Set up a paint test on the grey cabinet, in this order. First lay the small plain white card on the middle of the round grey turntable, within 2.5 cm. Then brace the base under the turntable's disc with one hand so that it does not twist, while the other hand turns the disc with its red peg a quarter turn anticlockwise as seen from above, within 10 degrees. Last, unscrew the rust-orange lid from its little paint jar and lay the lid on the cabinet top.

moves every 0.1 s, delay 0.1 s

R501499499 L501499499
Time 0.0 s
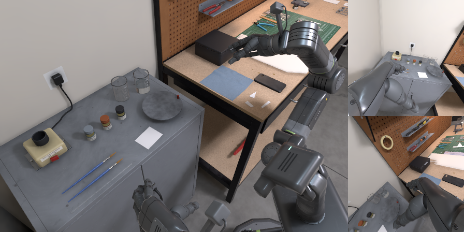C547 R548613427418557505519519596096t515488623i521606624m504606625r487607622l472604602e635636423 L498627310520566572592511463096t515512623i521394624m504394625r487393622l472396602e523667231

hold
Ri501500500r500489501l500498501
Ri502500500m501500500r500458494l502476507
Rm502500500r502436467l506446496
Rm502500500r503447447l507438468
Ri501500500r502475452l504460454
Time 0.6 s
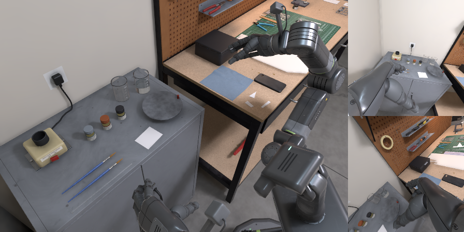C547 R548614427418557505519519596096t515488623i523605624m505606625r488552605l475565606e635636423 L498627310520566572592511463096t515512623i521394624m504394625r487393622l472396602e523667231

hold
Rl501500485
Rr500500498l501500497
Rr500500499l501500498 Lt507496501i500497499m500499500
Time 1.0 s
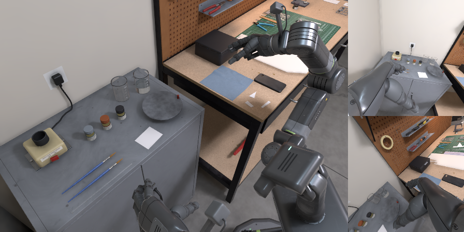C547 R548614427418557505519519596096t515488623i524605624m506606625r490540567l478539563e635636423 L498627310520566572592511463096t515512623i521394624m504394625r487393622l472396602e523667231

Lt537474501i501491496m500491499r500496499
Rl500500498 Lt558443487i503475486m500478495r499487495l497496497
Rl500500498 Lt552417467i505469479m500461482r497472485l494491493
Lt513410453i505469475m500464479r495469480l490484486
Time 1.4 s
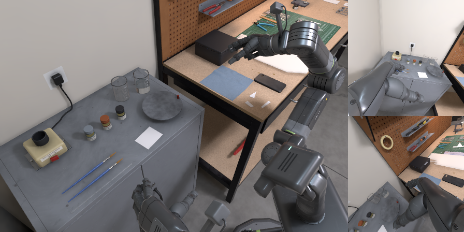C547 R548614427418557505519519596096t515488623i524605624m506606625r490540566l478539561e635636423 L498627310520566572592511463084t562478620i523380617m504379623r487385619l471395602e523667231

Lt487436462m501480487l491484485
Li501497496m501492493r498491492l494492492
Lt487489495i500501501m500501501l497497497
Lt493502506i501511511m500525515r501513510l499501500
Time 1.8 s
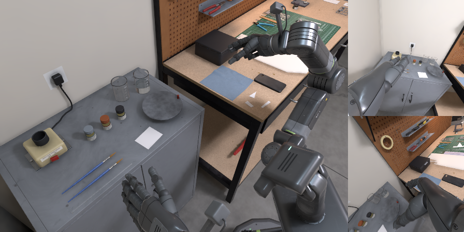C547 R548614427418557505519519596096t515488623i524605624m506606625r490540566l478539560e635636423 L498627310520566572592511463031t562400576i527359600m505350606r483358601l462382591e523667231

Lt490511513i502517513m500581514r503556520l502525513
Lt483518516i503519514m501605474r506596494l511567505
Lt476518512i502521512m501581446r507589454l516578472
Lt482510505i501511506r503550439l513554453
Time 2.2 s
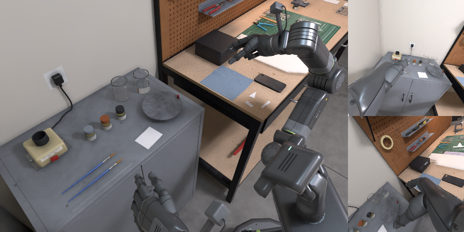C547 R548614427418557505519519596096t515488623i524605624m506606625r490540566l478539560e635636423 L498627310520566572592511463000t547412591i529378615m505446606r489435614l469428605e523667231

Lt490506502i500510504r501511459l507517458
Lt498503502m500500493l503500484
Lt500503501m500499494r500499496l501500494
R503496499 L502496499l500500498
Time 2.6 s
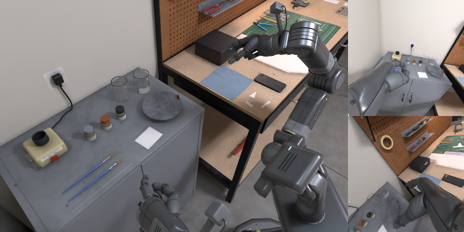C547 R548614427418557505519519596096t515488623i524605624m506606625r490540566l478539560e635636423 L498627310520566572592511463000t533420595i529390621m505460568r490463560l478463558e523667231

R504491499500500501500e503493500 L504490499500500501500e502494503
R505484499e507484501 L506483499l500499499e505487504
R506478499e509475503 L506477499l500499499e508480504
R505474499500500501500e509470502 L505473499500500501500e510476505
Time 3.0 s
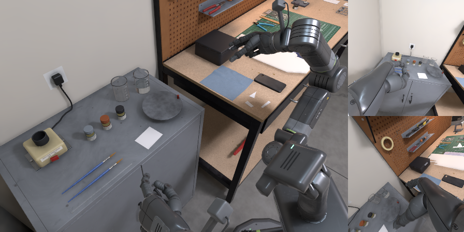C547 R549609427418557505519520596096t515488623i524605624m506606625r490540566l478539560e637630423 L499622310520567572592512463000t533422595i529390621m505460564r490462559l478463556e525662232

R503471499e507466500 L502470499e510473506
R501472499e506467500 L500472499e510473506
R500474499e506469501 L500475499e509475504
R500476499e506470501 L500477499e509477503
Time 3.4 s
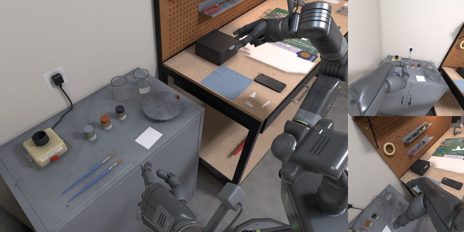C547 R551598428417556505519520596096t515488623i524605624m506606625r490540566l478539560e640617423 L500611310519567572592513463000t533422595i529390621m505460563r490462559l478462555e529651235

R501477499e507471501 L501477499e509477503
R501478499e507471501 L501478499e509478503
R501478499e506471501 L501478499e509478503
R500477499e505471501 L500478499e508477503
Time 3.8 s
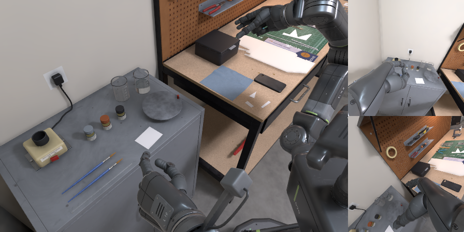C547 R551590428417556504519520596096t515488623i524605624m506606625r490540566l478539560e643605423 L500602311519567572592513463000t533422595i529390621m505460563r490462559l478462555e533642236

R500476499e504471501 L499477499e508477504
R499477499e504471501 L499478499e508477504
R499478498e504471501 L499479499e508478503
R499477498e503471501 L499478499e508477503
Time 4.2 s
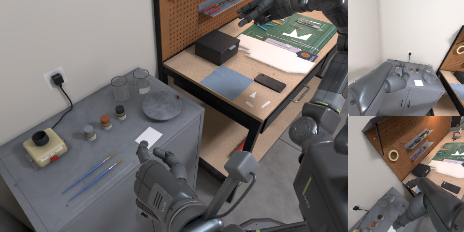C547 R550581428417556504519520596096t515488623i524605624m506606625r490540566l478539560e644594424 L500593311519567572592513463000t533422595i529390621m505460563r490462559l478462555e536633237

R499476499e502471500 L499477499500500499500e507477505
R498476499500500499500e502471500 L499478499e506477505
R498477499e501471500 L498479499e506478505
R498480498e502473501 L498481498e505481504
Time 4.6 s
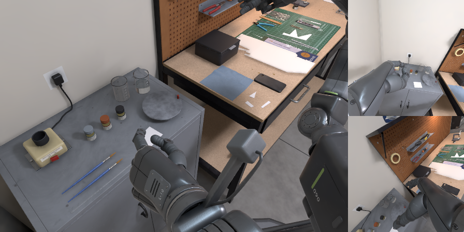C547 R550572428418557504519520596096t515488623i524605624m506606625r490540566l478539560e645582424 L499585311520567572592512463000t533422595i529390621m505460563r490462559l478462555e539624239

R498485498e503476503 L498486498e504485503
R498491499e501485503 L498493499e502492503
R498496499 L498498499e500498503
L498500499500500499500
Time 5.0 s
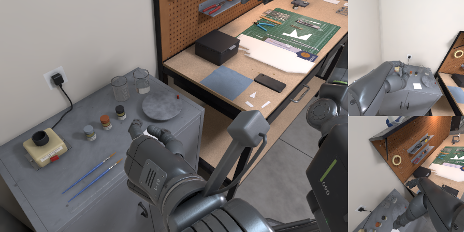C547 R549567428418557505519520596096t515488623i524605624m506606625r490540566l478539560e645575425 L499580311520567572592512463000t533422595i529390621m505460563r490462559l478462555e540620241

hold
hold
hold
hold
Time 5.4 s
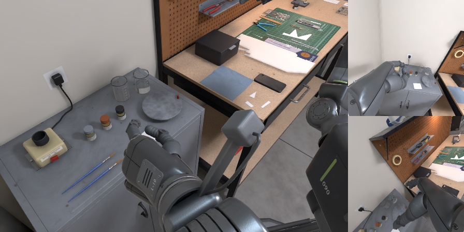C547 R549567428418557504519520596096t515488623i524605624m506606625r490540566l478539560e645576425 L498580311521567572592511463000t533422595i529390621m505460563r490462559l478462555e539620241

R500499500501500499500
R499502505
R498507512500500498500
R498512520500500497500
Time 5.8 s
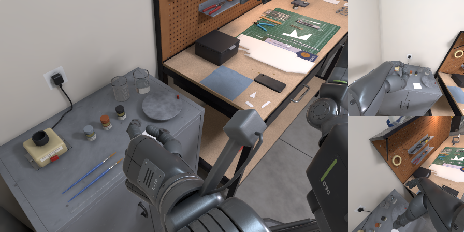C547 R548568429418558505519519596096t515488623i524605624m506606625r490540566l478539560e645577426 L498580310521566572592511463000t533422595i529390621m505460563r490462559l478462555e540620241

R497518528501499496500
R495525534501499494500e494522524
R492533537501498493500e490527528
R489541538502497491500e488531529
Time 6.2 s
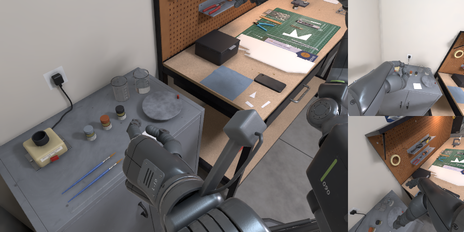C547 R547576441422563504519517597096t515488623i524605624m506606625r490540566l478539560e643585435 L498580311521567572592511463000t533422595i529390621m505460563r490462559l478462555e540620241

R486549538502495489500e485535529
R481556535503494487500e481539529
R477562530504492486500e476542528
R472568522505489485500e471544526
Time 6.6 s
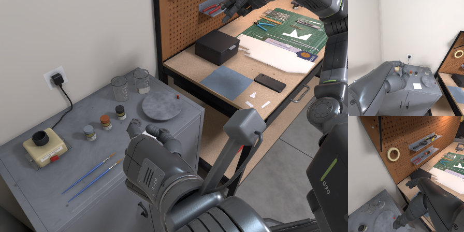C547 R541597456433574501514511598096t515488623i524605624m506606625r490540566l478539560e635600446 L498580311521567572592511463000t533422595i529390621m505460563r490462559l478462555e540620241

R467571512506486484500e467548524
R462573500508484483500e461548520
R459572488510481483500e457548515
R457569477511479484500e454547510
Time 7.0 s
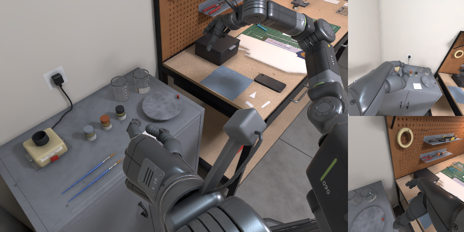C547 R528627459451587496495501600096t515488623i524605624m506606625r490540566l478539560e620619454 L498580311521567572592511463000t533422595i529390621m505460563r490462559l478462555e540620241

R455563467512477485500
R454557458514476487500e448541499
R454549452516476490500e449537493
R455538448517477494500e451531489
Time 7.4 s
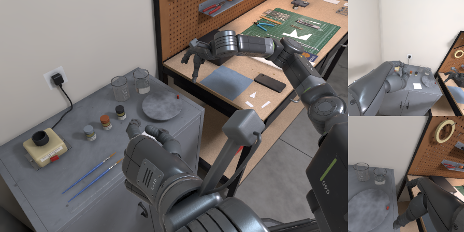C547 R510652446470595500462488592096t515488623i524605624m506606625r490540566l478539560e600636454 L498580311521567572592511463000t533422595i529390621m505460563r490462559l478462555e540620241

R456529447517479497500e450527484
R456520446518481501500e452523481
R459510449518484504500e455517479
R463503451517486507500e460512479
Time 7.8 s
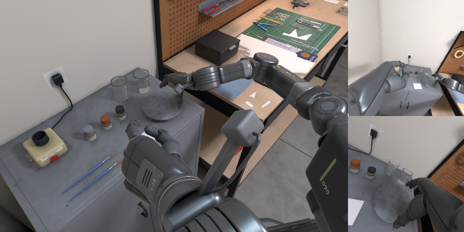C547 R492663426471594516438469572096t515488623i524605624m506606625r490540566l478539560e581646446 L498580311521567572592511463000t533422595i529390621m505460563r490462559l478462555e540620241

R467497455516488509500e466509480
R472493459514490510500e470506480
R478491464512492509500e475502483
R484491470510493508500e481500486
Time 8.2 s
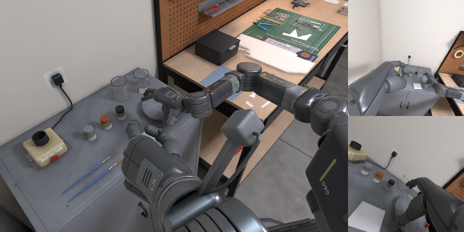C547 R479662409457586529433448553096t515488623i524605624m506606625r490540566l478539560e568648438 L498580311521567572592511463000t533422595i529390621m505460563r490462559l478462555e540620241

R489492476507495506500e486499490
R493494484505496504500
R497496492
hold
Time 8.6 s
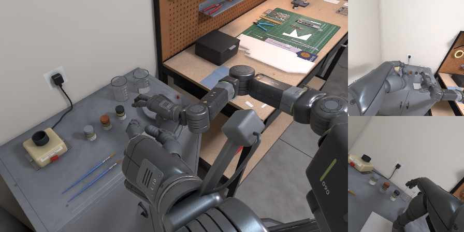C547 R474660401449579534434439544096t515488623i524605624m506606625r490540566l478539560e564648435 L498580311521566572592511463000t533422595i529390621m505460563r490462559l478462555e540620241

hold
R501499499
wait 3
R502498499
R503497498
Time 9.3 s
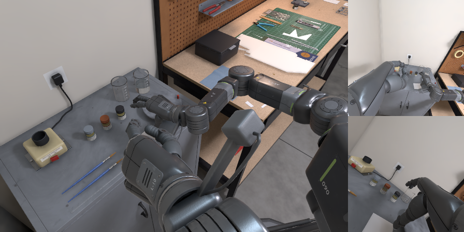C547 R474660400449579534434439543096t515488623i524605624m506606625r490540566l478539560e564648435 L498580311521566572592511463000t533422595i529390621m505460563r490462559l478462555e540620241

hold
hold
hold
R499503500t500505501i500492501m500495500
R497508502500500501500t500510501i500486501m500489500
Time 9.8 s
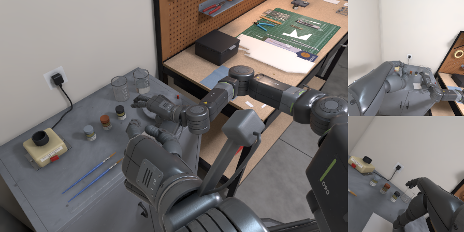C547 R474659400449579534434439543096t515488623i524605624m506606625r490540566l478539560e564648435 L498580311521566572592511463000t533422595i529390621m505460563r490462559l478462555e540620241

R493518505t500508501i500491501m500488500
R490524508t500506500i500496500m500495500
R489528508t500505500i500498500m500495500
R491527507t500506501i500497500m500498500r500500499l501500499
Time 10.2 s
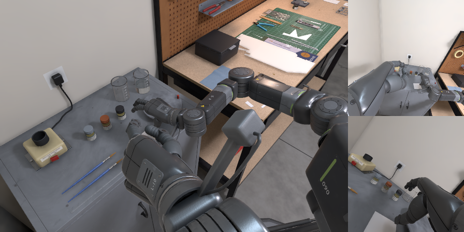C547 R471667403449579534434438544082t515498624i524594626m506595625r490540566l478539560e565651435 L498580311521567572592511463000t533422595i529390621m505460563r490462559l478462555e540620241

R494522504t500519501i500490501m500490500r500500497l501500497
R497517502t500503500i500499500m500499500r501500500l500500499
R499511501t500512500i500495500m500494500r500500499l500500499
R500506500t500492499i500505499m500503500r500500502l500500501e499500499
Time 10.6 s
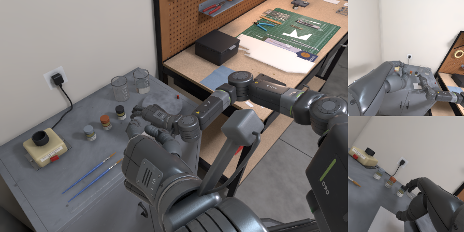C547 R468676404448579534434438544065t515509625i524588626m506589625r490540565l479539558e565655434 L498580311521567572592511463000t533422595i529390621m505460563r490462559l478462555e540620241

R501502500
Rr500500501
hold
Rt500498500
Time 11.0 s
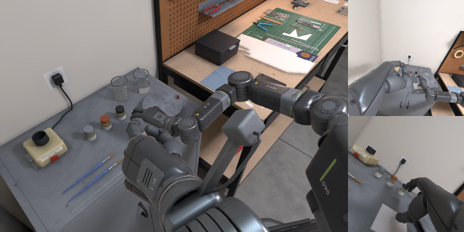C547 R468678405448579534434438544074t515503624i524592625m506591625r490540566l479539559e565654435 L498580311521567572592511463000t533422595i529390621m505460563r490462559l478462555e540620241

hold
R501499499
R501501499
R501503499
R501504499
R501503499
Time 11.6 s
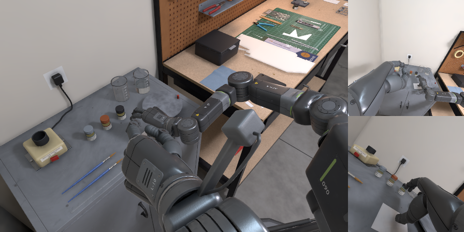C547 R468679405448579534434438544075t515502624i524592625m506591625r490540566l479539559e566655434 L498580311521566572592511463000t533422595i529390621m505460563r490462559l478462555e540620241

R501502499
R502501498
R504501496
R508501492
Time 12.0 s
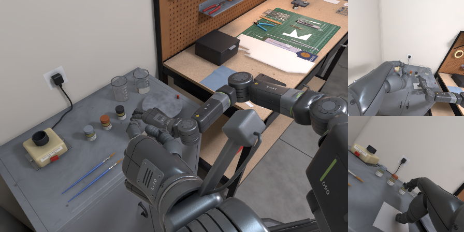C547 R468680404448579534434438544073t515503625i524592625m506591625r490540566l479539559e566655434 L498580311521566572592511463000t533422595i529390621m505460563r490462559l478462555e540620241

R513500487
R516500484t500496500
R517500482t500495499
R516500484
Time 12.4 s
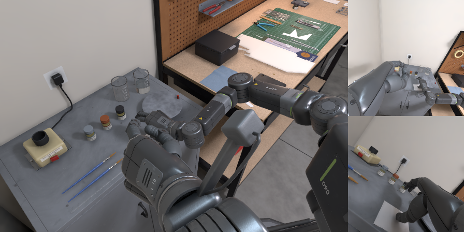C547 R473680400448579534434438544072t515505625i524592625m506591625r490540566l479539559e566656434 L498580311521566572592511463000t533422595i529390621m505460563r490462559l478462555e540620241

R512500488t500494499
R507500493501501500500
hold
Rt500495500
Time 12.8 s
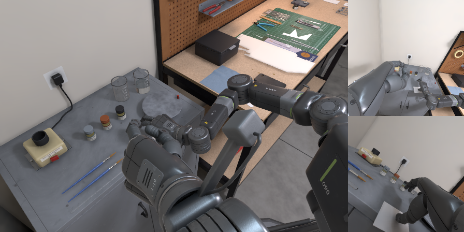C547 R477680396448578534435438544073t515503624i524592625m506591625r490540566l479539559e565657433 L498580311521566572592511463000t533422595i529390621m505460563r490462559l478462555e540620241

Rt500494500
hold
Rt500500499i500497500m500497500
R502499500t500507500i500491500m500492500 L501501501500499502500
R502497499t500510500i500487500m500488500 L500503504499498504500
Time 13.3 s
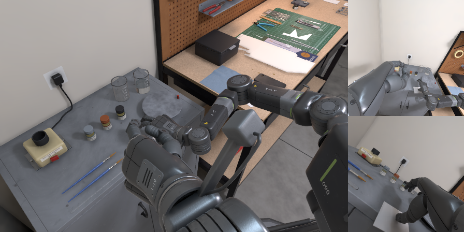C547 R477680396449579534435438544069t515505624i524589625m506589625r490540566l479539559e565657433 L498580311520567572592512463000t533422595i529390621m505460563r490462559l478462555e540620241

R504492497501500501500t500512500i500488500m500488500 L498507508498496508500
R507489492501500503500t500510500i500488500m500488500 L496510512497494511500
R513492484503499505500t500510500i500488500m500488500 L495514516496493514500
R519497476505499507500t500509500i500493500m500495500 L495516517495492516500
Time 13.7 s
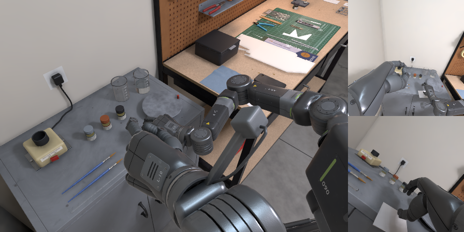C547 R479677393446576536437435542041t515518624i524573625m506573626r490540566l479539559e565658432 L495584315505571570592523469000t533422595i529390621m505460563r490462559l478462555e539624241

R523501471506500507500t500509500i500495500m500495500 L494517518494493517500
R523501471505500508500t500501500e491511486 L494515518493494518500
R522504473505500507500t500504499i500495500m500494499r500501498l500500498e491511486 L494515518493495518500
R519508477504500506500t500500499i500499500m500499500r500501500l501500500e493512487 L495515518492496518500
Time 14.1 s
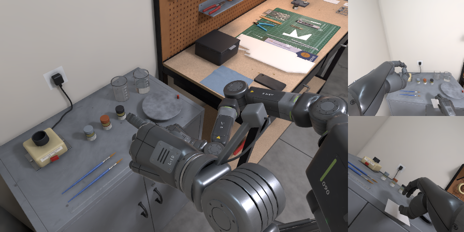C547 R488678383438567541444426537029t515524624i524568625m506568625r490540566l479539559e562662427 L492591323482576562587542474000t533422595i529390621m505460563r490462559l478462555e539628241

R512515485503500504500t500505499i500498499m500498499r500500499e497513490 L495515517492497518500
R505520494t500500501i500501500m500501500r500500501l500500501e502511495 L496513517492497518500
R500524501t500501500i500499500m500499500e504509498 L496514516492498517500
R497522502t500504499i500497500m500497499r500500498l500500498 L495514516491499517500
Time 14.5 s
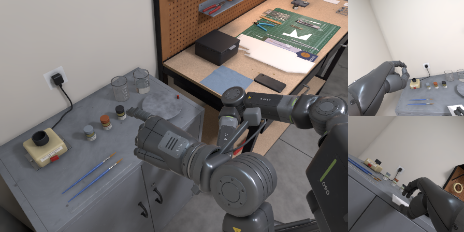C547 R491685379436564542447423535026t515526624i524567625m506567625r490540566l479539559e562667425 L488598329461576552576559471000t533422595i529390621m505460563r490462559l478462555e538632243

R492515505t500501500i500501500m501500500r500500501l500500501 L495514516490499517500
R489506507t500499500m500501500r500500501 L496514515490500517500
R490500508t500498501 L496514515490501517500
R493498505t500501500i500498500m500498500 L495514514490501517500
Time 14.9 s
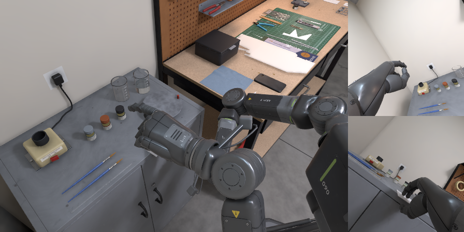C547 R487690382436564542446423535025t515527624i524567625m506567625r490540566l478539560e562668425 L485604336444571541561570462000t533422595i529390621m505460563r490462559l478462555e538635245

R497498502t500504500i500496500m500496500 L495513514490501517500
Rt500505500i500496500 L496513514490502517500
Ri500496500m500496500 L496513514490503517500
Rt500503500i500496500m500496500 L495513513489504516500
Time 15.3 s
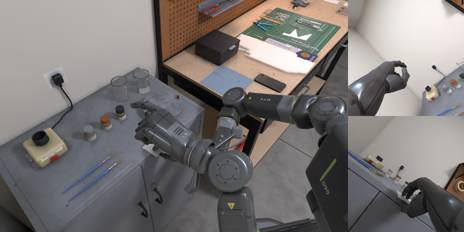C547 R486690383436564542446423535017t515531624i524563625m506563625r490540567l478539560e563667425 L482609341429562533542576450000t533422595i529390621m505460563r490462559l478462555e538638246

Rt500503500i500496500m500496500 L495513513489504516500
Rt500503500i500495500m500496500 L495513513489504516500
Rt500504500i500495500m500496500 L495513513489504515500
Rt500504500i500495500m500501500 L495513512489505515500e500500499
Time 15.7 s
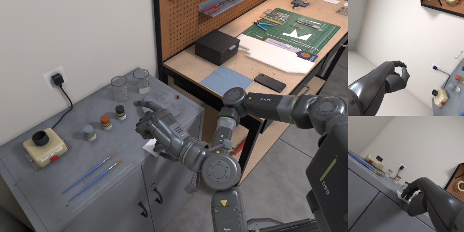C547 R486689383436564542446423535009t515534624i524558626m506559625r490540567l478539560e563667425 L479614347418550529523573436000t533422595i529390621m505460563r490462559l478462555e538641247

Rt500504500i500499500 L495513511489506515500
Rt500501500i500498500m500499500 L495512511489506515500
Rt500504498i499496498m500496499r500500498l501500499 L494512511488506514500
R500498499t500505498i499494498m500495499r500500497l501500497 L495513512488507514500
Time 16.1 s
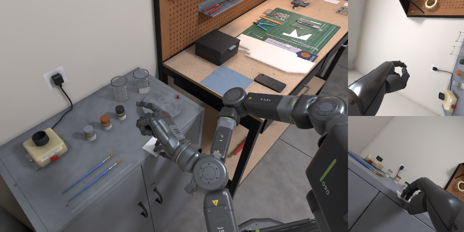C547 R486689383436564542446423535007t515536624i524558626m506559625r490540566l478539560e563668425 L476619352412538528503565424000t533422595i529390621m505460563r490462559l478462555e538640247

R501495499t500506498i499494498m500495499 L495512511488507514500
R501490499499500499500t501507498r500500497l501500497 L495512511488508514500
R502480499499500498500t501508498r500500497l501500497 L494511511488508514500
R502470502498500498500m500497498e497485506 L494512511488508513500
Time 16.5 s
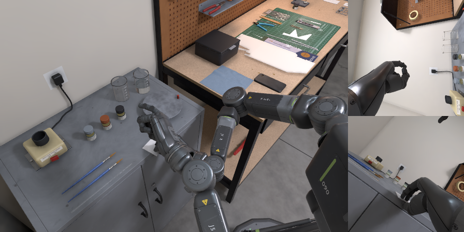C547 R486686383437565542446424536002t515539623i524555625m506556625r490540562l479539556e562666426 L474624357409526532484549415000t533422595i529390621m505460563r490462559l478462555e537638248

R503463509498500497500i499495498r500500497l500500498e501479513 L495512511488509512500
R502459518498500497500t500504499m500497499r500500497l500500498e506476518 L495511510488509512500
R502461528l500500498e514476524 L495511510488509512500
R502467537499500498500r500501497l500501498e522476528 L495511511487509512500
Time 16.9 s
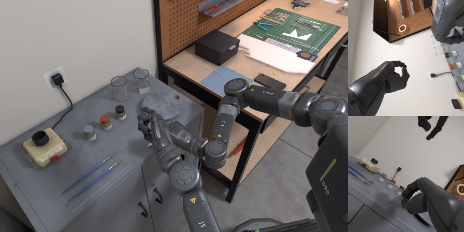C547 R486672389439568540443427538000t515541623i524553625m507555625r490540559l479539553e564657432 L471629362410516539467530411000t533422595i529390621m505460563r490462559l478462555e537632250

R502477543498500498500e529478529 L494510511487510511500
R501486547498500498500l500501499e533480528 L494510510487510511500
R501494548499500498500r499501499l500501499e535482526 L495510508488510509500
R500498548499500498500 L495509506490508508500
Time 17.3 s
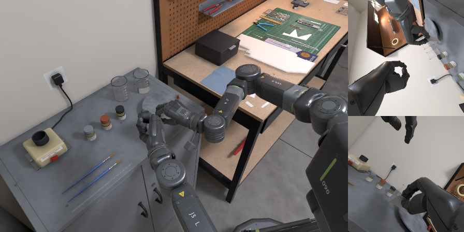C547 R486666408441571539440430539000t515541623i524553624m507554625r490541557l479540552e577649444 L468633367414511549452508413000t533422595i529390621m505460563r490462559l478462555e537624255

R500499548 L497505504493506506500
R501500547499500499500t501504499r500501499l500501499 L499503502496504504500
R501500546499500498500
R501499543
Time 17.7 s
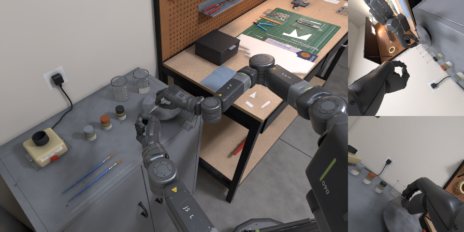C547 R486666427443573537439432540000t515541623i524553624m507554625r490542556l478542551e589643450 L467635369416509554446499416000t533422595i529390621m505460563r490462559l478462555e537622258

R501499533499500499500 L501498499
R501499521m499497498r500501500
R501499509
R501498502
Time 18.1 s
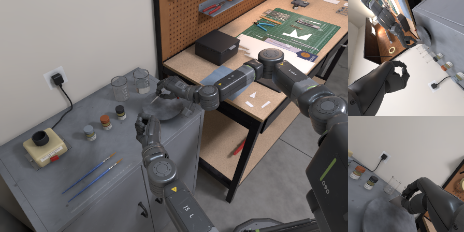C547 R486667437444574537438433541000t515541623i524553625m506554624r490543556l478542551e595640452 L467635369416509554446499416000t533422595i529390621m505460563r490462559l478462555e537621258

hold
R501498499
L501499499
R501500499 L502499500
R501503498 L504499503
R502507497500500499500 L507499508
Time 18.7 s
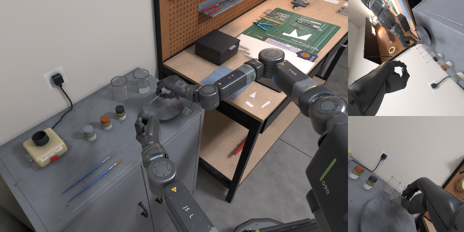C547 R486667437444574537438433541000t515541623i524553625m506554624r490543556l478542551e595641452 L467635369416509554446499416000t533422595i529390621m505460563r490462559l478462555e537622258

R504511496499500498500 L510499514
R506514495498500497500t500502500i499498500m500499500 L514498520499500500500
R508515494498500497500t500501500i500499500m500499500 L517498524
R508513494498500497500t500499500i500501500m500501500 L518498525
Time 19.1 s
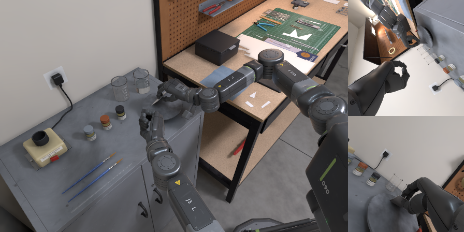C547 R487672436446577535436436542000t515540624i524554625m506554624r490543556l478542551e595641452 L471635375416510554446499416000t533422595i529390621m505460563r490462559l478462555e537620263

R507510495497500496500t500499499i500502499m500502499 L519499525
R505507496497500496500t500499499i500503499m500503499 L519499526
R504504497498500497500t500498500i500503500m500503500 L518499526
R503502497499500497500t500496500i500505501m500505501 L517499525
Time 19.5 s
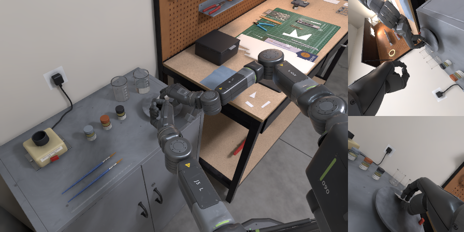C547 R489677434450580533433440544004t515537623i524556624m506557624r490543556l478542551e595642452 L478635386416510554446498416000t533422595i529390621m505460563r490462559l478462555e537620271

R503500498498500496500t500491500i500509501m500507501r500500503l500499501 L516498522
R504498496496500495500t500492501i500507501m500507501r500497506l501498505 L513498517
R507497495494500492500t500495501r500498504l500498504 L509498510
R510496492495500492500t500497501r500497504l501498504 L506499505
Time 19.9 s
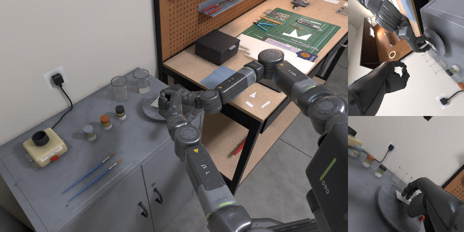C547 R491677433455584529430446546019t515531624i524564625m506564625r490541560l478540553e595641452 L483635395416510554446498416000t533422595i529390621m505460563r490462559l478462555e538620277

R513496491497500495500t500497501r500498503l500499505
R515492490500500500500t500499500
R515486491503500504500r500500502
R514484498504498507500
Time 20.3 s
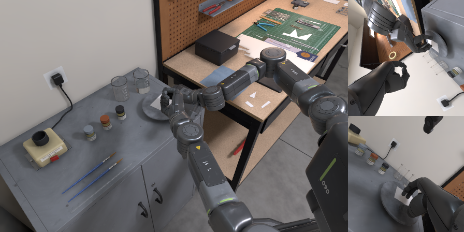C547 R496676430459587527427451548022t515528625i524565626m506565625r490539564l478539559e598639453 L484635396416510554446498416000t533422595i529390621m505460563r490462559l478462555e538620277

R514485511505495509500r500501501
R514490524505492509500r500501501
R514495529505489508500r500501501
R512498527504490506500r500500501
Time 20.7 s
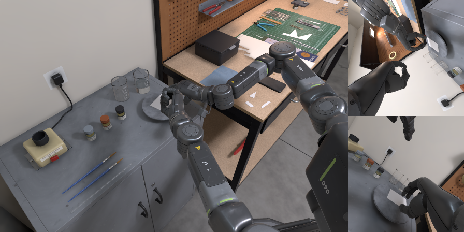C547 R501671436447580529430440539022t515528624i524565626m506565625r490540565l478539559e611631455 L484635396416510554446498416000t533422595i529390621m505460563r490462559l478462555e538620277

R509499519502493504500
R505499510501496502500
hold
R501499501
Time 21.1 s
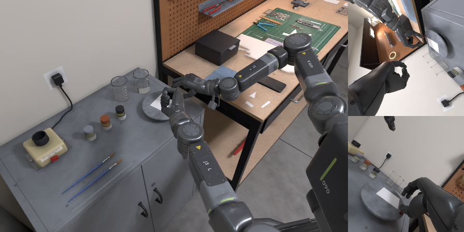C547 R503671443441576526430436531022t515528624i524565626m506565625r490540566l478539559e618626455 L484635396416510554446498416000t533422595i529390621m505460563r490462559l478462555e538620277

hold
hold
hold
R501498498 L501498499
hold
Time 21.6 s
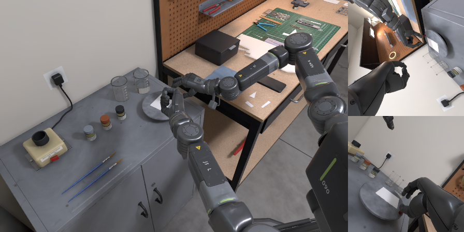C547 R503671443441577526430436531022t515528624i524565626m506565625r490540566l478539559e618626455 L484635396416510554446498416000t533422595i529390621m505460563r490462559l478462555e538620277

L502497498
L502497498
hold
hold
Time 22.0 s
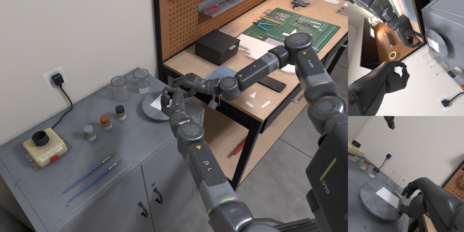C547 R503671443441577526430436531022t515528624i524565626m506565625r490540566l478539559e618626455 L484635396416510554446498416000t533422595i529390621m505460563r490462559l478462555e538620277

hold
Re503503501 L501500499
R501498499e503505500 L501502499e499504502
Re503505500 L501505499e498507502
R501498499e504506499 L500509498e497510501
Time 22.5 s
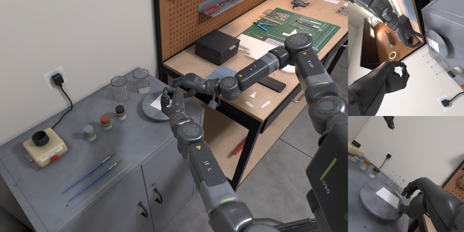C547 R503671443441577526430436531022t515528624i524565626m506565625r490540566l478539559e618628455 L484636396416510554446498416000t533422595i529390621m505460563r490462559l478462555e538621277

Re503507499 L500509498
Re504509499 L500514498e496514501
Re505510499 L501515499e495516501
Re505512498 L500519499e494519501
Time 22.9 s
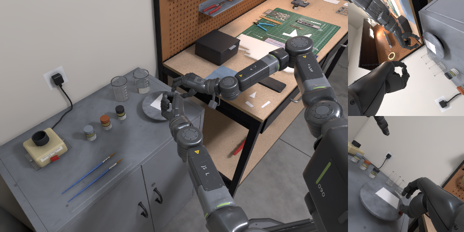C547 R503670443441577526430436531022t515528624i524565626m506565625r490540566l478539559e620631455 L484641396416510554446498416000t533422595i529390621m505460563r490462559l478462555e536627276

Re506513498 L500518499e493520500
R501497499e506514497 L500520499e492522500
Re506515497 L501521499e492523499
Re505514496 L501523499e491524500
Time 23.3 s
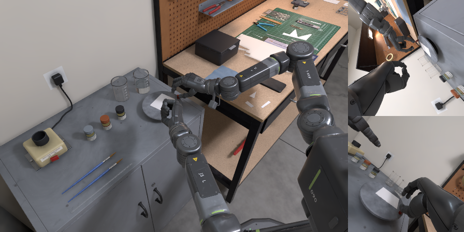C547 R503670443441577526430436531022t515528624i524565626m506565625r490540566l478539559e621637454 L484650396416510554446498416000t533422595i529390621m505460563r490462559l478462555e533636275

Re505515496 L501522499e491524499
Re505515495 L501523499e490525499
Re505515494 L501522499e490524499
Re504514494 L502521499e490524499
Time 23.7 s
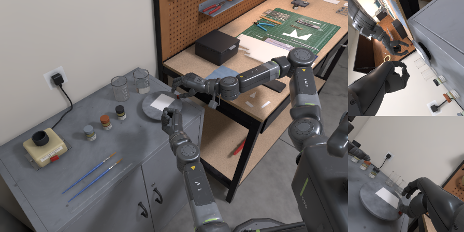C547 R503670443441577526430436531022t515528624i524565626m506565625r490540566l478539559e623643452 L483659396416510553446498416000t533422595i529390621m505460563r490462559l478462555e529646274

Re504513493 L502520499e490523500
Re504511493 L502517499e490521500
R501499499e503510493 L501517498e491520500
Re502509493 L501514499e492518500
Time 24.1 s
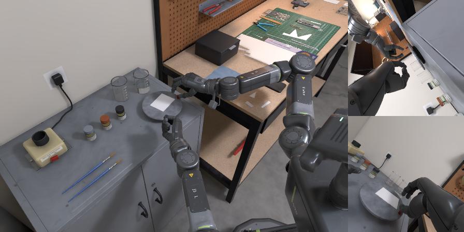C547 R503670443441577526430436531022t515528624i524565626m506565625r490540566l478539559e624648449 L484668396416510554446498416000t533422595i529390621m505460563r490462559l478462555e525654273

Re502507494 L502512499e493516501
R501499499e502506495 L502509499e494514501
Re501505496 L502505499e496511501
R501500499 L502504499
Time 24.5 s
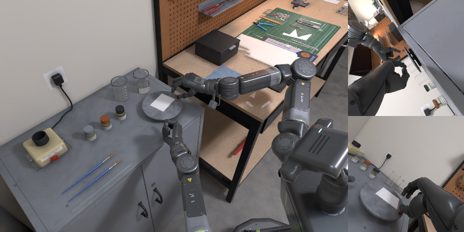C547 R503670443441576526430436531022t515528624i524565626m506565625r490540566l478539559e625650447 L484672396416510554446498416000t533422595i529390621m505460563r490462559l478462555e522660272

R500500499
L502499499
hold
hold
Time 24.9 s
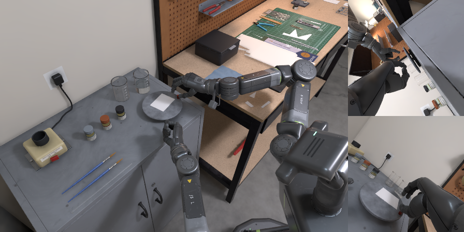C547 R503670443441576526430435531022t515528624i524565626m506565625r490540566l478539559e625650447 L484673396416510554446498416000t533422595i529390621m505460563r490462559l478462555e522661272

hold
hold
R501500499 L500504500
R501502499 L500509501
R501505499500499500500 L500518504
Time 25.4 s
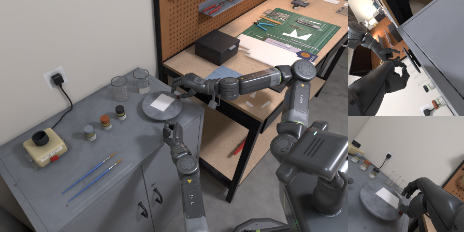C547 R503671443441576526430436531022t515528624i524565626m506565625r490540566l478539559e625651447 L484674396416510554446498416000t533422595i529390621m505460563r490462559l478462555e522662273

R501507500 L499524507501499501500
R501507500 L498522513
R501507500 L497515519
R501505499 L497506522
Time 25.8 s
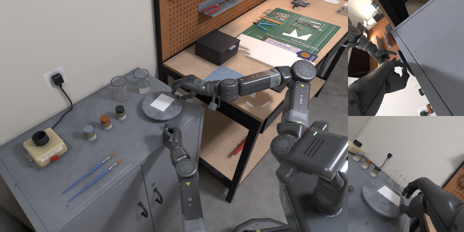C547 R503674443441577526430436530022t515528624i524565626m506565625r490540566l478539559e625652447 L483683400416509553447499415000t533422595i529390621m505460563r490462559l478462555e522672278

R501503499 L498503521
R501501499 L498500516
L499499510
L500498506
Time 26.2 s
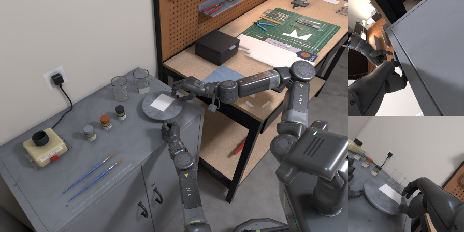C547 R503676444441577526430436530022t515528624i524565626m506565625r490540566l478539559e625652447 L482684408416509553447499415000t533422595i529390621m505460563r490462559l478462555e524673286

L500498503
hold
hold
Li499500501
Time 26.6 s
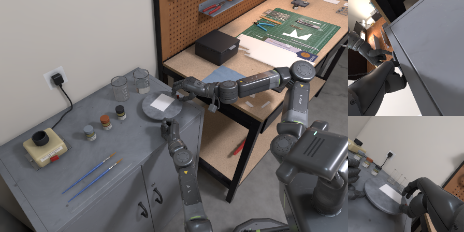C547 R503676443441577526430436530022t515528624i524565626m506565625r490540566l478539559e625652447 L481684409416509553447499415000t533422595i529391621m505460563r490462559l478462555e524672287

hold
hold
hold
R501498501 Li500499499
R500498503499499500500
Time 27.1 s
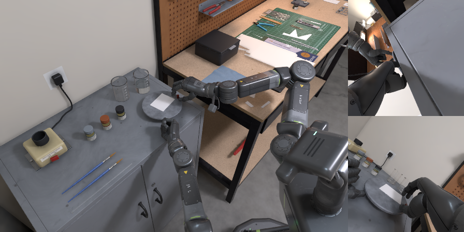C547 R503676444441577526430436530022t515528624i524565626m506565625r490540566l478539559e625652447 L481684409416509553447499415000t533422595i528391622m505460563r490462559l478462555e524672287

R499498507 L501499500
R498498511500498500500
R495498514500497500500
R493499516500497500500
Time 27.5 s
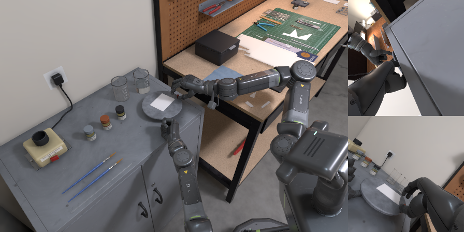C547 R502675448441577523429436529022t515528624i524565626m506565625r490540566l478539559e626651447 L481684410416509553447499415000t533422595i528390621m505460563r490462559l478462555e524672287

R491499516500497500500
R490498515500497501500 L501498500
R489498514500497501500
R488498512500497500500
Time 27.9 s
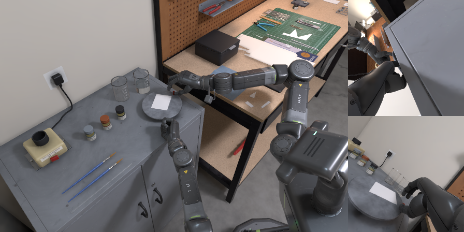C547 R497676454439577520428436526022t515528624i524565626m506565625r490540566l478539559e623651448 L481684410416509553447499415000t533422595i529390621m505460563r490462559l478462555e524672288

R486498511501496500500
R485498509501496500500 L501499500
R484498508500497501500
R483498507500497500500
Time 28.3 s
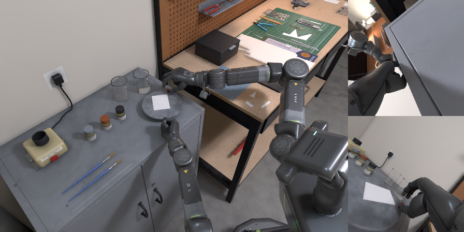C547 R491675458439577518426436522022t515528624i524565626m506565625r490540566l478539559e618651449 L481684410416509553447499415000t533422595i528390621m505460563r490462559l478462555e524672288

R483498505500497500500
R483498503500497500500 Li501500500
R482498500500497501500
R482499499500497501500 L501498500
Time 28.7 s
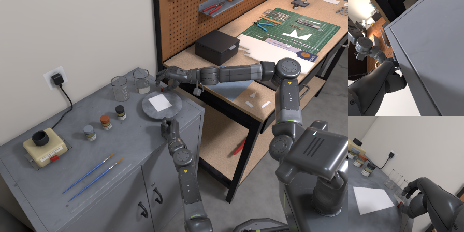C547 R484675460438577515425436519022t515528624i524565626m506565625r490540566l478539559e611651450 L481684410416509553447499415000t533422595i529390621m505460563r490462559l478462555e524672288

R484498497500497501500
R487498497501497500500
R490498497 Li499499500
R495498498500499500500
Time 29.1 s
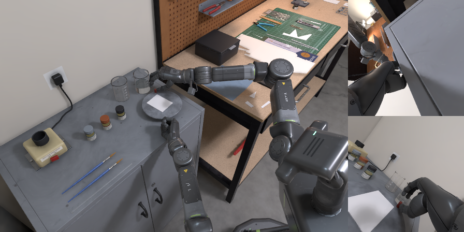C547 R478675459438577513425436516022t515528624i524565626m506565625r490540566l478539559e605653452 L481684410416509553447499415000t533422595i529390621m505460563r490462559l478462555e525672288

R500496499
R504493499
R506488500e503486494
R506484500e503480492
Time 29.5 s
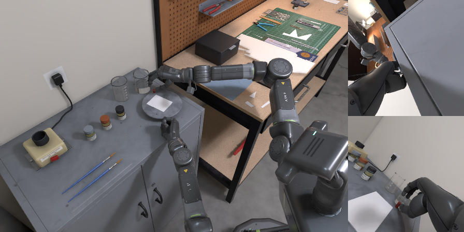C547 R478673459437577513425436516022t515528624i524565626m506565625r490540566l478539559e605650451 L481684411416509553447498415000t533422595i529390621m505460563r490462559l478462555e524672288

R504483499
R502485499
R501491499
hold
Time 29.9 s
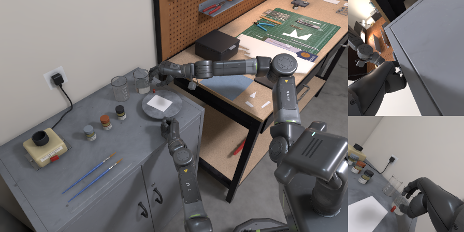C547 R479668459437577512425436516022t515528624i524565626m506565625r490540566l478539559e606644448 L481684410416509553447499415000t533422595i528390621m505460563r490462559l478462555e524672288

R501498499
L501499499
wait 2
R496496494500500499500t500498500i500503500m500503500 L502498497
R488494487499500496500t500492500i500508500m500508500 L504498493
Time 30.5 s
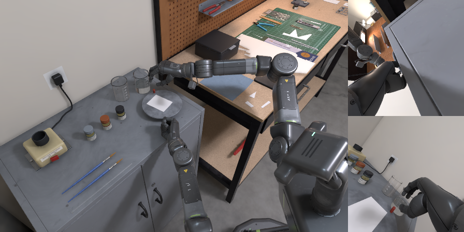C547 R479668459437577512425436516022t515528624i524565626m506565625r490540566l478539559e605643448 L481684410416509553447499415000t533422595i528390621m505460563r490462559l478462555e524672288

R477489477498501492500t500487500i500514500m500513500e469483493 L507498487
R467485467498502489500t500488500m500511500e457472485 L510498482
R461485461497502487500 L511497477500501499500
R457486457497502486500 L510496474500503499500
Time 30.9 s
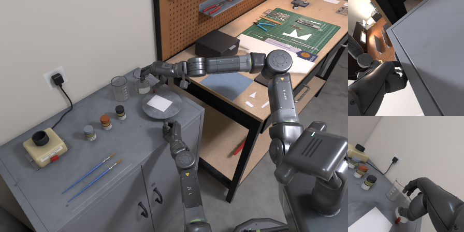C547 R469665450447584512418446519047t515516624i524578626m506578625r490540566l478539559e591632442 L484684406416509553447499415000t533422595i528390621m505460563r490462559l478462555e522673281

R456490456496502487500 L507495471499506499500
R456495456496502487500 L504496469499509499500
R456499457497502488500e439499470 L502494467498511498500
R456502456497501488500e438511472 L501494466498511497500
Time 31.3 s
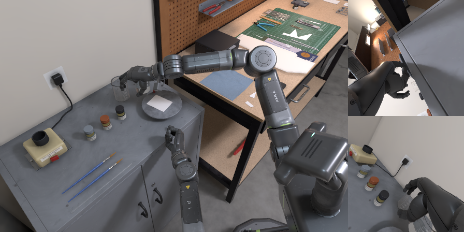C547 R452662433465593509410464524050t515514624i524579626m506579625r490540566l478539559e567624428 L486683394421511560439499421000t533422595i528390621m505460563r490462559l478462555e520668267

R457505457497502488500e437520471 L500493466498511498500
R459507459497502489500e438524466 L501494467498512498500
R468511467497501491500e447525469 L501494468499511498500
R478514477498500493500e459529479 L501495470499510497500
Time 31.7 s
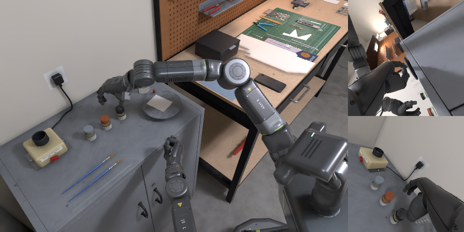C547 R435665417481598506406480527050t515514624i524579626m506579625r490540566l478539559e544632415 L487681382432515572427499431000t533422595i528390621m505460563r490462559l478462555e522659255

R489512489498501495500e475526490 L501495477499508498500
R497509497499501497500e487518497 L501496485499506499500
R501503500e495508499 L501498492
hold
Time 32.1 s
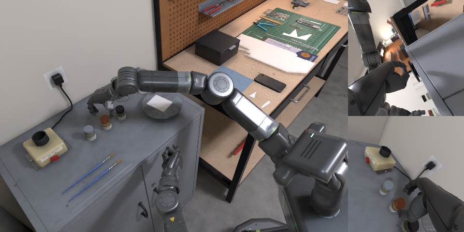C547 R431670413488599503405488528050t515514624i524579626m506579625r490540566l478539559e538639413 L487680374440517578421500439000t533422595i528390621m505460563r490462559l478462555e523656250

hold
L500498499500500500500
hold
hold
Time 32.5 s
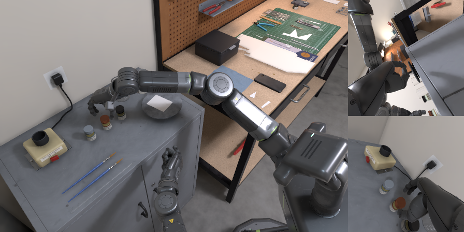C547 R431670413488599504405488528050t515514624i524579626m506579625r490540566l478539559e538639413 L487680373440518578421500439000t533422595i528390621m505460563r490462559l478462555e523656250

hold
hold
L502500499
hold
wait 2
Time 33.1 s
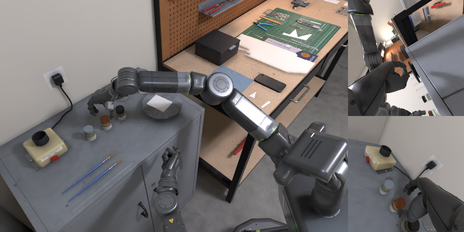C547 R431670413488599504405487528050t515514624i524579626m506579625r490540566l478539559e538639413 L487680373440518578421500439000t533422595i528390621m505460563r490462559l478462555e523656250

Li500501500
Lt499511512i499501501m500502509
Lt494540529i497502502m500495535r500500502
Lt488568530i496503502m500469555l501500501
Lt487574518i496504502m500435551r500499505l501499503
Lt487552503m501439528
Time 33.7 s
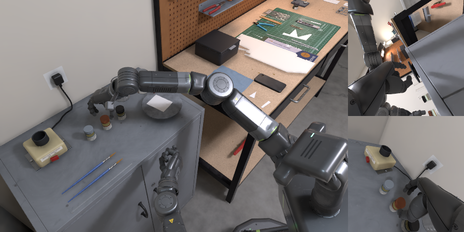C547 R431670413488599504405487528050t515514624i524579626m506579625r490540566l478539559e538639413 L487680373440518578421500439034t526468625i525392623m505447609r490462561l478462555e523656250

Lt492530496
Lt495514496m501486499l501500501
Lm500495500r500499501l501500501
Lr500499501
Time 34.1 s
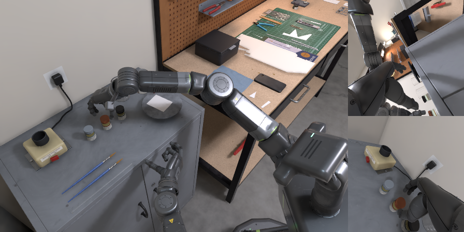C547 R431670413488599504405487528050t515514624i524579626m506579625r490540566l478539559e538639413 L487680373440518578421500439096t515510623i523394624m506395625r490461564l479462558e523656250

Lt500501500r500499501l500499501
Lr500499501
Lr500499501
hold
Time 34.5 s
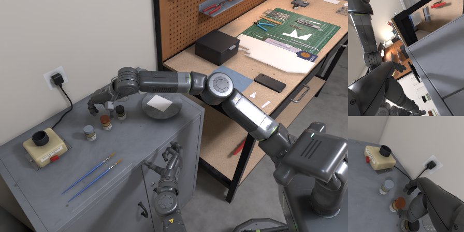C547 R431670413488599504405487528050t515514624i524579626m506579625r490540566l478539559e538639413 L487680373440518578421500439096t515513623i523394624m506393625r490460565l479461559e523656250

R502499499 Lt500497501i500507501m500504500
R502500499 Lt500491501i500513501m500509500
R502502500500500499500 Lt500488501i500515501m500512500
R501505500 Lt500489500i500512500m500512500
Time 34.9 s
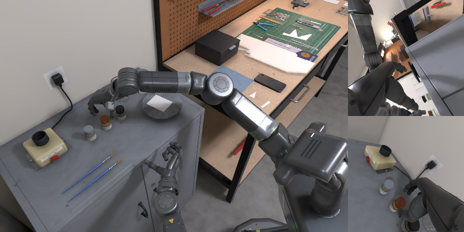C547 R431671413488599504405488528050t515514624i524579626m506579625r490540566l478539559e538639413 L487680373440518578421500439085t515504624i523406625m506402625r490460566l479461559e523656250

R501508499499500498500 Lt500489500i500512500m500512500
R501510499 Lt500487500i500512500m500512500
R502509499499500498500t500504500i500496500m500497500 Lt500486500i500506500m500512500
R502507500t500510500i500491500m500491500 L501498500i500505500m500510500
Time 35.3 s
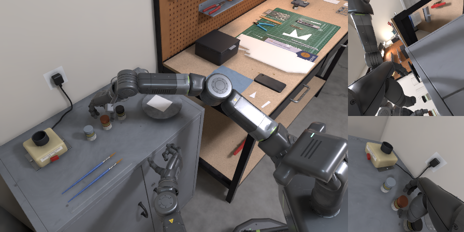C547 R431675413491600502404491528049t515515624i524579626m506578625r490540566l478539559e537641414 L487680373440518578421500439057t515490624i523420625m506416625r490460566l479461559e523656250

R502503500t500503500i500499500m500499500 Lt500496500m500505500
Rt501510499i499496499m500496499r500501499l501500499 Lt500502500i501500500m500501500
R501499499t500501500i500496500m500498500r500500501l501500500 Lt500494499i500504499m500504499r500500499
Rt500504500m500496500r500500501 Lt500498500i500501500m500501500r500500501
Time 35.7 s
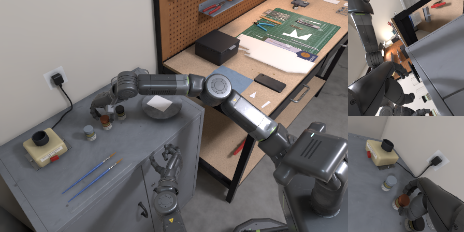C547 R431676413491600502404491528034t515524624i523573625m506573625r490540565l479539559e537641414 L487680374440518578421500439049t515486624i524422625m506422625r490460566l479461559e523656250

Rt500503500i500496500m500496500 Lt500493500i500504500m500504500r500500499
Rt500504500i500495500m500496500 Lt500501500i500499500m500499500r500500501
Rt500501500m500496500 Lt500501500i500499500
Rt500508498i499495499m500497499r500500499
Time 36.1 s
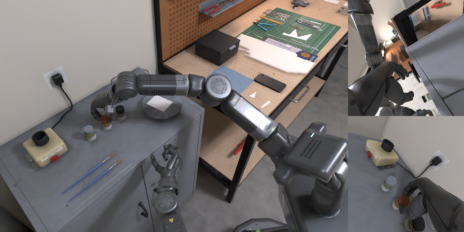C547 R431676413491600502404491528030t515524625i524568626m506570625r490540566l479539559e537641414 L487680373440518578421500439044t515482624i524423625m506423625r490460566l479461559e523656250

Rt502519494i499492497m500493497r500500497l500500498
Rt503529490i498487496m500489496
Rm500488496r500500497l501500497
Ri498486496m500487495r500500497l501501497
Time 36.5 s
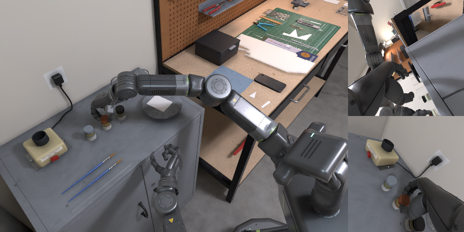C547 R431676413491600502404491528026t515527624i524568625m506569625r490540563l479539557e537641414 L487680374440518578421500439046t515483624i524423625m506423625r490460566l479461559e523656250

hold
Rr500500497l500500498
R502498499r500500497l500500498
hold
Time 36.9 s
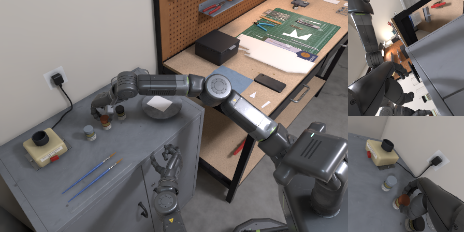C547 R431676413491600502404491528026t515527624i524568625m506569625r491540560l479539554e537641414 L487680374440518578421500439046t515483624i524423625m506423625r490460566l479461559e523656250

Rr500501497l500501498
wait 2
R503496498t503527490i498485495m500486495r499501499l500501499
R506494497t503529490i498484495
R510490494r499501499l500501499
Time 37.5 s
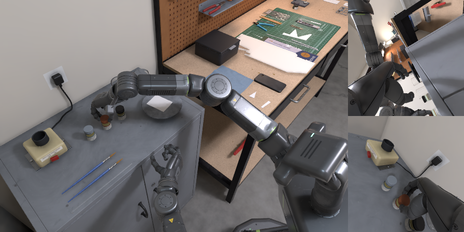C547 R432676413491600502404491528026t515527624i524567625m506569625r490541557l479541552e538641414 L487680374440518578421500439046t515483624i524423625m506423625r490460566l479461559e523656250

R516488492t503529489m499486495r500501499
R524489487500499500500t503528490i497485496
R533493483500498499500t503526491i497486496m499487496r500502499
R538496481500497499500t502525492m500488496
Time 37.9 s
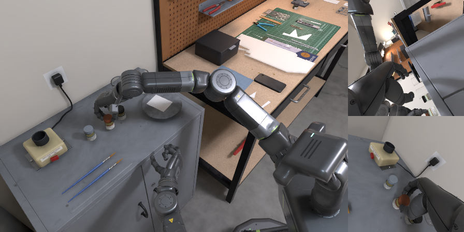C547 R438672409491600502404491527026t515527624i524567625m506569625r490542556l478541551e545636420 L487680373440518578421500439046t515483624i524423625m506423625r490460566l479461559e523656250

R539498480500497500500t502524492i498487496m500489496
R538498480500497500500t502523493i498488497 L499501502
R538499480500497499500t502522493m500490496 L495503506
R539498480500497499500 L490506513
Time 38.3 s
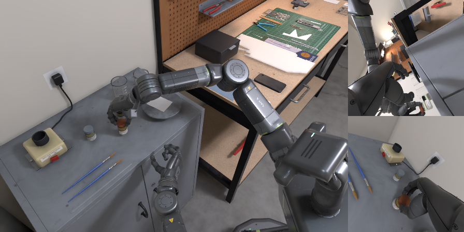C547 R454672402491600502403491523027t515527624i524567625m506569625r490543556l478542551e556633428 L487680374440518578421500439046t515483624i524423625m506423625r490460566l479461559e523657251

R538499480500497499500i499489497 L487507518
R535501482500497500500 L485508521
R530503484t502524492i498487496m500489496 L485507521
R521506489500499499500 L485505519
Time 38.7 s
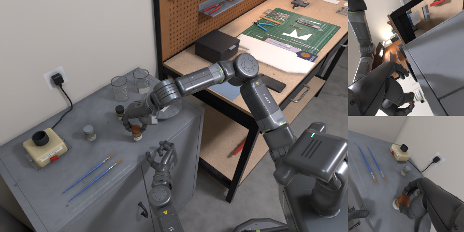C547 R468673395491600502402491520026t515527624i524567625m506569625r490543556l478542551e564632433 L481684382440518578421500439046t515483624i524423625m506423625r490460566l479461559e521660262

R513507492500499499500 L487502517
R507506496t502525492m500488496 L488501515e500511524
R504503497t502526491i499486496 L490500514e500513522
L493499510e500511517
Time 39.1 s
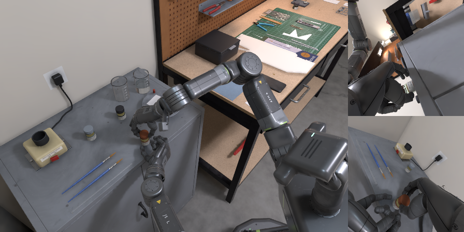C547 R472676393492600502402491519026t515527624i523567625m506569625r490543556l478542551e565633434 L475685389440518578420500439046t515483624i524423625m506423625r490460566l479461559e521663271

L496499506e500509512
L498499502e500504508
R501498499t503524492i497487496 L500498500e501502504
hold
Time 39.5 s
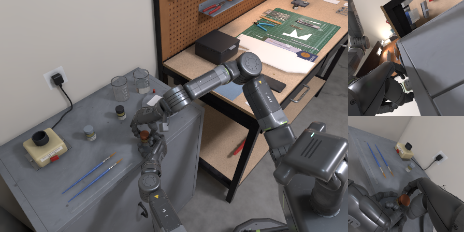C547 R473676392492600502402492519026t514527624i525567625m506569625r490543556l478542551e565633434 L473686391440518578420500439046t515483624i524423625m506423625r490460566l479461559e521665273

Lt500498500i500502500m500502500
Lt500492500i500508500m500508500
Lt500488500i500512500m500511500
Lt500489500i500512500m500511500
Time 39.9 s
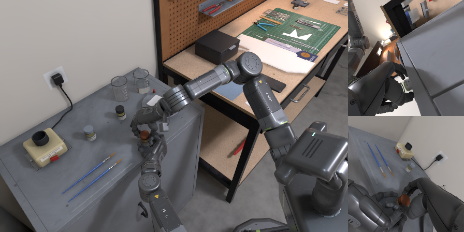C547 R473676392492600502402492518026t514527624i524567625m506569625r490543556l478542551e565633434 L473686391440517578421500439037t515479624i524427625m506427625r490460566l479461559e521665273

Lt500499500i500501500m500501500
Lt501485496i499506498m500504498r500500498l500500499
Lt503473491i498511496m500509495r500500497l501500497
Lt502475491
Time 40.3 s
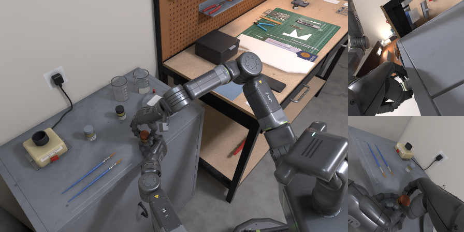C547 R473676392492600502402492518026t514527624i524567625m506569625r490543556l478542551e565633434 L473685391440517578421500439028t515475624i524431625m506432625r490460565l479461559e521665273

Lt502474491i498515496m499512496r500500497
Lr500500497l501500498
Ll500500498
Lr500500497l500500498
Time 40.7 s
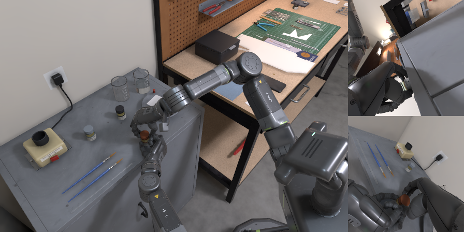C547 R473676392492600502402492519026t514527624i524567625m506569625r490543556l478542551e565633434 L473685391440517578421500439027t515474624i523432625m505433625r490460561l479461555e521665273

Rt505524492 Lt503474491r500500497l500500498
hold
Lr500499497l500499498
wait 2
Rt504530489i498484495m500486494 Lr500499498l500499499
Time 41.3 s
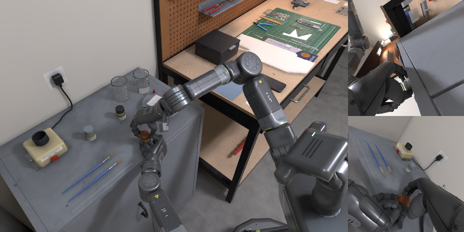C547 R473676392492600502402492518026t515527624i524567625m506569625r490543556l478542551e565633434 L473685391440517578421500439027t515474624i523432625m505433624r490459558l479460552e521665273

Rt504531488m500485494
R501499499500494501500i498483495
R501499499500484501500 Lr499498499l500499499
R502499500500471500500t504531488
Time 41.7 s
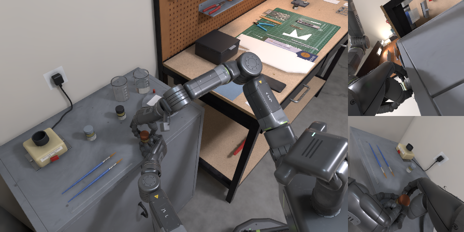C547 R473676392492600501401491509026t516527624i525567625m506568625r490543556l478542551e566635436 L473685391440517578421500439027t516474624i523431625m505433625r490458556l478459551e521665273

R501498500500461500500e501527516
R501498499500455500500
R500498499500453500500e487530508 Lt500472490i499517495m500514494
R501498499500451501500t495532488i497483494m500489496e479528502 Lt501468487i498520493m500517492
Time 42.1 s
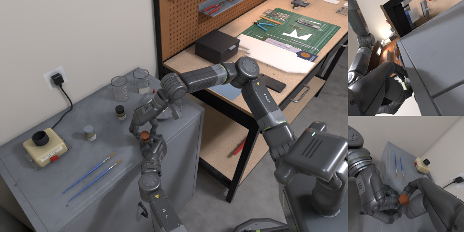C547 R473676392493600497411492455025t524527624i524567626m506565623r490543556l478542551e565645441 L473685391440518578421500439026t517472623i523431625m505432626r490457556l478458551e521665273

R501498500499448501500 Lt501466486i498521493m500519492
R501497499499447500500t491532487 L501499499i498518494m500519492
R501498497499449500500 Lt503470486
R502499497500453500500t501530488m500484495 Lt502488495i499505499m500506498
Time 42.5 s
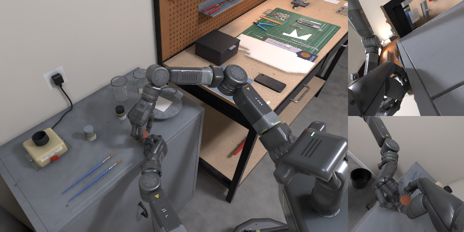C547 R472676393497600492461491409026t512528624i524566625m506571625r490543556l478542551e553650436 L474686392440518578421500439000t516450617i523444622m505446620r490457556l478458551e521665273

R502499499500460501500 Li499507498m500505499
R502498499500469500500t505521494i498489497m500487496 Lt501498500i499506499m500503500r500499499
R502499499500482500500t502506499i499497499m500496499 Lt500504503i500502500m501499502r500499498l500499498
Rt500499500i500501500m500501500 Lt500509504i500499501m501496502r500499499l500499499
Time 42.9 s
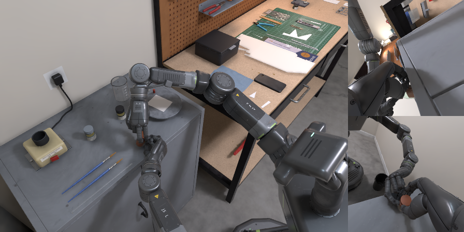C547 R472676392500600491503491400027t511527624i524566625m506571625r490543556l478542551e542650426 L473686391440518578421500439000t516451618i523444623m505446622r490456555l478458550e521665273

Ri500501500m500502500 Lt499518506i501494502m501492503r500503507l501502506
Rt500499499i500502500m500502500 Lt499518506l501503507
Rt500499500i500502500m500502500 Lt499517504m500495502
Rt501493500i500505500m500505500r500499502l500499502 Lt499511502
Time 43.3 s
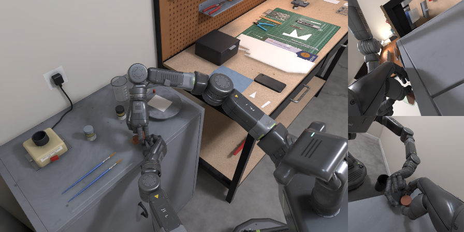C547 R473676393500600491504491400031t510525623i524569625m506574625r490543556l478542551e541650425 L473686391440518578421500439016t516469624i524438625m506438625r490459562l478460556e521665273

Rt503494501i500505500r500498504 Lt499507501r500500502l500500502
Rt504496501i500506500m500503500r500496505l500498505 Lt499502500r500500503
Rm500499500r500498506l500499503 Lt500496499
Rt502500500i500506500m500497500r500500504 Lt500494499r500500504l501500502
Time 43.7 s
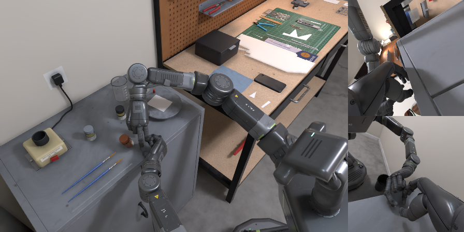C547 R473676393500600491504491400040t514520624i523572625m506578625r490540561l478540555e541650425 L473686391440517578421500439021t515474625i524438625m506438625r490459563l478460558e521665273

Rm500496500r500501503l501500502 Lr500500504
Rt501500500r500500502 Lr500500504
Ri501504501r500500502 Lr500501504l500501501
Rr500500502l500500502
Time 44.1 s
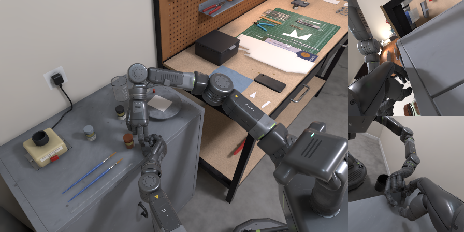C547 R472676393500600491503491400039t515520624i523573625m506574625r490540565l479539557e541650425 L473686391440517578421500439016t515469624i524438625m506438625r490459567l479460559e521665273

hold
R502497498t500495500i502511501m500506500l500500502 L500498499t500506500i500494500m500494500
R501494498501501500500i502512500 Lt500511500i500488500m500488500r500500501
R498489497502504500500t500495500i502512500 Lt500516500i500484500m500484500
R495484496503508500500i501507500 Lt500513500i500487500m500487500
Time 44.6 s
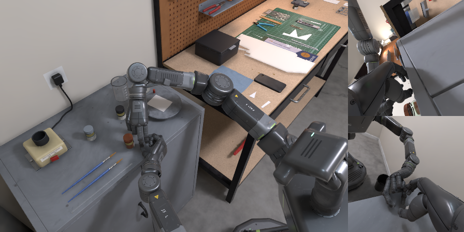C547 R472674392500600492501492400051t515515624i524584625m506579625r490541566l479539559e541649424 L473685391440517578421500439036t515478624i524427625m506427625r490460569l478461560e521665273

R490483496503513500500i500499500 Lr500500498
R486487495503516499500i499495500
R482493494503518499500i499494500
R481497494503519500500i499496500
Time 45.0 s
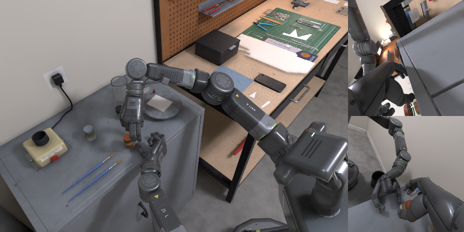C547 R466669391500600496481496402051t515514624i524581625m506580625r490541566l479539559e540645421 L473685391440518578421500439052t515486624i524420625m506420625r490460567l478461560e521665273

R482498495503519500500
R483499495503519500500
R486499495502516500500
R490499496501511500500
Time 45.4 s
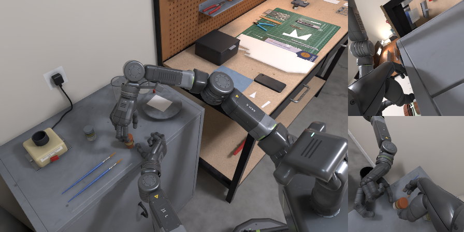C547 R459669389500600500457500410051t515514624i524580626m506580625r490541566l479539559e539644419 L473685391440518578421500439052t515486624i524420625m506419625r490460567l478461560e521665273

R495499497501506500500
R498499498
hold
hold
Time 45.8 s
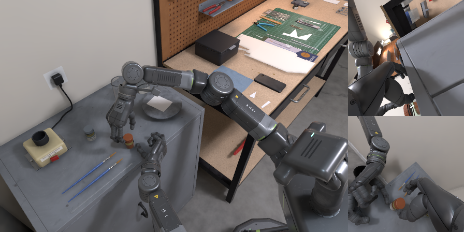C547 R457670389500600500452501412051t515514624i524580626m506580625r490541566l479539559e539643418 L473685391440518578421500439052t515486624i524420625m506419625r490460567l478461560e521665273

hold
R502500500
R502502500
R502505501
R503508500499501501500
R502511500
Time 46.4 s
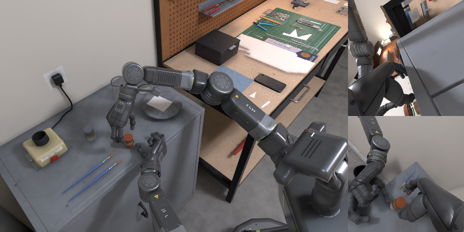C547 R457671389500600500452500412051t515514624i524580626m506580625r490541566l479539559e540644420 L473685391440518578421500439052t515486624i524420625m506419625r490460567l478461560e521665273

R502511500t500502500i500497500m500497500
R501508499t500508500i500492500m500492500
R502505499t500512500i500488500m500488500
R501502499t500503500i500498500m500499500
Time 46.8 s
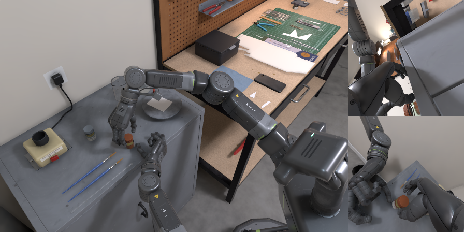C547 R457675390500600499452499412042t515518624i524575626m506575625r490541566l479539559e541646422 L473686391440518578421500439052t515486624i524420625m506419625r490460567l478461560e521665273

Rt501512498i500494499m500495499r500500498l500500499
Rt500502500i500497500m500497500r500499500l500499500
Rt500503500i500495500
Rt500503500i500499500m500499500r500500501
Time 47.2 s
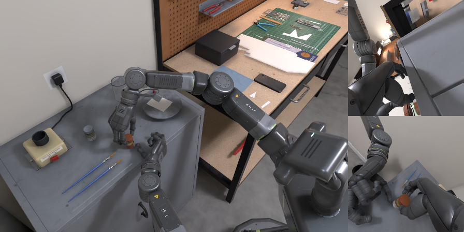C547 R457676390500600499452499412030t515524624i524569625m506570625r490540565l478539559e541646422 L473685391440518578421500439052t515486624i524420625m506419625r490460567l478461560e521665273

Rt501516496i499495498m500495498r500501498l501501498
Rt503526492i499490497m500491496r500500497
Rt503527490i498488496m500488495r500500497l501501497
R502498499t502527491i498485496m499486495r500500497l501500498
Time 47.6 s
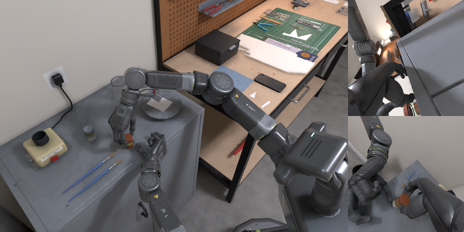C547 R457676390500600499452499412027t515527624i524569625m506570625r490540564l479540557e541646422 L473686391440518578421500439052t515486624i524420625m506419625r490460567l478461560e521665273

Rt502526491r500500497l500500498
Rr500500497l500500498
Rr500500497l500500498
hold
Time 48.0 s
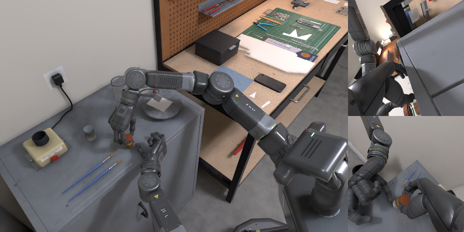C547 R458676390500600499452499412026t515527624i523568625m505569625r490540560l479540555e541646422 L473685391440518578421500439052t515486624i524420625m506419625r490460567l478461560e521665273

Rr500501497l500501498
hold
hold
R502497500501501500500t502528490m501486495r499501499l500501498
R502495502501503500500
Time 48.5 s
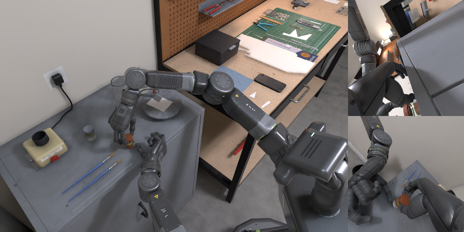C547 R458676390500600500451500413026t515527624i523568625m505569625r490541557l479541552e541646422 L473685391440518578421500439052t515486624i524420625m506419625r490460567l478461560e521665273

R504493505501509500500
R506493508500514500500r500501499
R508494508500518500500
R508497507500520500500t502526490i498487496m499487495r500502499
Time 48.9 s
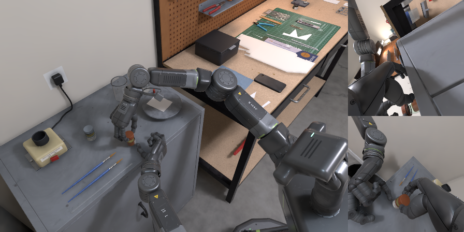C547 R459674393500600500438500422026t515527624i524568625m507569625r490542556l478541551e546644426 L473685391440518578421500439052t515486624i524420625m506419625r490460567l478461560e521665273

R508498506500521500500
R508498506500521500500
R509498506500521500500
R509498506501521500500t502528490i498485496m500486495
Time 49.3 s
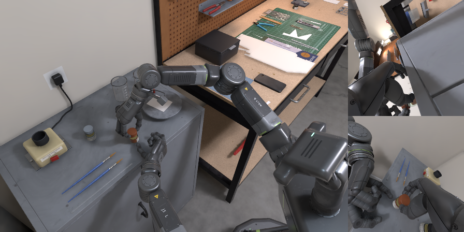C547 R462674396500600500418500443026t515527624i523568625m506569625r490543556l478541551e554641432 L473685391440518578421500439052t515486624i524420625m506419625r490460567l478461560e521665273

R509498505501521500500t502529489m500485494
R510498503500521500500
R512499499500520500500
R513500496500520500500t502528490m500486495
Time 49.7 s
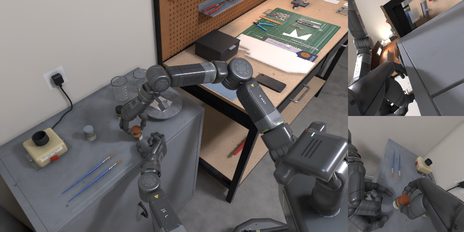C547 R466674397500600500405500469026t515527624i523568625m506569625r490543556l478541551e560638434 L473685391440518578421500439052t515486624i524420625m506419625r490460567l478461560e521665273

R515500491500521500500
R516501488500520500500t502526491i499486496
R514501487500514500500t502525491i499487496m499487495
R511502489500508500500t502524492
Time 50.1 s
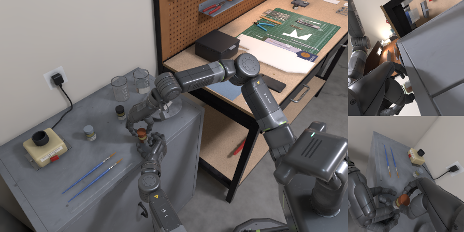C547 R471675394500600500400500493026t515527624i524568625m506569625r490543556l478541551e564633434 L473685391440518578421500439052t515486624i524420625m506419625r490460567l478461560e521665273

R507501492500504500500i498488497m499488496
R505500495t502523493i498489497
R503499497
R502499498
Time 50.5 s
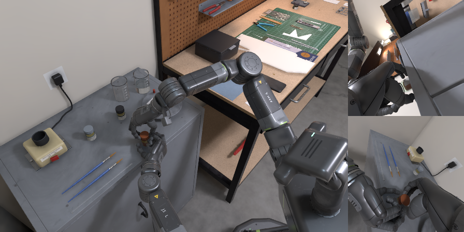C547 R473676392500600500400500497026t515527624i524568625m506569625r490543556l478541551e565632433 L473686391440518578421500439052t515486624i524420625m506419625r490460567l478461560e521665273

hold
Lt500493500i500506500m500506500
Lt500488500i500511500m500511500
Lt500487500i500512500m500512500
Rt503524492i498488497 Lt500489500i500512500m500512500
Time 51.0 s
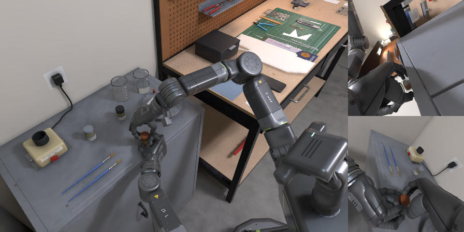C547 R473676392500600500400500497026t515527624i524568625m506569625r490543556l478541551e565632433 L473685391440518578421500439033t515477624i524429625m506429625r490460567l478461560e521665273

Lt500498499i500501499m500501499r500500499
Lt502483495i499508498m500505497r500500498l501499498
Lt504468487i498514495m499511494r500500497l501500497
Lt505462483i497519494m499516493r500500497
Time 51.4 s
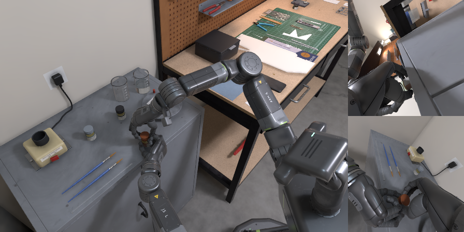C547 R473676392500600500400500497026t515527624i524568625m505569625r490543556l478541551e565632433 L473685391440518578421500439027t515474624i524431625m506433624r490460565l479461558e521665273

Lt504464485i497520494r500500497l501500497
Lt504464484i497522493m500518493r500500497
Lt504464484r500500497l501500497
Lr500500497l500500498
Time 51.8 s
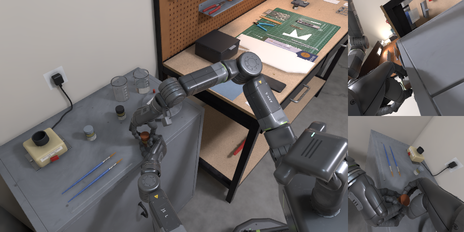C547 R473676392500600500400500497026t515527624i524568625m505569625r490543556l478541551e565632433 L473686391440518578421500439025t515473624i523432625m506434624r490460562l479461555e521665273

Lt504463483l500500498
Lr500499497l500500498
hold
hold
Lr500499498l500499499
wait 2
Rt504530489i497485495m500485494 Lr499499499l500499499
Rt504531488i497484495m500484494
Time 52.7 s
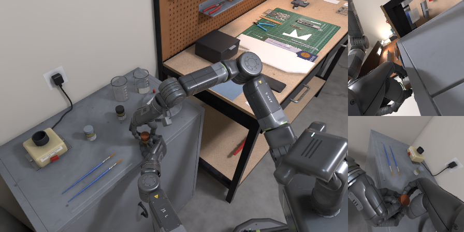C547 R473676392500600500400500497026t515527624i524568625m506569625r490543556l478541551e565632433 L473685391440518578421500439025t515473624i523432625m507434624r490459557l478460552e521665273

R501498499500497500500t504532488
R501498499500492500500t504532487m500484493 Lr500498499l500499500
R500498499500486500500
R500498499500481500500
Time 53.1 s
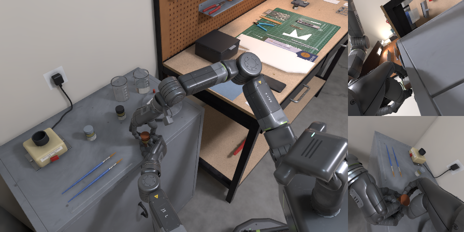C547 R473676391501600500401501487026t516527624i523568625m506568625r490543556l478541551e565634435 L473685391440518578421500439025t515473624i523432625m507434624r490457556l478458551e521665273

R501498499500479501500
R501498499500478501500
R501498498500478500500t498532488i499483495m500486495
R501498498500477500500
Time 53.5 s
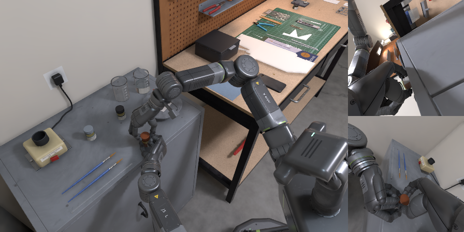C547 R473676392501600500409501459025t521527624i523568625m505566624r490543556l478541551e563639437 L473685391440518578421500439025t515472623i523431625m507434624r490457556l478458551e521665273

R501498498500482500500t494532487m501488495
R501498499500490501500
Lt504465484
Rt491532487
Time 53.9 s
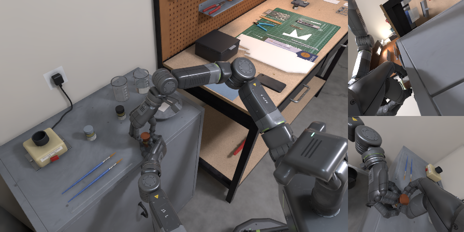C547 R473676392500600500416500445025t522527624i523568625m506566625r490543556l478541551e562641437 L473685391439518578421500438024t515471623i523431625m507433624r490457556l478458551e521665273

R501498498500499500500
hold
R501498498500498500500t491535485i498482494m500487494
R501498498500494500500t491536484i498481494m500486494
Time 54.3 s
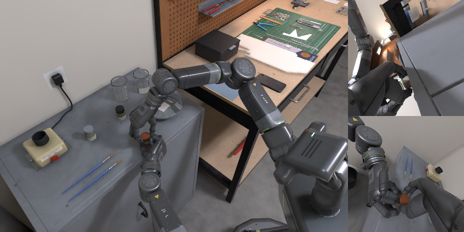C547 R473676392500600500417501445025t522527624i523568625m506566625r490543556l478541551e562641437 L473685391439518577421500438024t515471623i523431625m507433624r490457556l478458551e521665273

R501498498500489500500t490537484
R501498498500484501500
R501498498500481501500 Lt503466485i498523492m498518492
R501498499500479500500t490536483
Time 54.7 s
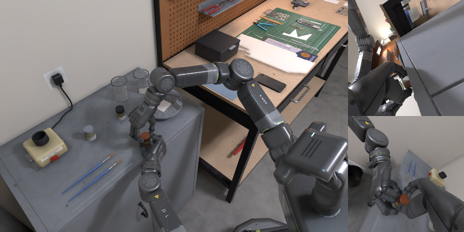C547 R473676392500600500428500431026t517527624i524568625m506568625r490543556l478541551e560643437 L473685391439518577421500438024t515471623i523431625m506434625r490457556l478458551e521665273

R501498499500479500500
R500499499500480500500t503534485i497483494m499480491
R500498500500482500500
R500498500500488500500t511534487i497486495m498479491
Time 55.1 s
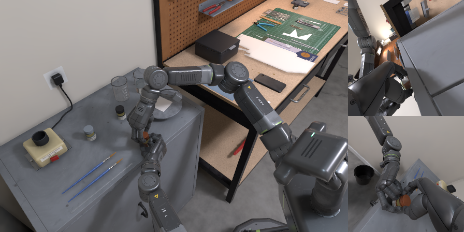C547 R473676391500600500449500414024t504528623i524565625m508570626r490543556l478541551e555644434 L473685391440518578421501439024t516472623i522431625m504435624r490457556l478458551e521665273

Rt512534486 Lt501464485m501515493
hold
Rt511535485i497485495
Lt501463483i499520493
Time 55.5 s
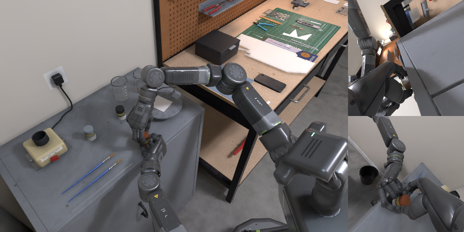C547 R473676391500600500453500412025t509527623i524566625m507569625r490543556l478541551e554645434 L473685391440518578421501439024t515474624i522433625m505436624r490457556l478458551e521665273

R501499499501496500500t509533487i498486495m499482492
R501498499501490500500t508532488i498486496m499483493
R501498499501481500500t507530489i498487496m499484494
R501498498500473500500t505530489m499485494
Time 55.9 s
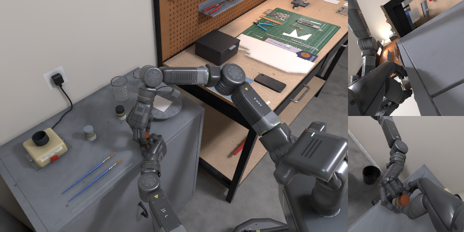C547 R473676392500600500465500406026t514527624i524567625m507568625r490543556l478541551e551645432 L473685391440518578421501439024t514473624i524433625m505436624r490457556l478458551e521665273

R502499498500470500500t503529489m499486494
R502499497500472500500t501529490m500487495
R502499497501480500500t500515496i499493498m500493498
R502498498501490500500t500500501i501500500m501500500
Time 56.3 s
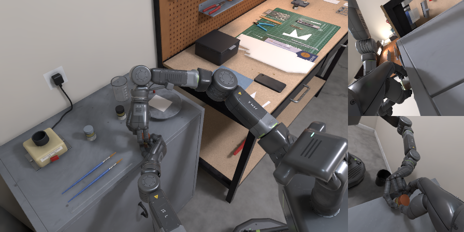C547 R473676391499600500500500400027t516526624i524567625m506568625r490543556l478541551e543646425 L473686391440518578421501439024t513473624i524433625m505436624r490457556l478458551e521665273

Rt500499500i500501500m500501500
Ri500502500m500502500
Rt499500499i500503500m500503500
Rt499499499i500504500m500503500
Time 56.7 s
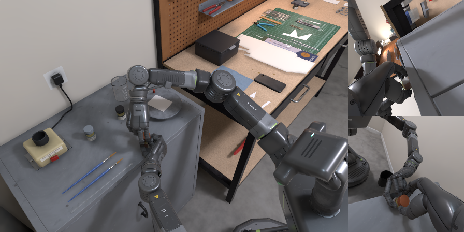C547 R473676391499600500503500400031t516523625i524568625m506569625r490543556l478541551e543646424 L473685391440517578421500439024t513473624i524433625m505435624r490457556l478458551e521665273

Rt499495499i500509500m500505500r500498503l500499503
R501499498500499500500i500510500m500503500r500499503 Lt505463484i498518494
Rt498496500i500510501r500498506l501498506
Rt499500500r500499503l500499504
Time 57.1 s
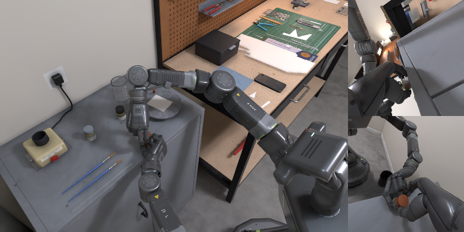C547 R473676391500600500503500400041t515518624i523575625m506574625r490542559l478540554e542646424 L473686391440517578421500439024t511472623i524433625m506434624r490457555l478458551e521665273

R502499499500507500500i501506501r500497504l500500502 Lt508464484m500517493
R502499499500518500500t500502500i501504500r500498503l500500502
R502498500501531500500r500499503
R502498500501541500500i501499500
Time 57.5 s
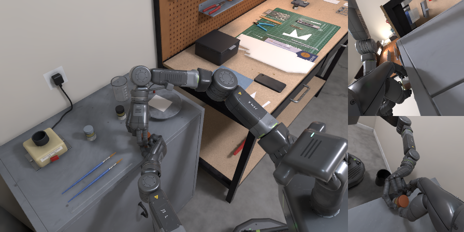C547 R473676391500600501481501402043t515519624i524580625m506574625r490539564l478539557e548645429 L473686391440517578421500439024t512473623i525433625m507434624r490457556l478458551e521665273

R502498499500549500500i500495500r500501502l501500502e533498525
R502498499500553500500i500494500
R501498499500554501500 Lt508463484i496519494
R501497498500552501500
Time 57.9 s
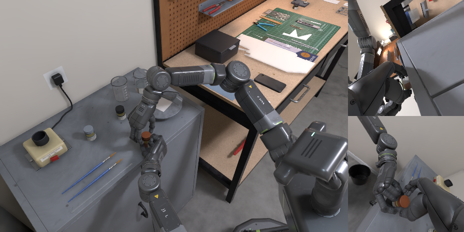C547 R473676391501600501423501437040t515519624i524575625m506574625r490540566l479539559e560642437 L473685391440518578421500439024t513473624i525433625m507434624r490457556l478458551e521665273

R501497498500548501500
R501497499500541500500
R500498499500529500500t500504500i500495500m500496500
R501499499500515500500t500510500i500489500m500490500
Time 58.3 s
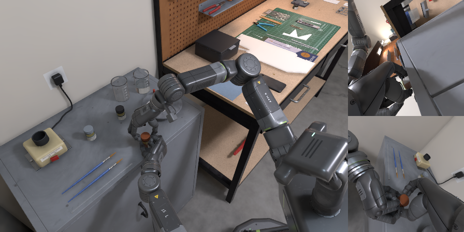C547 R473675391500600501401500487039t514520624i524573625m506573625r490540566l479539559e565633434 L473685391440517578421500439024t515473624i523433625m507435624r490457556l478458551e521665273

R501499499t501511500i500489500m500489500
R501499499500501500500t501509500i500497500m500496500
R501499499t502508498i499496498m500498498r500500499
Rt503519494i498491497m499494496r500500497l500500497
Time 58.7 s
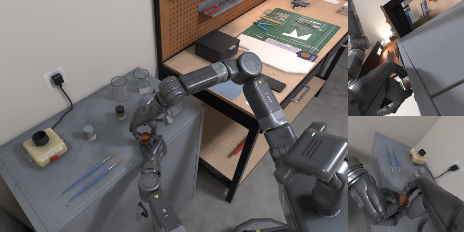C547 R473675391500600500400500492029t514524625i524568626m507568626r490540566l479539559e565633434 L473685391440518578421500439024t515473624i523433625m507435624r490457556l478458551e521665273

Rt504528490i497486495m499488494
Rt503526491r500500497
R501498499500496500500t504527491i498484495m500487495r500500497l501501498
R501498499500487500500m500487496l501501498
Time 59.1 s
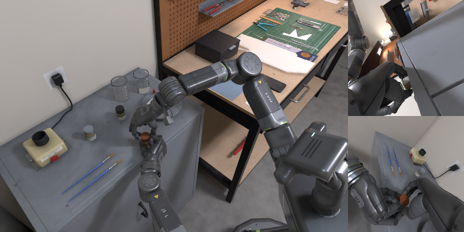C547 R473676391501600501401501490027t514526624i524568625m506567624r490540562l479540556e565633434 L473685391440518578421500439024t515473624i523433625m507435624r490457556l478458551e521665273

R501498499500477500500r500500497l501501498
R501498499499468500500t502527491r500500497l500500498
R501498499499462500500
R501498499500457500500r500501497l500500498
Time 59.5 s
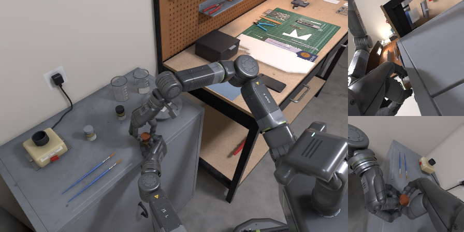C547 R473676391501600500412501452026t515526624i525567625m506567625r490540559l479540554e563639437 L473685391440518578421500439024t515473624i523433625m507435624r490457556l478458551e521665273

R502498499500454501500
R502498498500453501500
R501497498499454501500i497485496r500501499l500501499
R501497498500457500500
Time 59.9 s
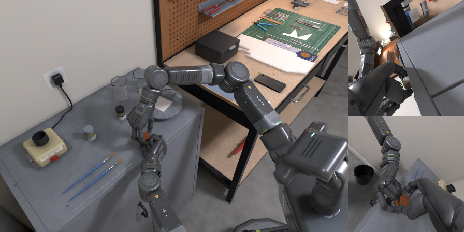C547 R473675391500600500457500410026t515526624i524567625m506567625r490541557l479541552e553644433 L473685391440518578421500439024t515473624i523433625m507435624r490457556l478458551e521665273

R501498499500462500500
R502498499500468500500r499501499l500501499 Lt504463484i498520493
R502498499500477500500
R502498499500488500500
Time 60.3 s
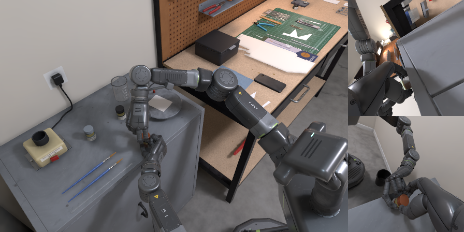C547 R473675391500600500500500400027t515526624i524567625m506567625r490542556l478542551e543646425 L473685391440518578421500439024t514473624i523433625m507435624r490457556l478458551e521665273

hold
R502498499
hold
Rt500522493i498488496m500490496r500501500
Rt500509498i499495499m500496499
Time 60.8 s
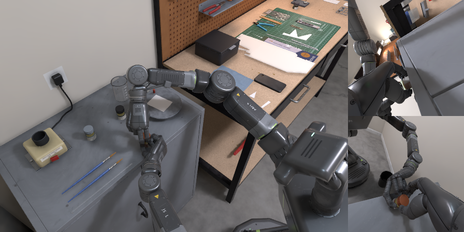C547 R473675391500600500503500400027t515525624i524567625m506567625r490542556l478542551e542646424 L473685391440517578421500439024t514473624i523433625m507435624r490457556l478458551e521665273

Rt500499500i500501500m500501500r500499500
Rt500499500r500499500
Rt500499500i500502500m500502500
Rt500499500i500503500m500502500
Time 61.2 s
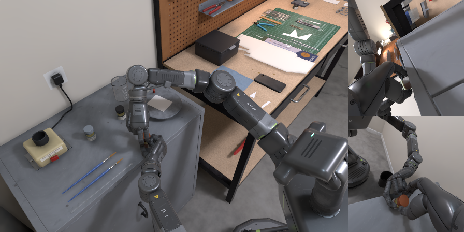C547 R473675391500600500503500400031t515522624i524568626m506568625r490542556l478542551e542646424 L473686391440517578421500439024t514473624i523433625m507435624r490457556l478458551e521665273

Rt500496500i500506500m500505500r500500501l500500501
Ri500507500m500505500r500499502l500498503
Rt500498500r500499506l501498505
Ri501505500r500499504l500499503
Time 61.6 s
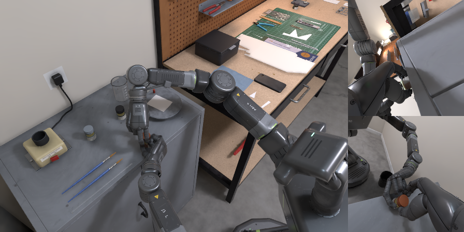C547 R473675391500600500503500400039t515519624i523573625m506574625r490541558l478541553e542646424 L473686391440517578421500439024t514473624i523433625m507435624r490457555l478458551e521665273

R501499499500501500500l501499505
R501499499500510500500r500500505
R502499499501522500500l501499503
R502498499501535501500r500500504l501499502
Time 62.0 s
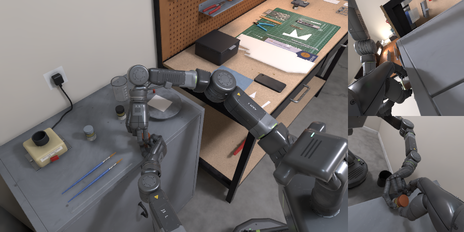C547 R473675391501600500489501401041t515519624i524576625m506574625r490540564l479540558e545645427 L473686391440517578421500439024t514473624i523433625m507435624r490457556l478458551e521665273

R502497499500544501500i500499500
R501498499500550501500i500498500r500500501l500500501e533495523
R501498499500553500500i500497500
R501498499500552500500
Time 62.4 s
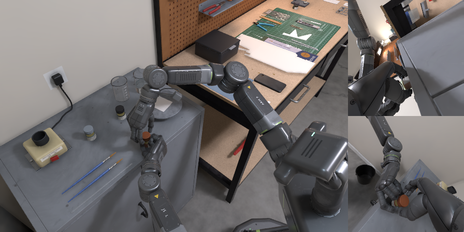C547 R473675391500600501431501428040t515519624i524575625m506574625r490540566l479539560e559642436 L473685391440518578421500439024t514473624i523433625m507435624r490457556l478458551e521665273

R501498499500550500500
R501498498500543501500
R501497498500535501500t500502500i500498500m500498500
R501498499500522500500t500508500i500492500m500492500
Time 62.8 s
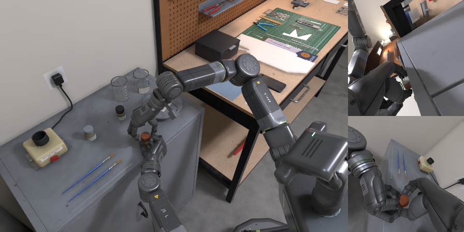C547 R473675391500600501402500478039t515520624i524573625m506574625r490540566l478539560e565634435 L473685391440518578421500439024t514473624i523433625m507435624r490457556l478458551e521665273

Rt500506500i500494500m500494500
R501499500500502500500t501508498i499497499m500497499r500500499l500500499
Rt502517495i499494498m500494497r500500497l501500497
Rt503526492i498489497m500490496
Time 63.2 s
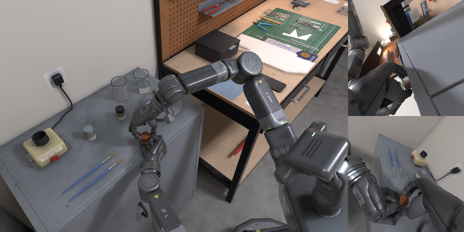C547 R473675391500600500401500487029t515525624i524569625m506569625r490540565l478539559e565633434 L473686391440518578421500439024t514473624i523433625m507435624r490457556l478458551e521665273

R501498498500499500500t503526492i498487497m500488496r500500497
R501498498500490500500i498486497m500487496r500500497l501500498 Lt506463484
R501499499500478500500t502526491i498486496l501500498
R501499499500465500500r500500497l500500498
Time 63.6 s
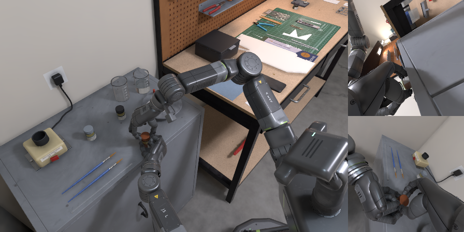C547 R473675391500600501404501473027t516526624i524568625m506568625r490540561l479539556e565635435 L473685391440518578421500439024t515473624i523433625m507435624r490457556l478458551e521665273

R501499500500457500500r500500497l500500498
R501499499500451500500
R501499499499447500500r500501497l500501498
R501498498499447500500
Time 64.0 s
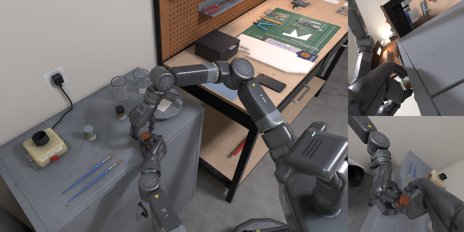C547 R473675391501600501438501421027t516526624i524568625m506568625r490540559l479540553e557642435 L473685391440518578421500439024t515473624i523433625m507435624r490457556l478458551e521665273

R501498498499450501500
R501499498500457501500t501526491r500501499l500501499
R501499498500465501500
R501499498500478500500
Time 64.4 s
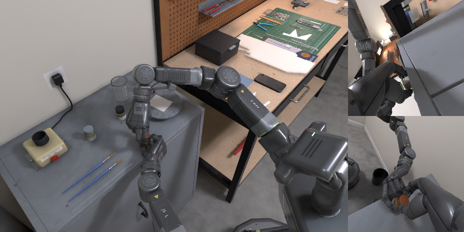C547 R473675391500600500493500400027t516526624i524568625m506568625r490541557l478541552e545645426 L473685391440518578421500439024t515473624i523433625m507435624r490457556l478458551e521665273

Rt500526491r499501499l500501499
R502499499501498500500
Lt505463484m498515494
hold
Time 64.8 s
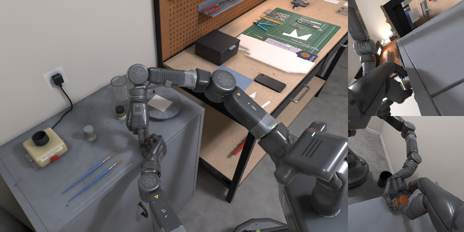C547 R473675391500600500502500400027t515526624i524568625m506568625r490542556l478542551e543645424 L473685391440518578421500439024t515473624i523433625m506435624r490457556l478458551e521665273

Rt500515496i499493498m500493497
Rt500501500i500499500m500499500
Rt500499500i500501500m500501500 Lm501514495
Rt501499500i500502500m500502500
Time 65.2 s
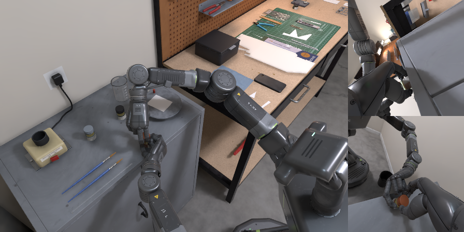C547 R473675391500600500501500400030t515524624i524568625m506569625r490542556l478542551e543645424 L473686391440518578421500439024t515473624i523433625m505435624r490457556l478458551e521665273

Rt500499500i500503500m500502500
Rt500499500i500503500m500503500
Rt500497500i500505500m500503500 Lt504464485m499514494
Rt500497499i500505500
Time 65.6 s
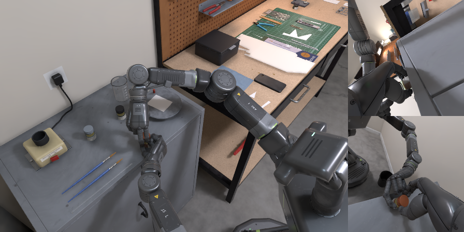C547 R473675391500600500501500400035t515522624i524571625m506572625r490542556l478542551e543645424 L473685391440517578421500439024t515473624i523433625m506435624r490457556l478458551e521665273

hold
Rt500499500i500503500
R501498499500505500500
R501498499500516500500
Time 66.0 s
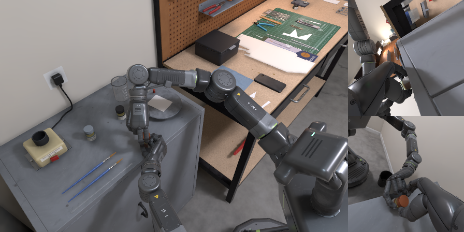C547 R473675391500600500499500400040t515519624i523575625m506573625r490542556l478542551e543645424 L473686391440517578421500439024t514473624i523433625m505435624r490457556l478458551e521665273

R502499499501528500500i501500500r500500501l500500501
R502499499501538500500i500498500r501498503l500500503e528499524
R502498499500545500500r500498506l501498505
R501498499500550501500m500501500l501496504
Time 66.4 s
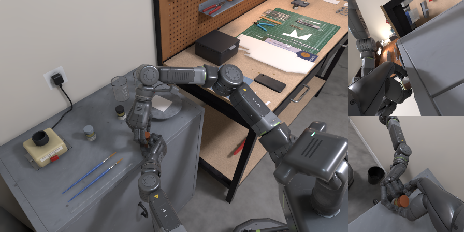C547 R473675391501600501454501411039t515519624i524574625m506573625r490540559l478541554e554644433 L473686391440518578421500439024t514473624i523433625m505435624r490457556l478458551e521665273

R501498499500552501500l501497504
R501498498500550500500r500500502l501499503
R501498499500545500500r500500502
R501499498500538500500r500500502
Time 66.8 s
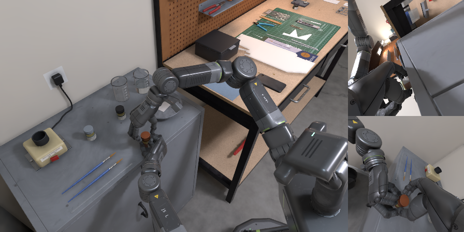C547 R473675391501600501409501459039t515519624i523573625m506574625r490540563l479539558e564637436 L473685391440518578421500439024t514473624i523433625m505435624r490457556l478458551e521665273

R501499499500528501500t500505500i500496500m500495500r500500503l500500502e504488494
Rt500510500i500491500m500489500
R501498500500505500500t500506500i500495500m500494500l500500501
R501498499t501506499m500498499r500500499l500500499
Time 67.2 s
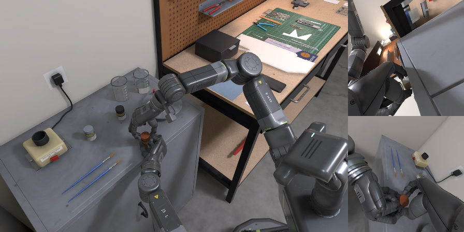C547 R473675391500600500401500483030t515524625i524568625m506569626r490540566l479539560e565634434 L473686391440518578421500439024t514473624i523433625m505435624r490457556l478458551e521665273

Rt502517495i499495498m500495496r500500497l501500498
Rt503526491i499490497m499489495l501500497
R501499499500495500500t502526491i499488496m499488495r500500497
R501499499500484500500t502526491i498486496m499486495r500500497l501500497
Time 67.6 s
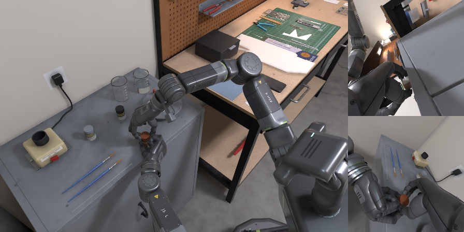C547 R473675391500600501402501481027t515527624i524569625m506569625r490540563l479539557e565634434 L473685391440518578421500439024t514473624i523433625m505435624r490457556l478458551e521665273

R501498499500472500500t502525492
R501498499500462500500r500500497l500500498
R501498499499456500500r500501497l500500498
R501498499499451500500
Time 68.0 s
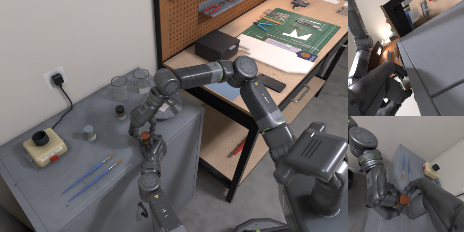C547 R473675391501600501421501439027t516526624i523568625m505568624r490540560l479539554e561640436 L473685391440518578421500439024t514473624i523433625m505435624r490457556l478458551e521665273

R501498498500449501500i499487497m501488496r500501498l500501498
R501498498500449501500
R501498498500455501500t501526491r500501498l500501498
R501499498500463500500
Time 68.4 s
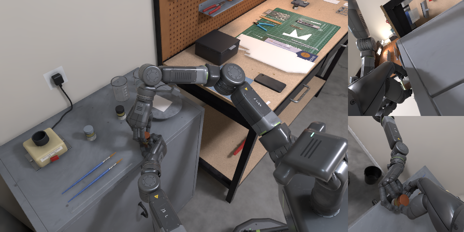C547 R473674391500600500476500403027t515526624i524568625m507569625r490541558l479540552e549644430 L473686391440518578421500439024t514473624i523433625m505435624r490457556l478458551e521665273

R502498499500473500500
R502495499500486500500m499487495r499501499l500501499
R502493499
hold
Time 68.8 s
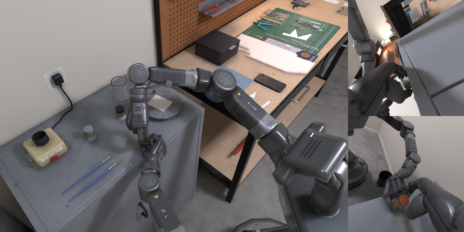C547 R473673391500600500500500400027t514527624i524568625m506569625r490542556l478541551e543645424 L473685391440518578421500439024t514473624i523433625m505435624r490457556l478458551e521665273

Lt503464484i498520492
hold
hold
R501496499
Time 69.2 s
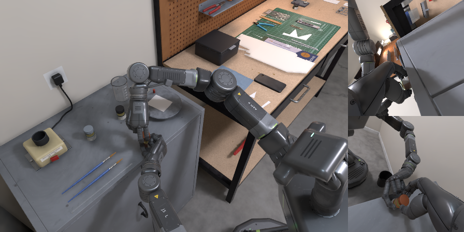C547 R473673391500600500500500400027t514527624i524568625m506569625r490542556l478541551e543644424 L473686391440518578421500439024t512473624i523433624m505435624r490457556l478458551e521665273

R501493500500501500500t504526491i498487496r500501500l500501500
R498491505500506500500
R495492512501514500500 Lt507464484m501515493
R491496522501524500500
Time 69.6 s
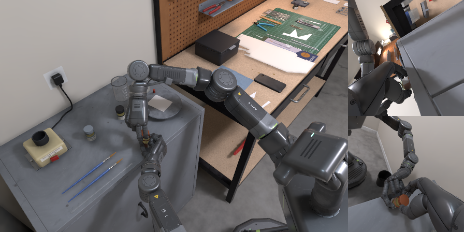C547 R472671393500600500491500400027t514527624i524568625m506569625r490543556l478542551e544643424 L473686391440518578421500439024t512473623i523433624m505435624r490457556l478458551e521665273

R488500529500532500500
R488503530500534500500
R489505526500531501500
R491510520501528501500
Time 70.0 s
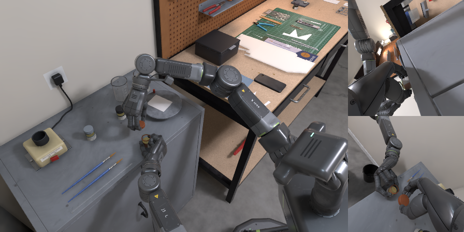C547 R467672405500600500450500413027t515527624i524568625m506569625r490543556l478542551e550644430 L473686391440518578421500439024t513473624i523434624m507435624r490457556l478458551e521665273

R494516515501526501500
R497524508500523500500
R500529503500520500500
R501526500500513500500
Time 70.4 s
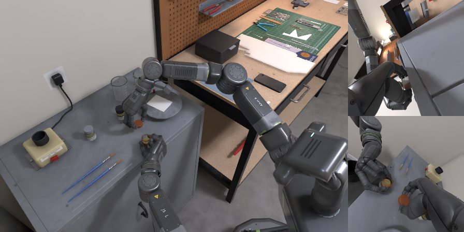C547 R465681409501600500425501434027t515527624i524568625m506569625r490543556l478542551e556646436 L473686391440518578421500439024t513473624i523434624m507435624r490457556l478458551e521665273

R501517499500507501500 Lt507464484i498519493m499516493
R501508499
R501504499t503520494i498490497m500490497
Rt501507498i499496499m500497499
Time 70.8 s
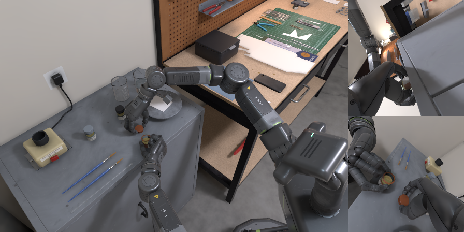C547 R465686409500600500421500439027t515526624i524568625m506569625r490543556l478542551e558647438 L473685391440518578421500439024t514473624i525434624m507435624r490457556l478458551e521665273

Rt500499500i500501500m500501500
Ri500501500m500501500
Rt500499500i500502500m500502500
Rt500498500i500502500m500502500
Rt500494500i500506500m500506500r500499501l500499501 Lt507463484
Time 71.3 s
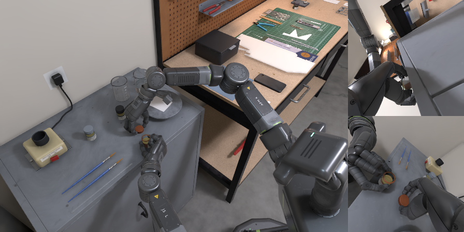C547 R465687409500600500421500439032t515524624i524570625m506571625r490543556l478542551e558647438 L473685391440518578421500439024t514473624i525434624m507435624r490457556l478458551e521665273

Rt500492500i500507500m500507500r500500503l500500503
Rt500494500i500505500m500505500r500499504l500499504
Rr500500505l501498506
Rr500498505
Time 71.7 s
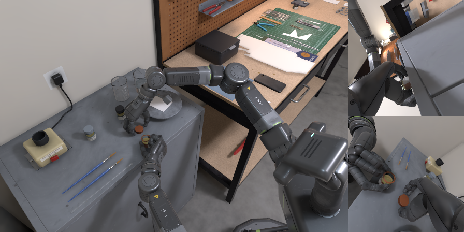C547 R465687409500600500421500439045t515517624i524577625m506578625r490542559l477541554e558647438 L473685391440518578421500439024t514473624i525433624m507435624r490457556l478458551e521665273

Rr500500503l501499502
Rr500500502l501500502
Rr500500502
hold
hold
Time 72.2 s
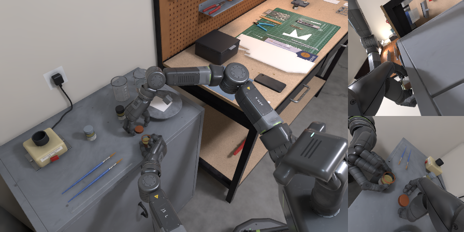C547 R465687409500600500421500439046t515516624i524577625m506578625r490541565l479540559e558647438 L473685391440518578421500439024t514473624i525433624m507435624r490457556l478458551e521665273

R501493499r500499501
R502486499
R502475498r500499501
R502468497 Lt508463484
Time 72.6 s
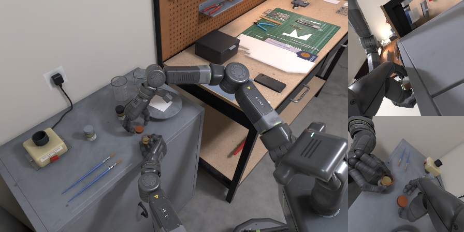C547 R465682409500600500421500439046t515516624i524577625m506578625r490540566l479540559e558646437 L473685391440518578421500439024t514473624i525433624m507435624r490457556l478458551e521665273

R506466489
R510470479
R515482470
R517492465
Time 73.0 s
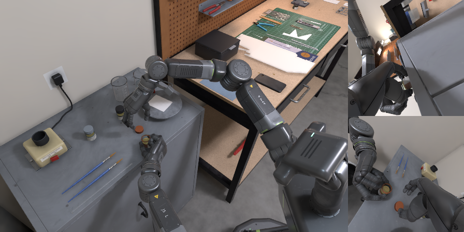C547 R468671402500600500421500439046t515516624i524577625m506578625r490540566l479540559e559641435 L473685391440517578421500439024t516473624i525433624m507435624r490457556l478458551e521665273

R516501467
R514506472
R509511483
R505512492
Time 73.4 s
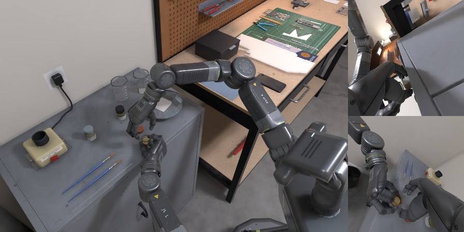C547 R473674392500600500421500439046t515516624i524577625m506578625r490540566l479540559e562640436 L473685391440517578421500439024t516473624i525433624m507435624r490457556l478458551e521665273

R502510498
R501506499
hold
R501500499
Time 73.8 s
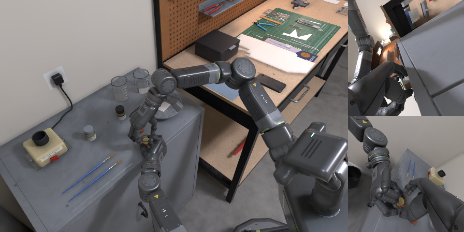C547 R473677391500600500421500439046t515516624i524577625m506578625r490540566l479540559e562641437 L473685391440518578421500439024t516473624i525433624m507435624r490457556l478458551e521665273

hold
Rt500505500i500495500m500495500
Rt500511500i500489500m500489500
Rt500512500i500488500m500488500
Rt500510500i500488500m500488500
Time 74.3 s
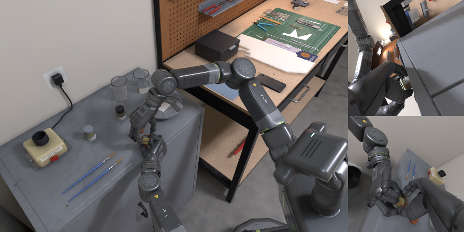C547 R473677391500600500421500439028t515525624i524568625m506568625r490540566l479540559e562641437 L473685391440518578421500439024t516473624i525433624m507435624r490457556l478458551e521665273

Rt500508500i500495500m500495500
Rt500499500i499499500m501500500
Rt501507498i499497498m500498498r500500499
Rt502514495i498492497m500493496r500500497l500500497
Rt502519494i498490497m499491496
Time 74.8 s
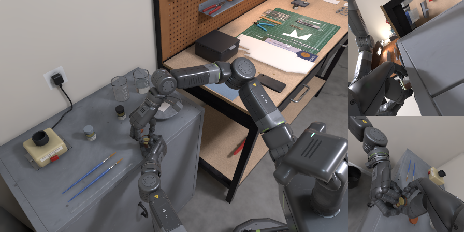C547 R473677391500600500421500439023t515527624i524565625m506565625r490540565l479540559e562641437 L473685391440518578421500439024t516473624i525433624m507435624r490457556l478458551e521665273

R501498499r500500497l501500497 Lt506463483m499514494
Rt502518495i499489497m500491497r500500497l501501498
Rl501501498
Rr500500497l500500498
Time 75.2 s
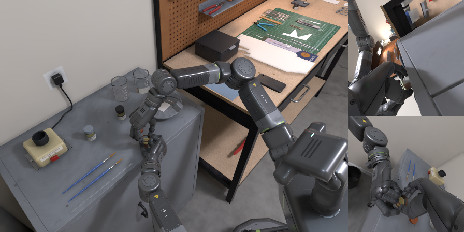C547 R473677391500600500421500439022t515528624i524565625m506564625r490540561l479540555e562641437 L473685391440518578421500439024t515473624i525433624m506435624r490457556l478458551e521665273

Rt502515496i498491498m500493498r500501497l500500498
Rt501513497i498493499m500495499l500500498
Ri498493498m500495498r500501497l500501498 Lt504471490i497515496m499511496
Rl500501498 Lt501490498i499505499m500504499
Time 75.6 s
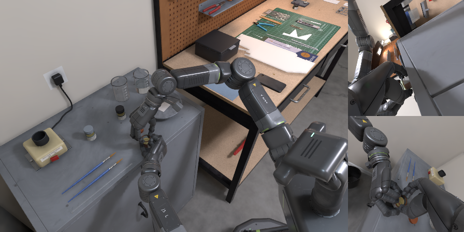C547 R473677391500600500421500439022t515528624i524565626m506565625r490541558l479541553e562641437 L473685391440518578421500439024t515473624i524433625m506435624r490457556l478458551e521665273

Rr500501498 Lt500501500i500499500m500499500
Lt500501500
Lt501501500i501498500m500498500
Rr499502499 Lt501501500i500498500m500498500
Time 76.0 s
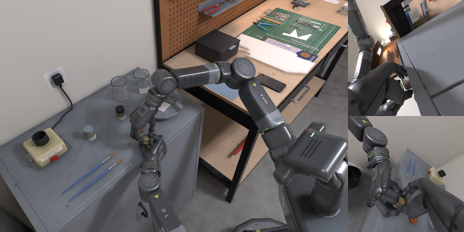C547 R473677391500600500421500439022t514527624i524565625m506564625r490542556l478541551e562641437 L473686391440518578421500439029t515476624i525431625m506433624r490457556l478458551e521665273

Lt501506499i500494500m500494500r500501501l500501501
Lt500513499i500488500m500488500r500501502l500500503
Lt500511500i500489500m500489501r500502506l500501504
Lt500506501i499494501r500501504l501502506
Lm500497501r500502506
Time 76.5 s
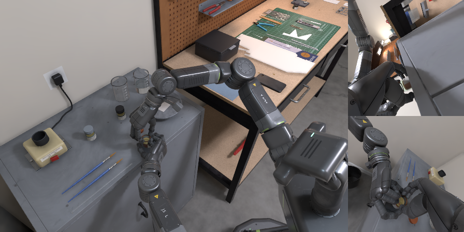C547 R473677391500600500421500439022t514527624i524565625m506564625r490543556l478541551e562641437 L473685391440518578421500439051t515487624i525419625m506422625r490458559l478459554e521665273

Li499501500r500501505l501501502
Ll500500502
hold
Lt500502500i500498500m500497500r500500501
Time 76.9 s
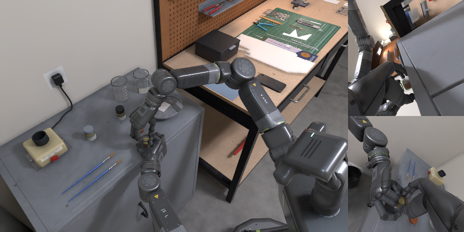C547 R473677391500600500421500439022t514527624i524565625m506564625r490543556l478541551e562641437 L473685391440518578421500439052t515487625i523420625m506420625r490460565l478460559e521665273

L504498496t500508500i500492500m500492500r500500501l501500501
R501498499 L507498491t500509500i500491500m500491500
R500496499 L512496484e498502480
R498492500e494500497 L516495478
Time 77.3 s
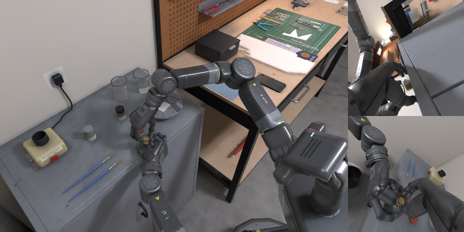C547 R473677391500600500421500439022t514527624i524565625m506564625r490543556l478541551e562641437 L475685389440518578421500439068t515495625i523411625m506411625r490460566l479460559e521665269

R494487502501502500500e493499495 L517491473
R490485505501505500500 L515488471
R485487508500510500500t502514496 L508479469
R481492510500515500500t503516496i499492498m499493498 L503474469
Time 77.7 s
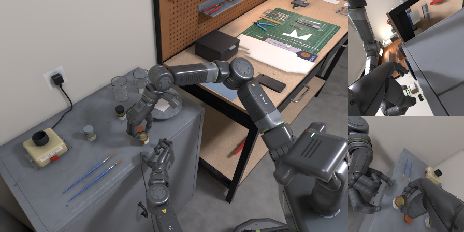C547 R469672393500600500417500444022t514527624i524565625m506564625r490543556l478541551e559639434 L481681377440517578421500439070t515496625i523411625m506411625r490460566l479460559e521661255

R479497511500518500500t503518494i499491497m499492497 L499471469
R479499511500519500500t503519494i499490497 L498470470
R479500511500519501500t502519494 L497470471
R479499511501519501500 L498471473
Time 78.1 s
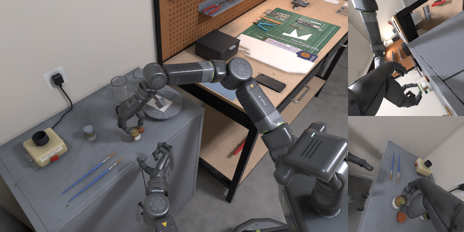C547 R460672398501600500406501466021t515528624i524565625m505564625r490543556l478541551e556636430 L480669366440518578421500439070t515496625i523411625m506411625r490460566l479460559e525653245

R480499510501519501500 L498478479
R480499510500519500500 L499485486
R480500511500519500500 L500493493
R479499511500519500500
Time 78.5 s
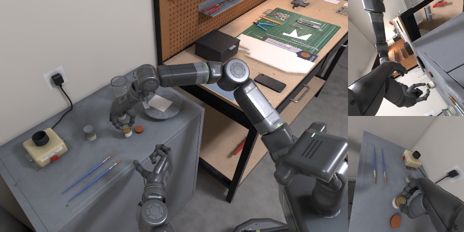C547 R451672403501600500400501492021t515528624i525565625m505564625r490543556l478541551e551633424 L479663360440518578421500439070t515496625i523411625m506411625r490460566l479460559e527649241

R479499510501519501500
R480499510501519501500e479505482 L501498499
R480501510501518500500e477512483
R480502511500516500500e475515483
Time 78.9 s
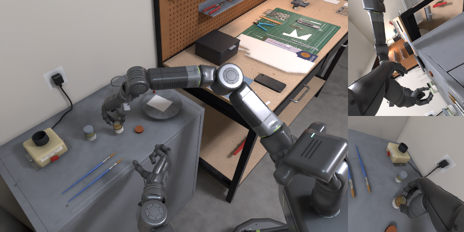C547 R443673407501600500402501518021t515528624i525565625m505564625r490543556l478541551e544634417 L479663360440518578421500439070t515496625i523411625m506411625r490460566l479460559e527649241

R483504508500511500500e478515485
R487506506501506501500e484516491
R491507504e486516495
R494505504500501500500e489515496
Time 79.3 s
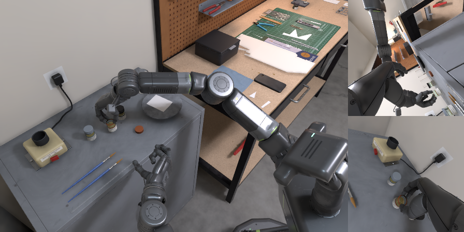C547 R436676410500600500404500528021t515528624i525565625m505564625r490543556l478541551e537640413 L479663360440518578421500439070t515496625i523411625m506411625r490460566l479460559e527649241

R497503502e492511496
R499502501e494508497
hold
hold
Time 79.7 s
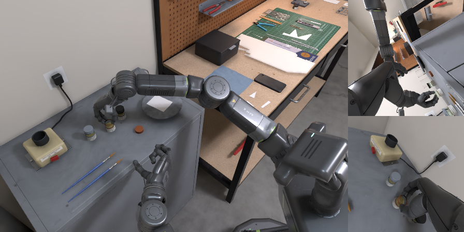C547 R435677411501600500404501529021t515528624i525565625m505564625r490543556l478541551e536643413 L479663360440518578421500439070t515496625i523411625m506411625r490460566l479460559e527649241

R501499499
hold
hold
Rt500509498i499494499m500496499
R501499498501499501500t500501500i500499500m500499500
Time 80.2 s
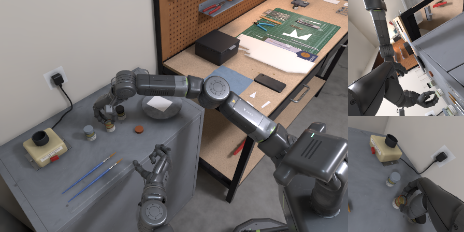C547 R435677411501600500404501529021t515528624i525565625m505564625r490543556l478541551e535643413 L479663360440518578421500439070t515496625i523411625m506411625r490460566l479460559e527649241

R502495498501499503500t500499500i500501500m500501500
R503491498501500504500t500499500i500502500m500502500
R504482498502500507500t500499500i500503500m500503500
R506474497503500510500t500498500i500503500m500503500
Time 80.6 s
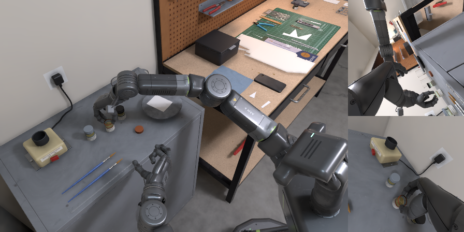C547 R435674411495600502404495528026t515526624i525567626m505566625r490543556l478541551e538641415 L479663360440518578421500439070t515496625i523411625m506411625r490460566l479460559e527649241

R511467494504500514500t500492500i500508500m500509500r500499504l500499502
R517466490505500516500t500486500i499513500m500514500l501498505
R522466486506500517500t500482500i499517500m501517500r500498507l500499504
R525467483505500517500t500485500i499515500m501515500r500500504
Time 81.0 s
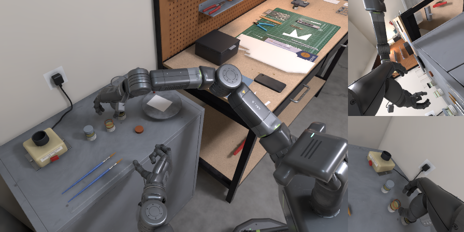C547 R440662408475596508407474527051t515514624i524580626m506580625r490542560l478540555e549635423 L479663360440518578421500439070t515496625i523411625m506411625r490460566l479460559e527649241

R526468482505500517500r500501503l500500502
R524471483505500516500r500500502e522495514
R519478487504500512500r500500502
R512485492502500508500l501500502
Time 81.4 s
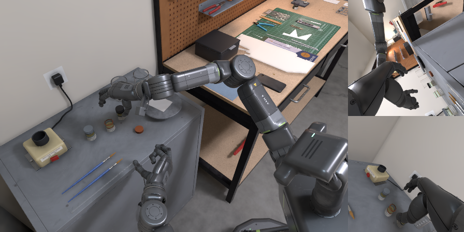C547 R448650402455588514416452525070t515505624i524589626m506589625r490541564l478540557e559632429 L479663360440518578421500439070t515496625i523411625m506411625r490460566l479460559e527649241

R506492496r500500501
Rr500499501
Rl500500501
Rr500499501
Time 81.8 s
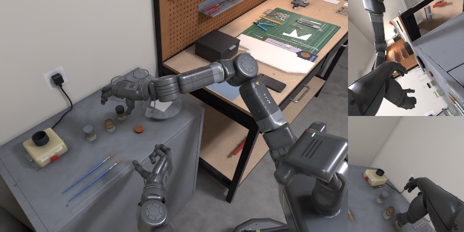C547 R449649401452587514417450525070t515504624i524589626m506589625r490541565l479540559e560631430 L479663360440518578421500439070t515496625i523411625m506411625r490460566l479460559e527649241

hold
Rl501499501
hold
hold
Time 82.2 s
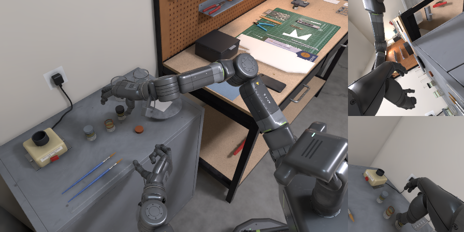C547 R449649401452587514417450525070t515504624i524589626m506589625r490540566l479539560e560631430 L479663360440518578421500439070t515496625i523411625m506411625r490460566l479460559e527649241

hold
hold
hold
hold
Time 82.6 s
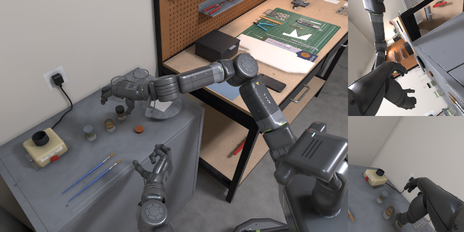C547 R449649401452587514417450525070t515504624i524589626m506589625r490540566l479539560e560631430 L479663360440518578421500439070t515496625i523411625m506411625r490460566l479460559e527649241

done
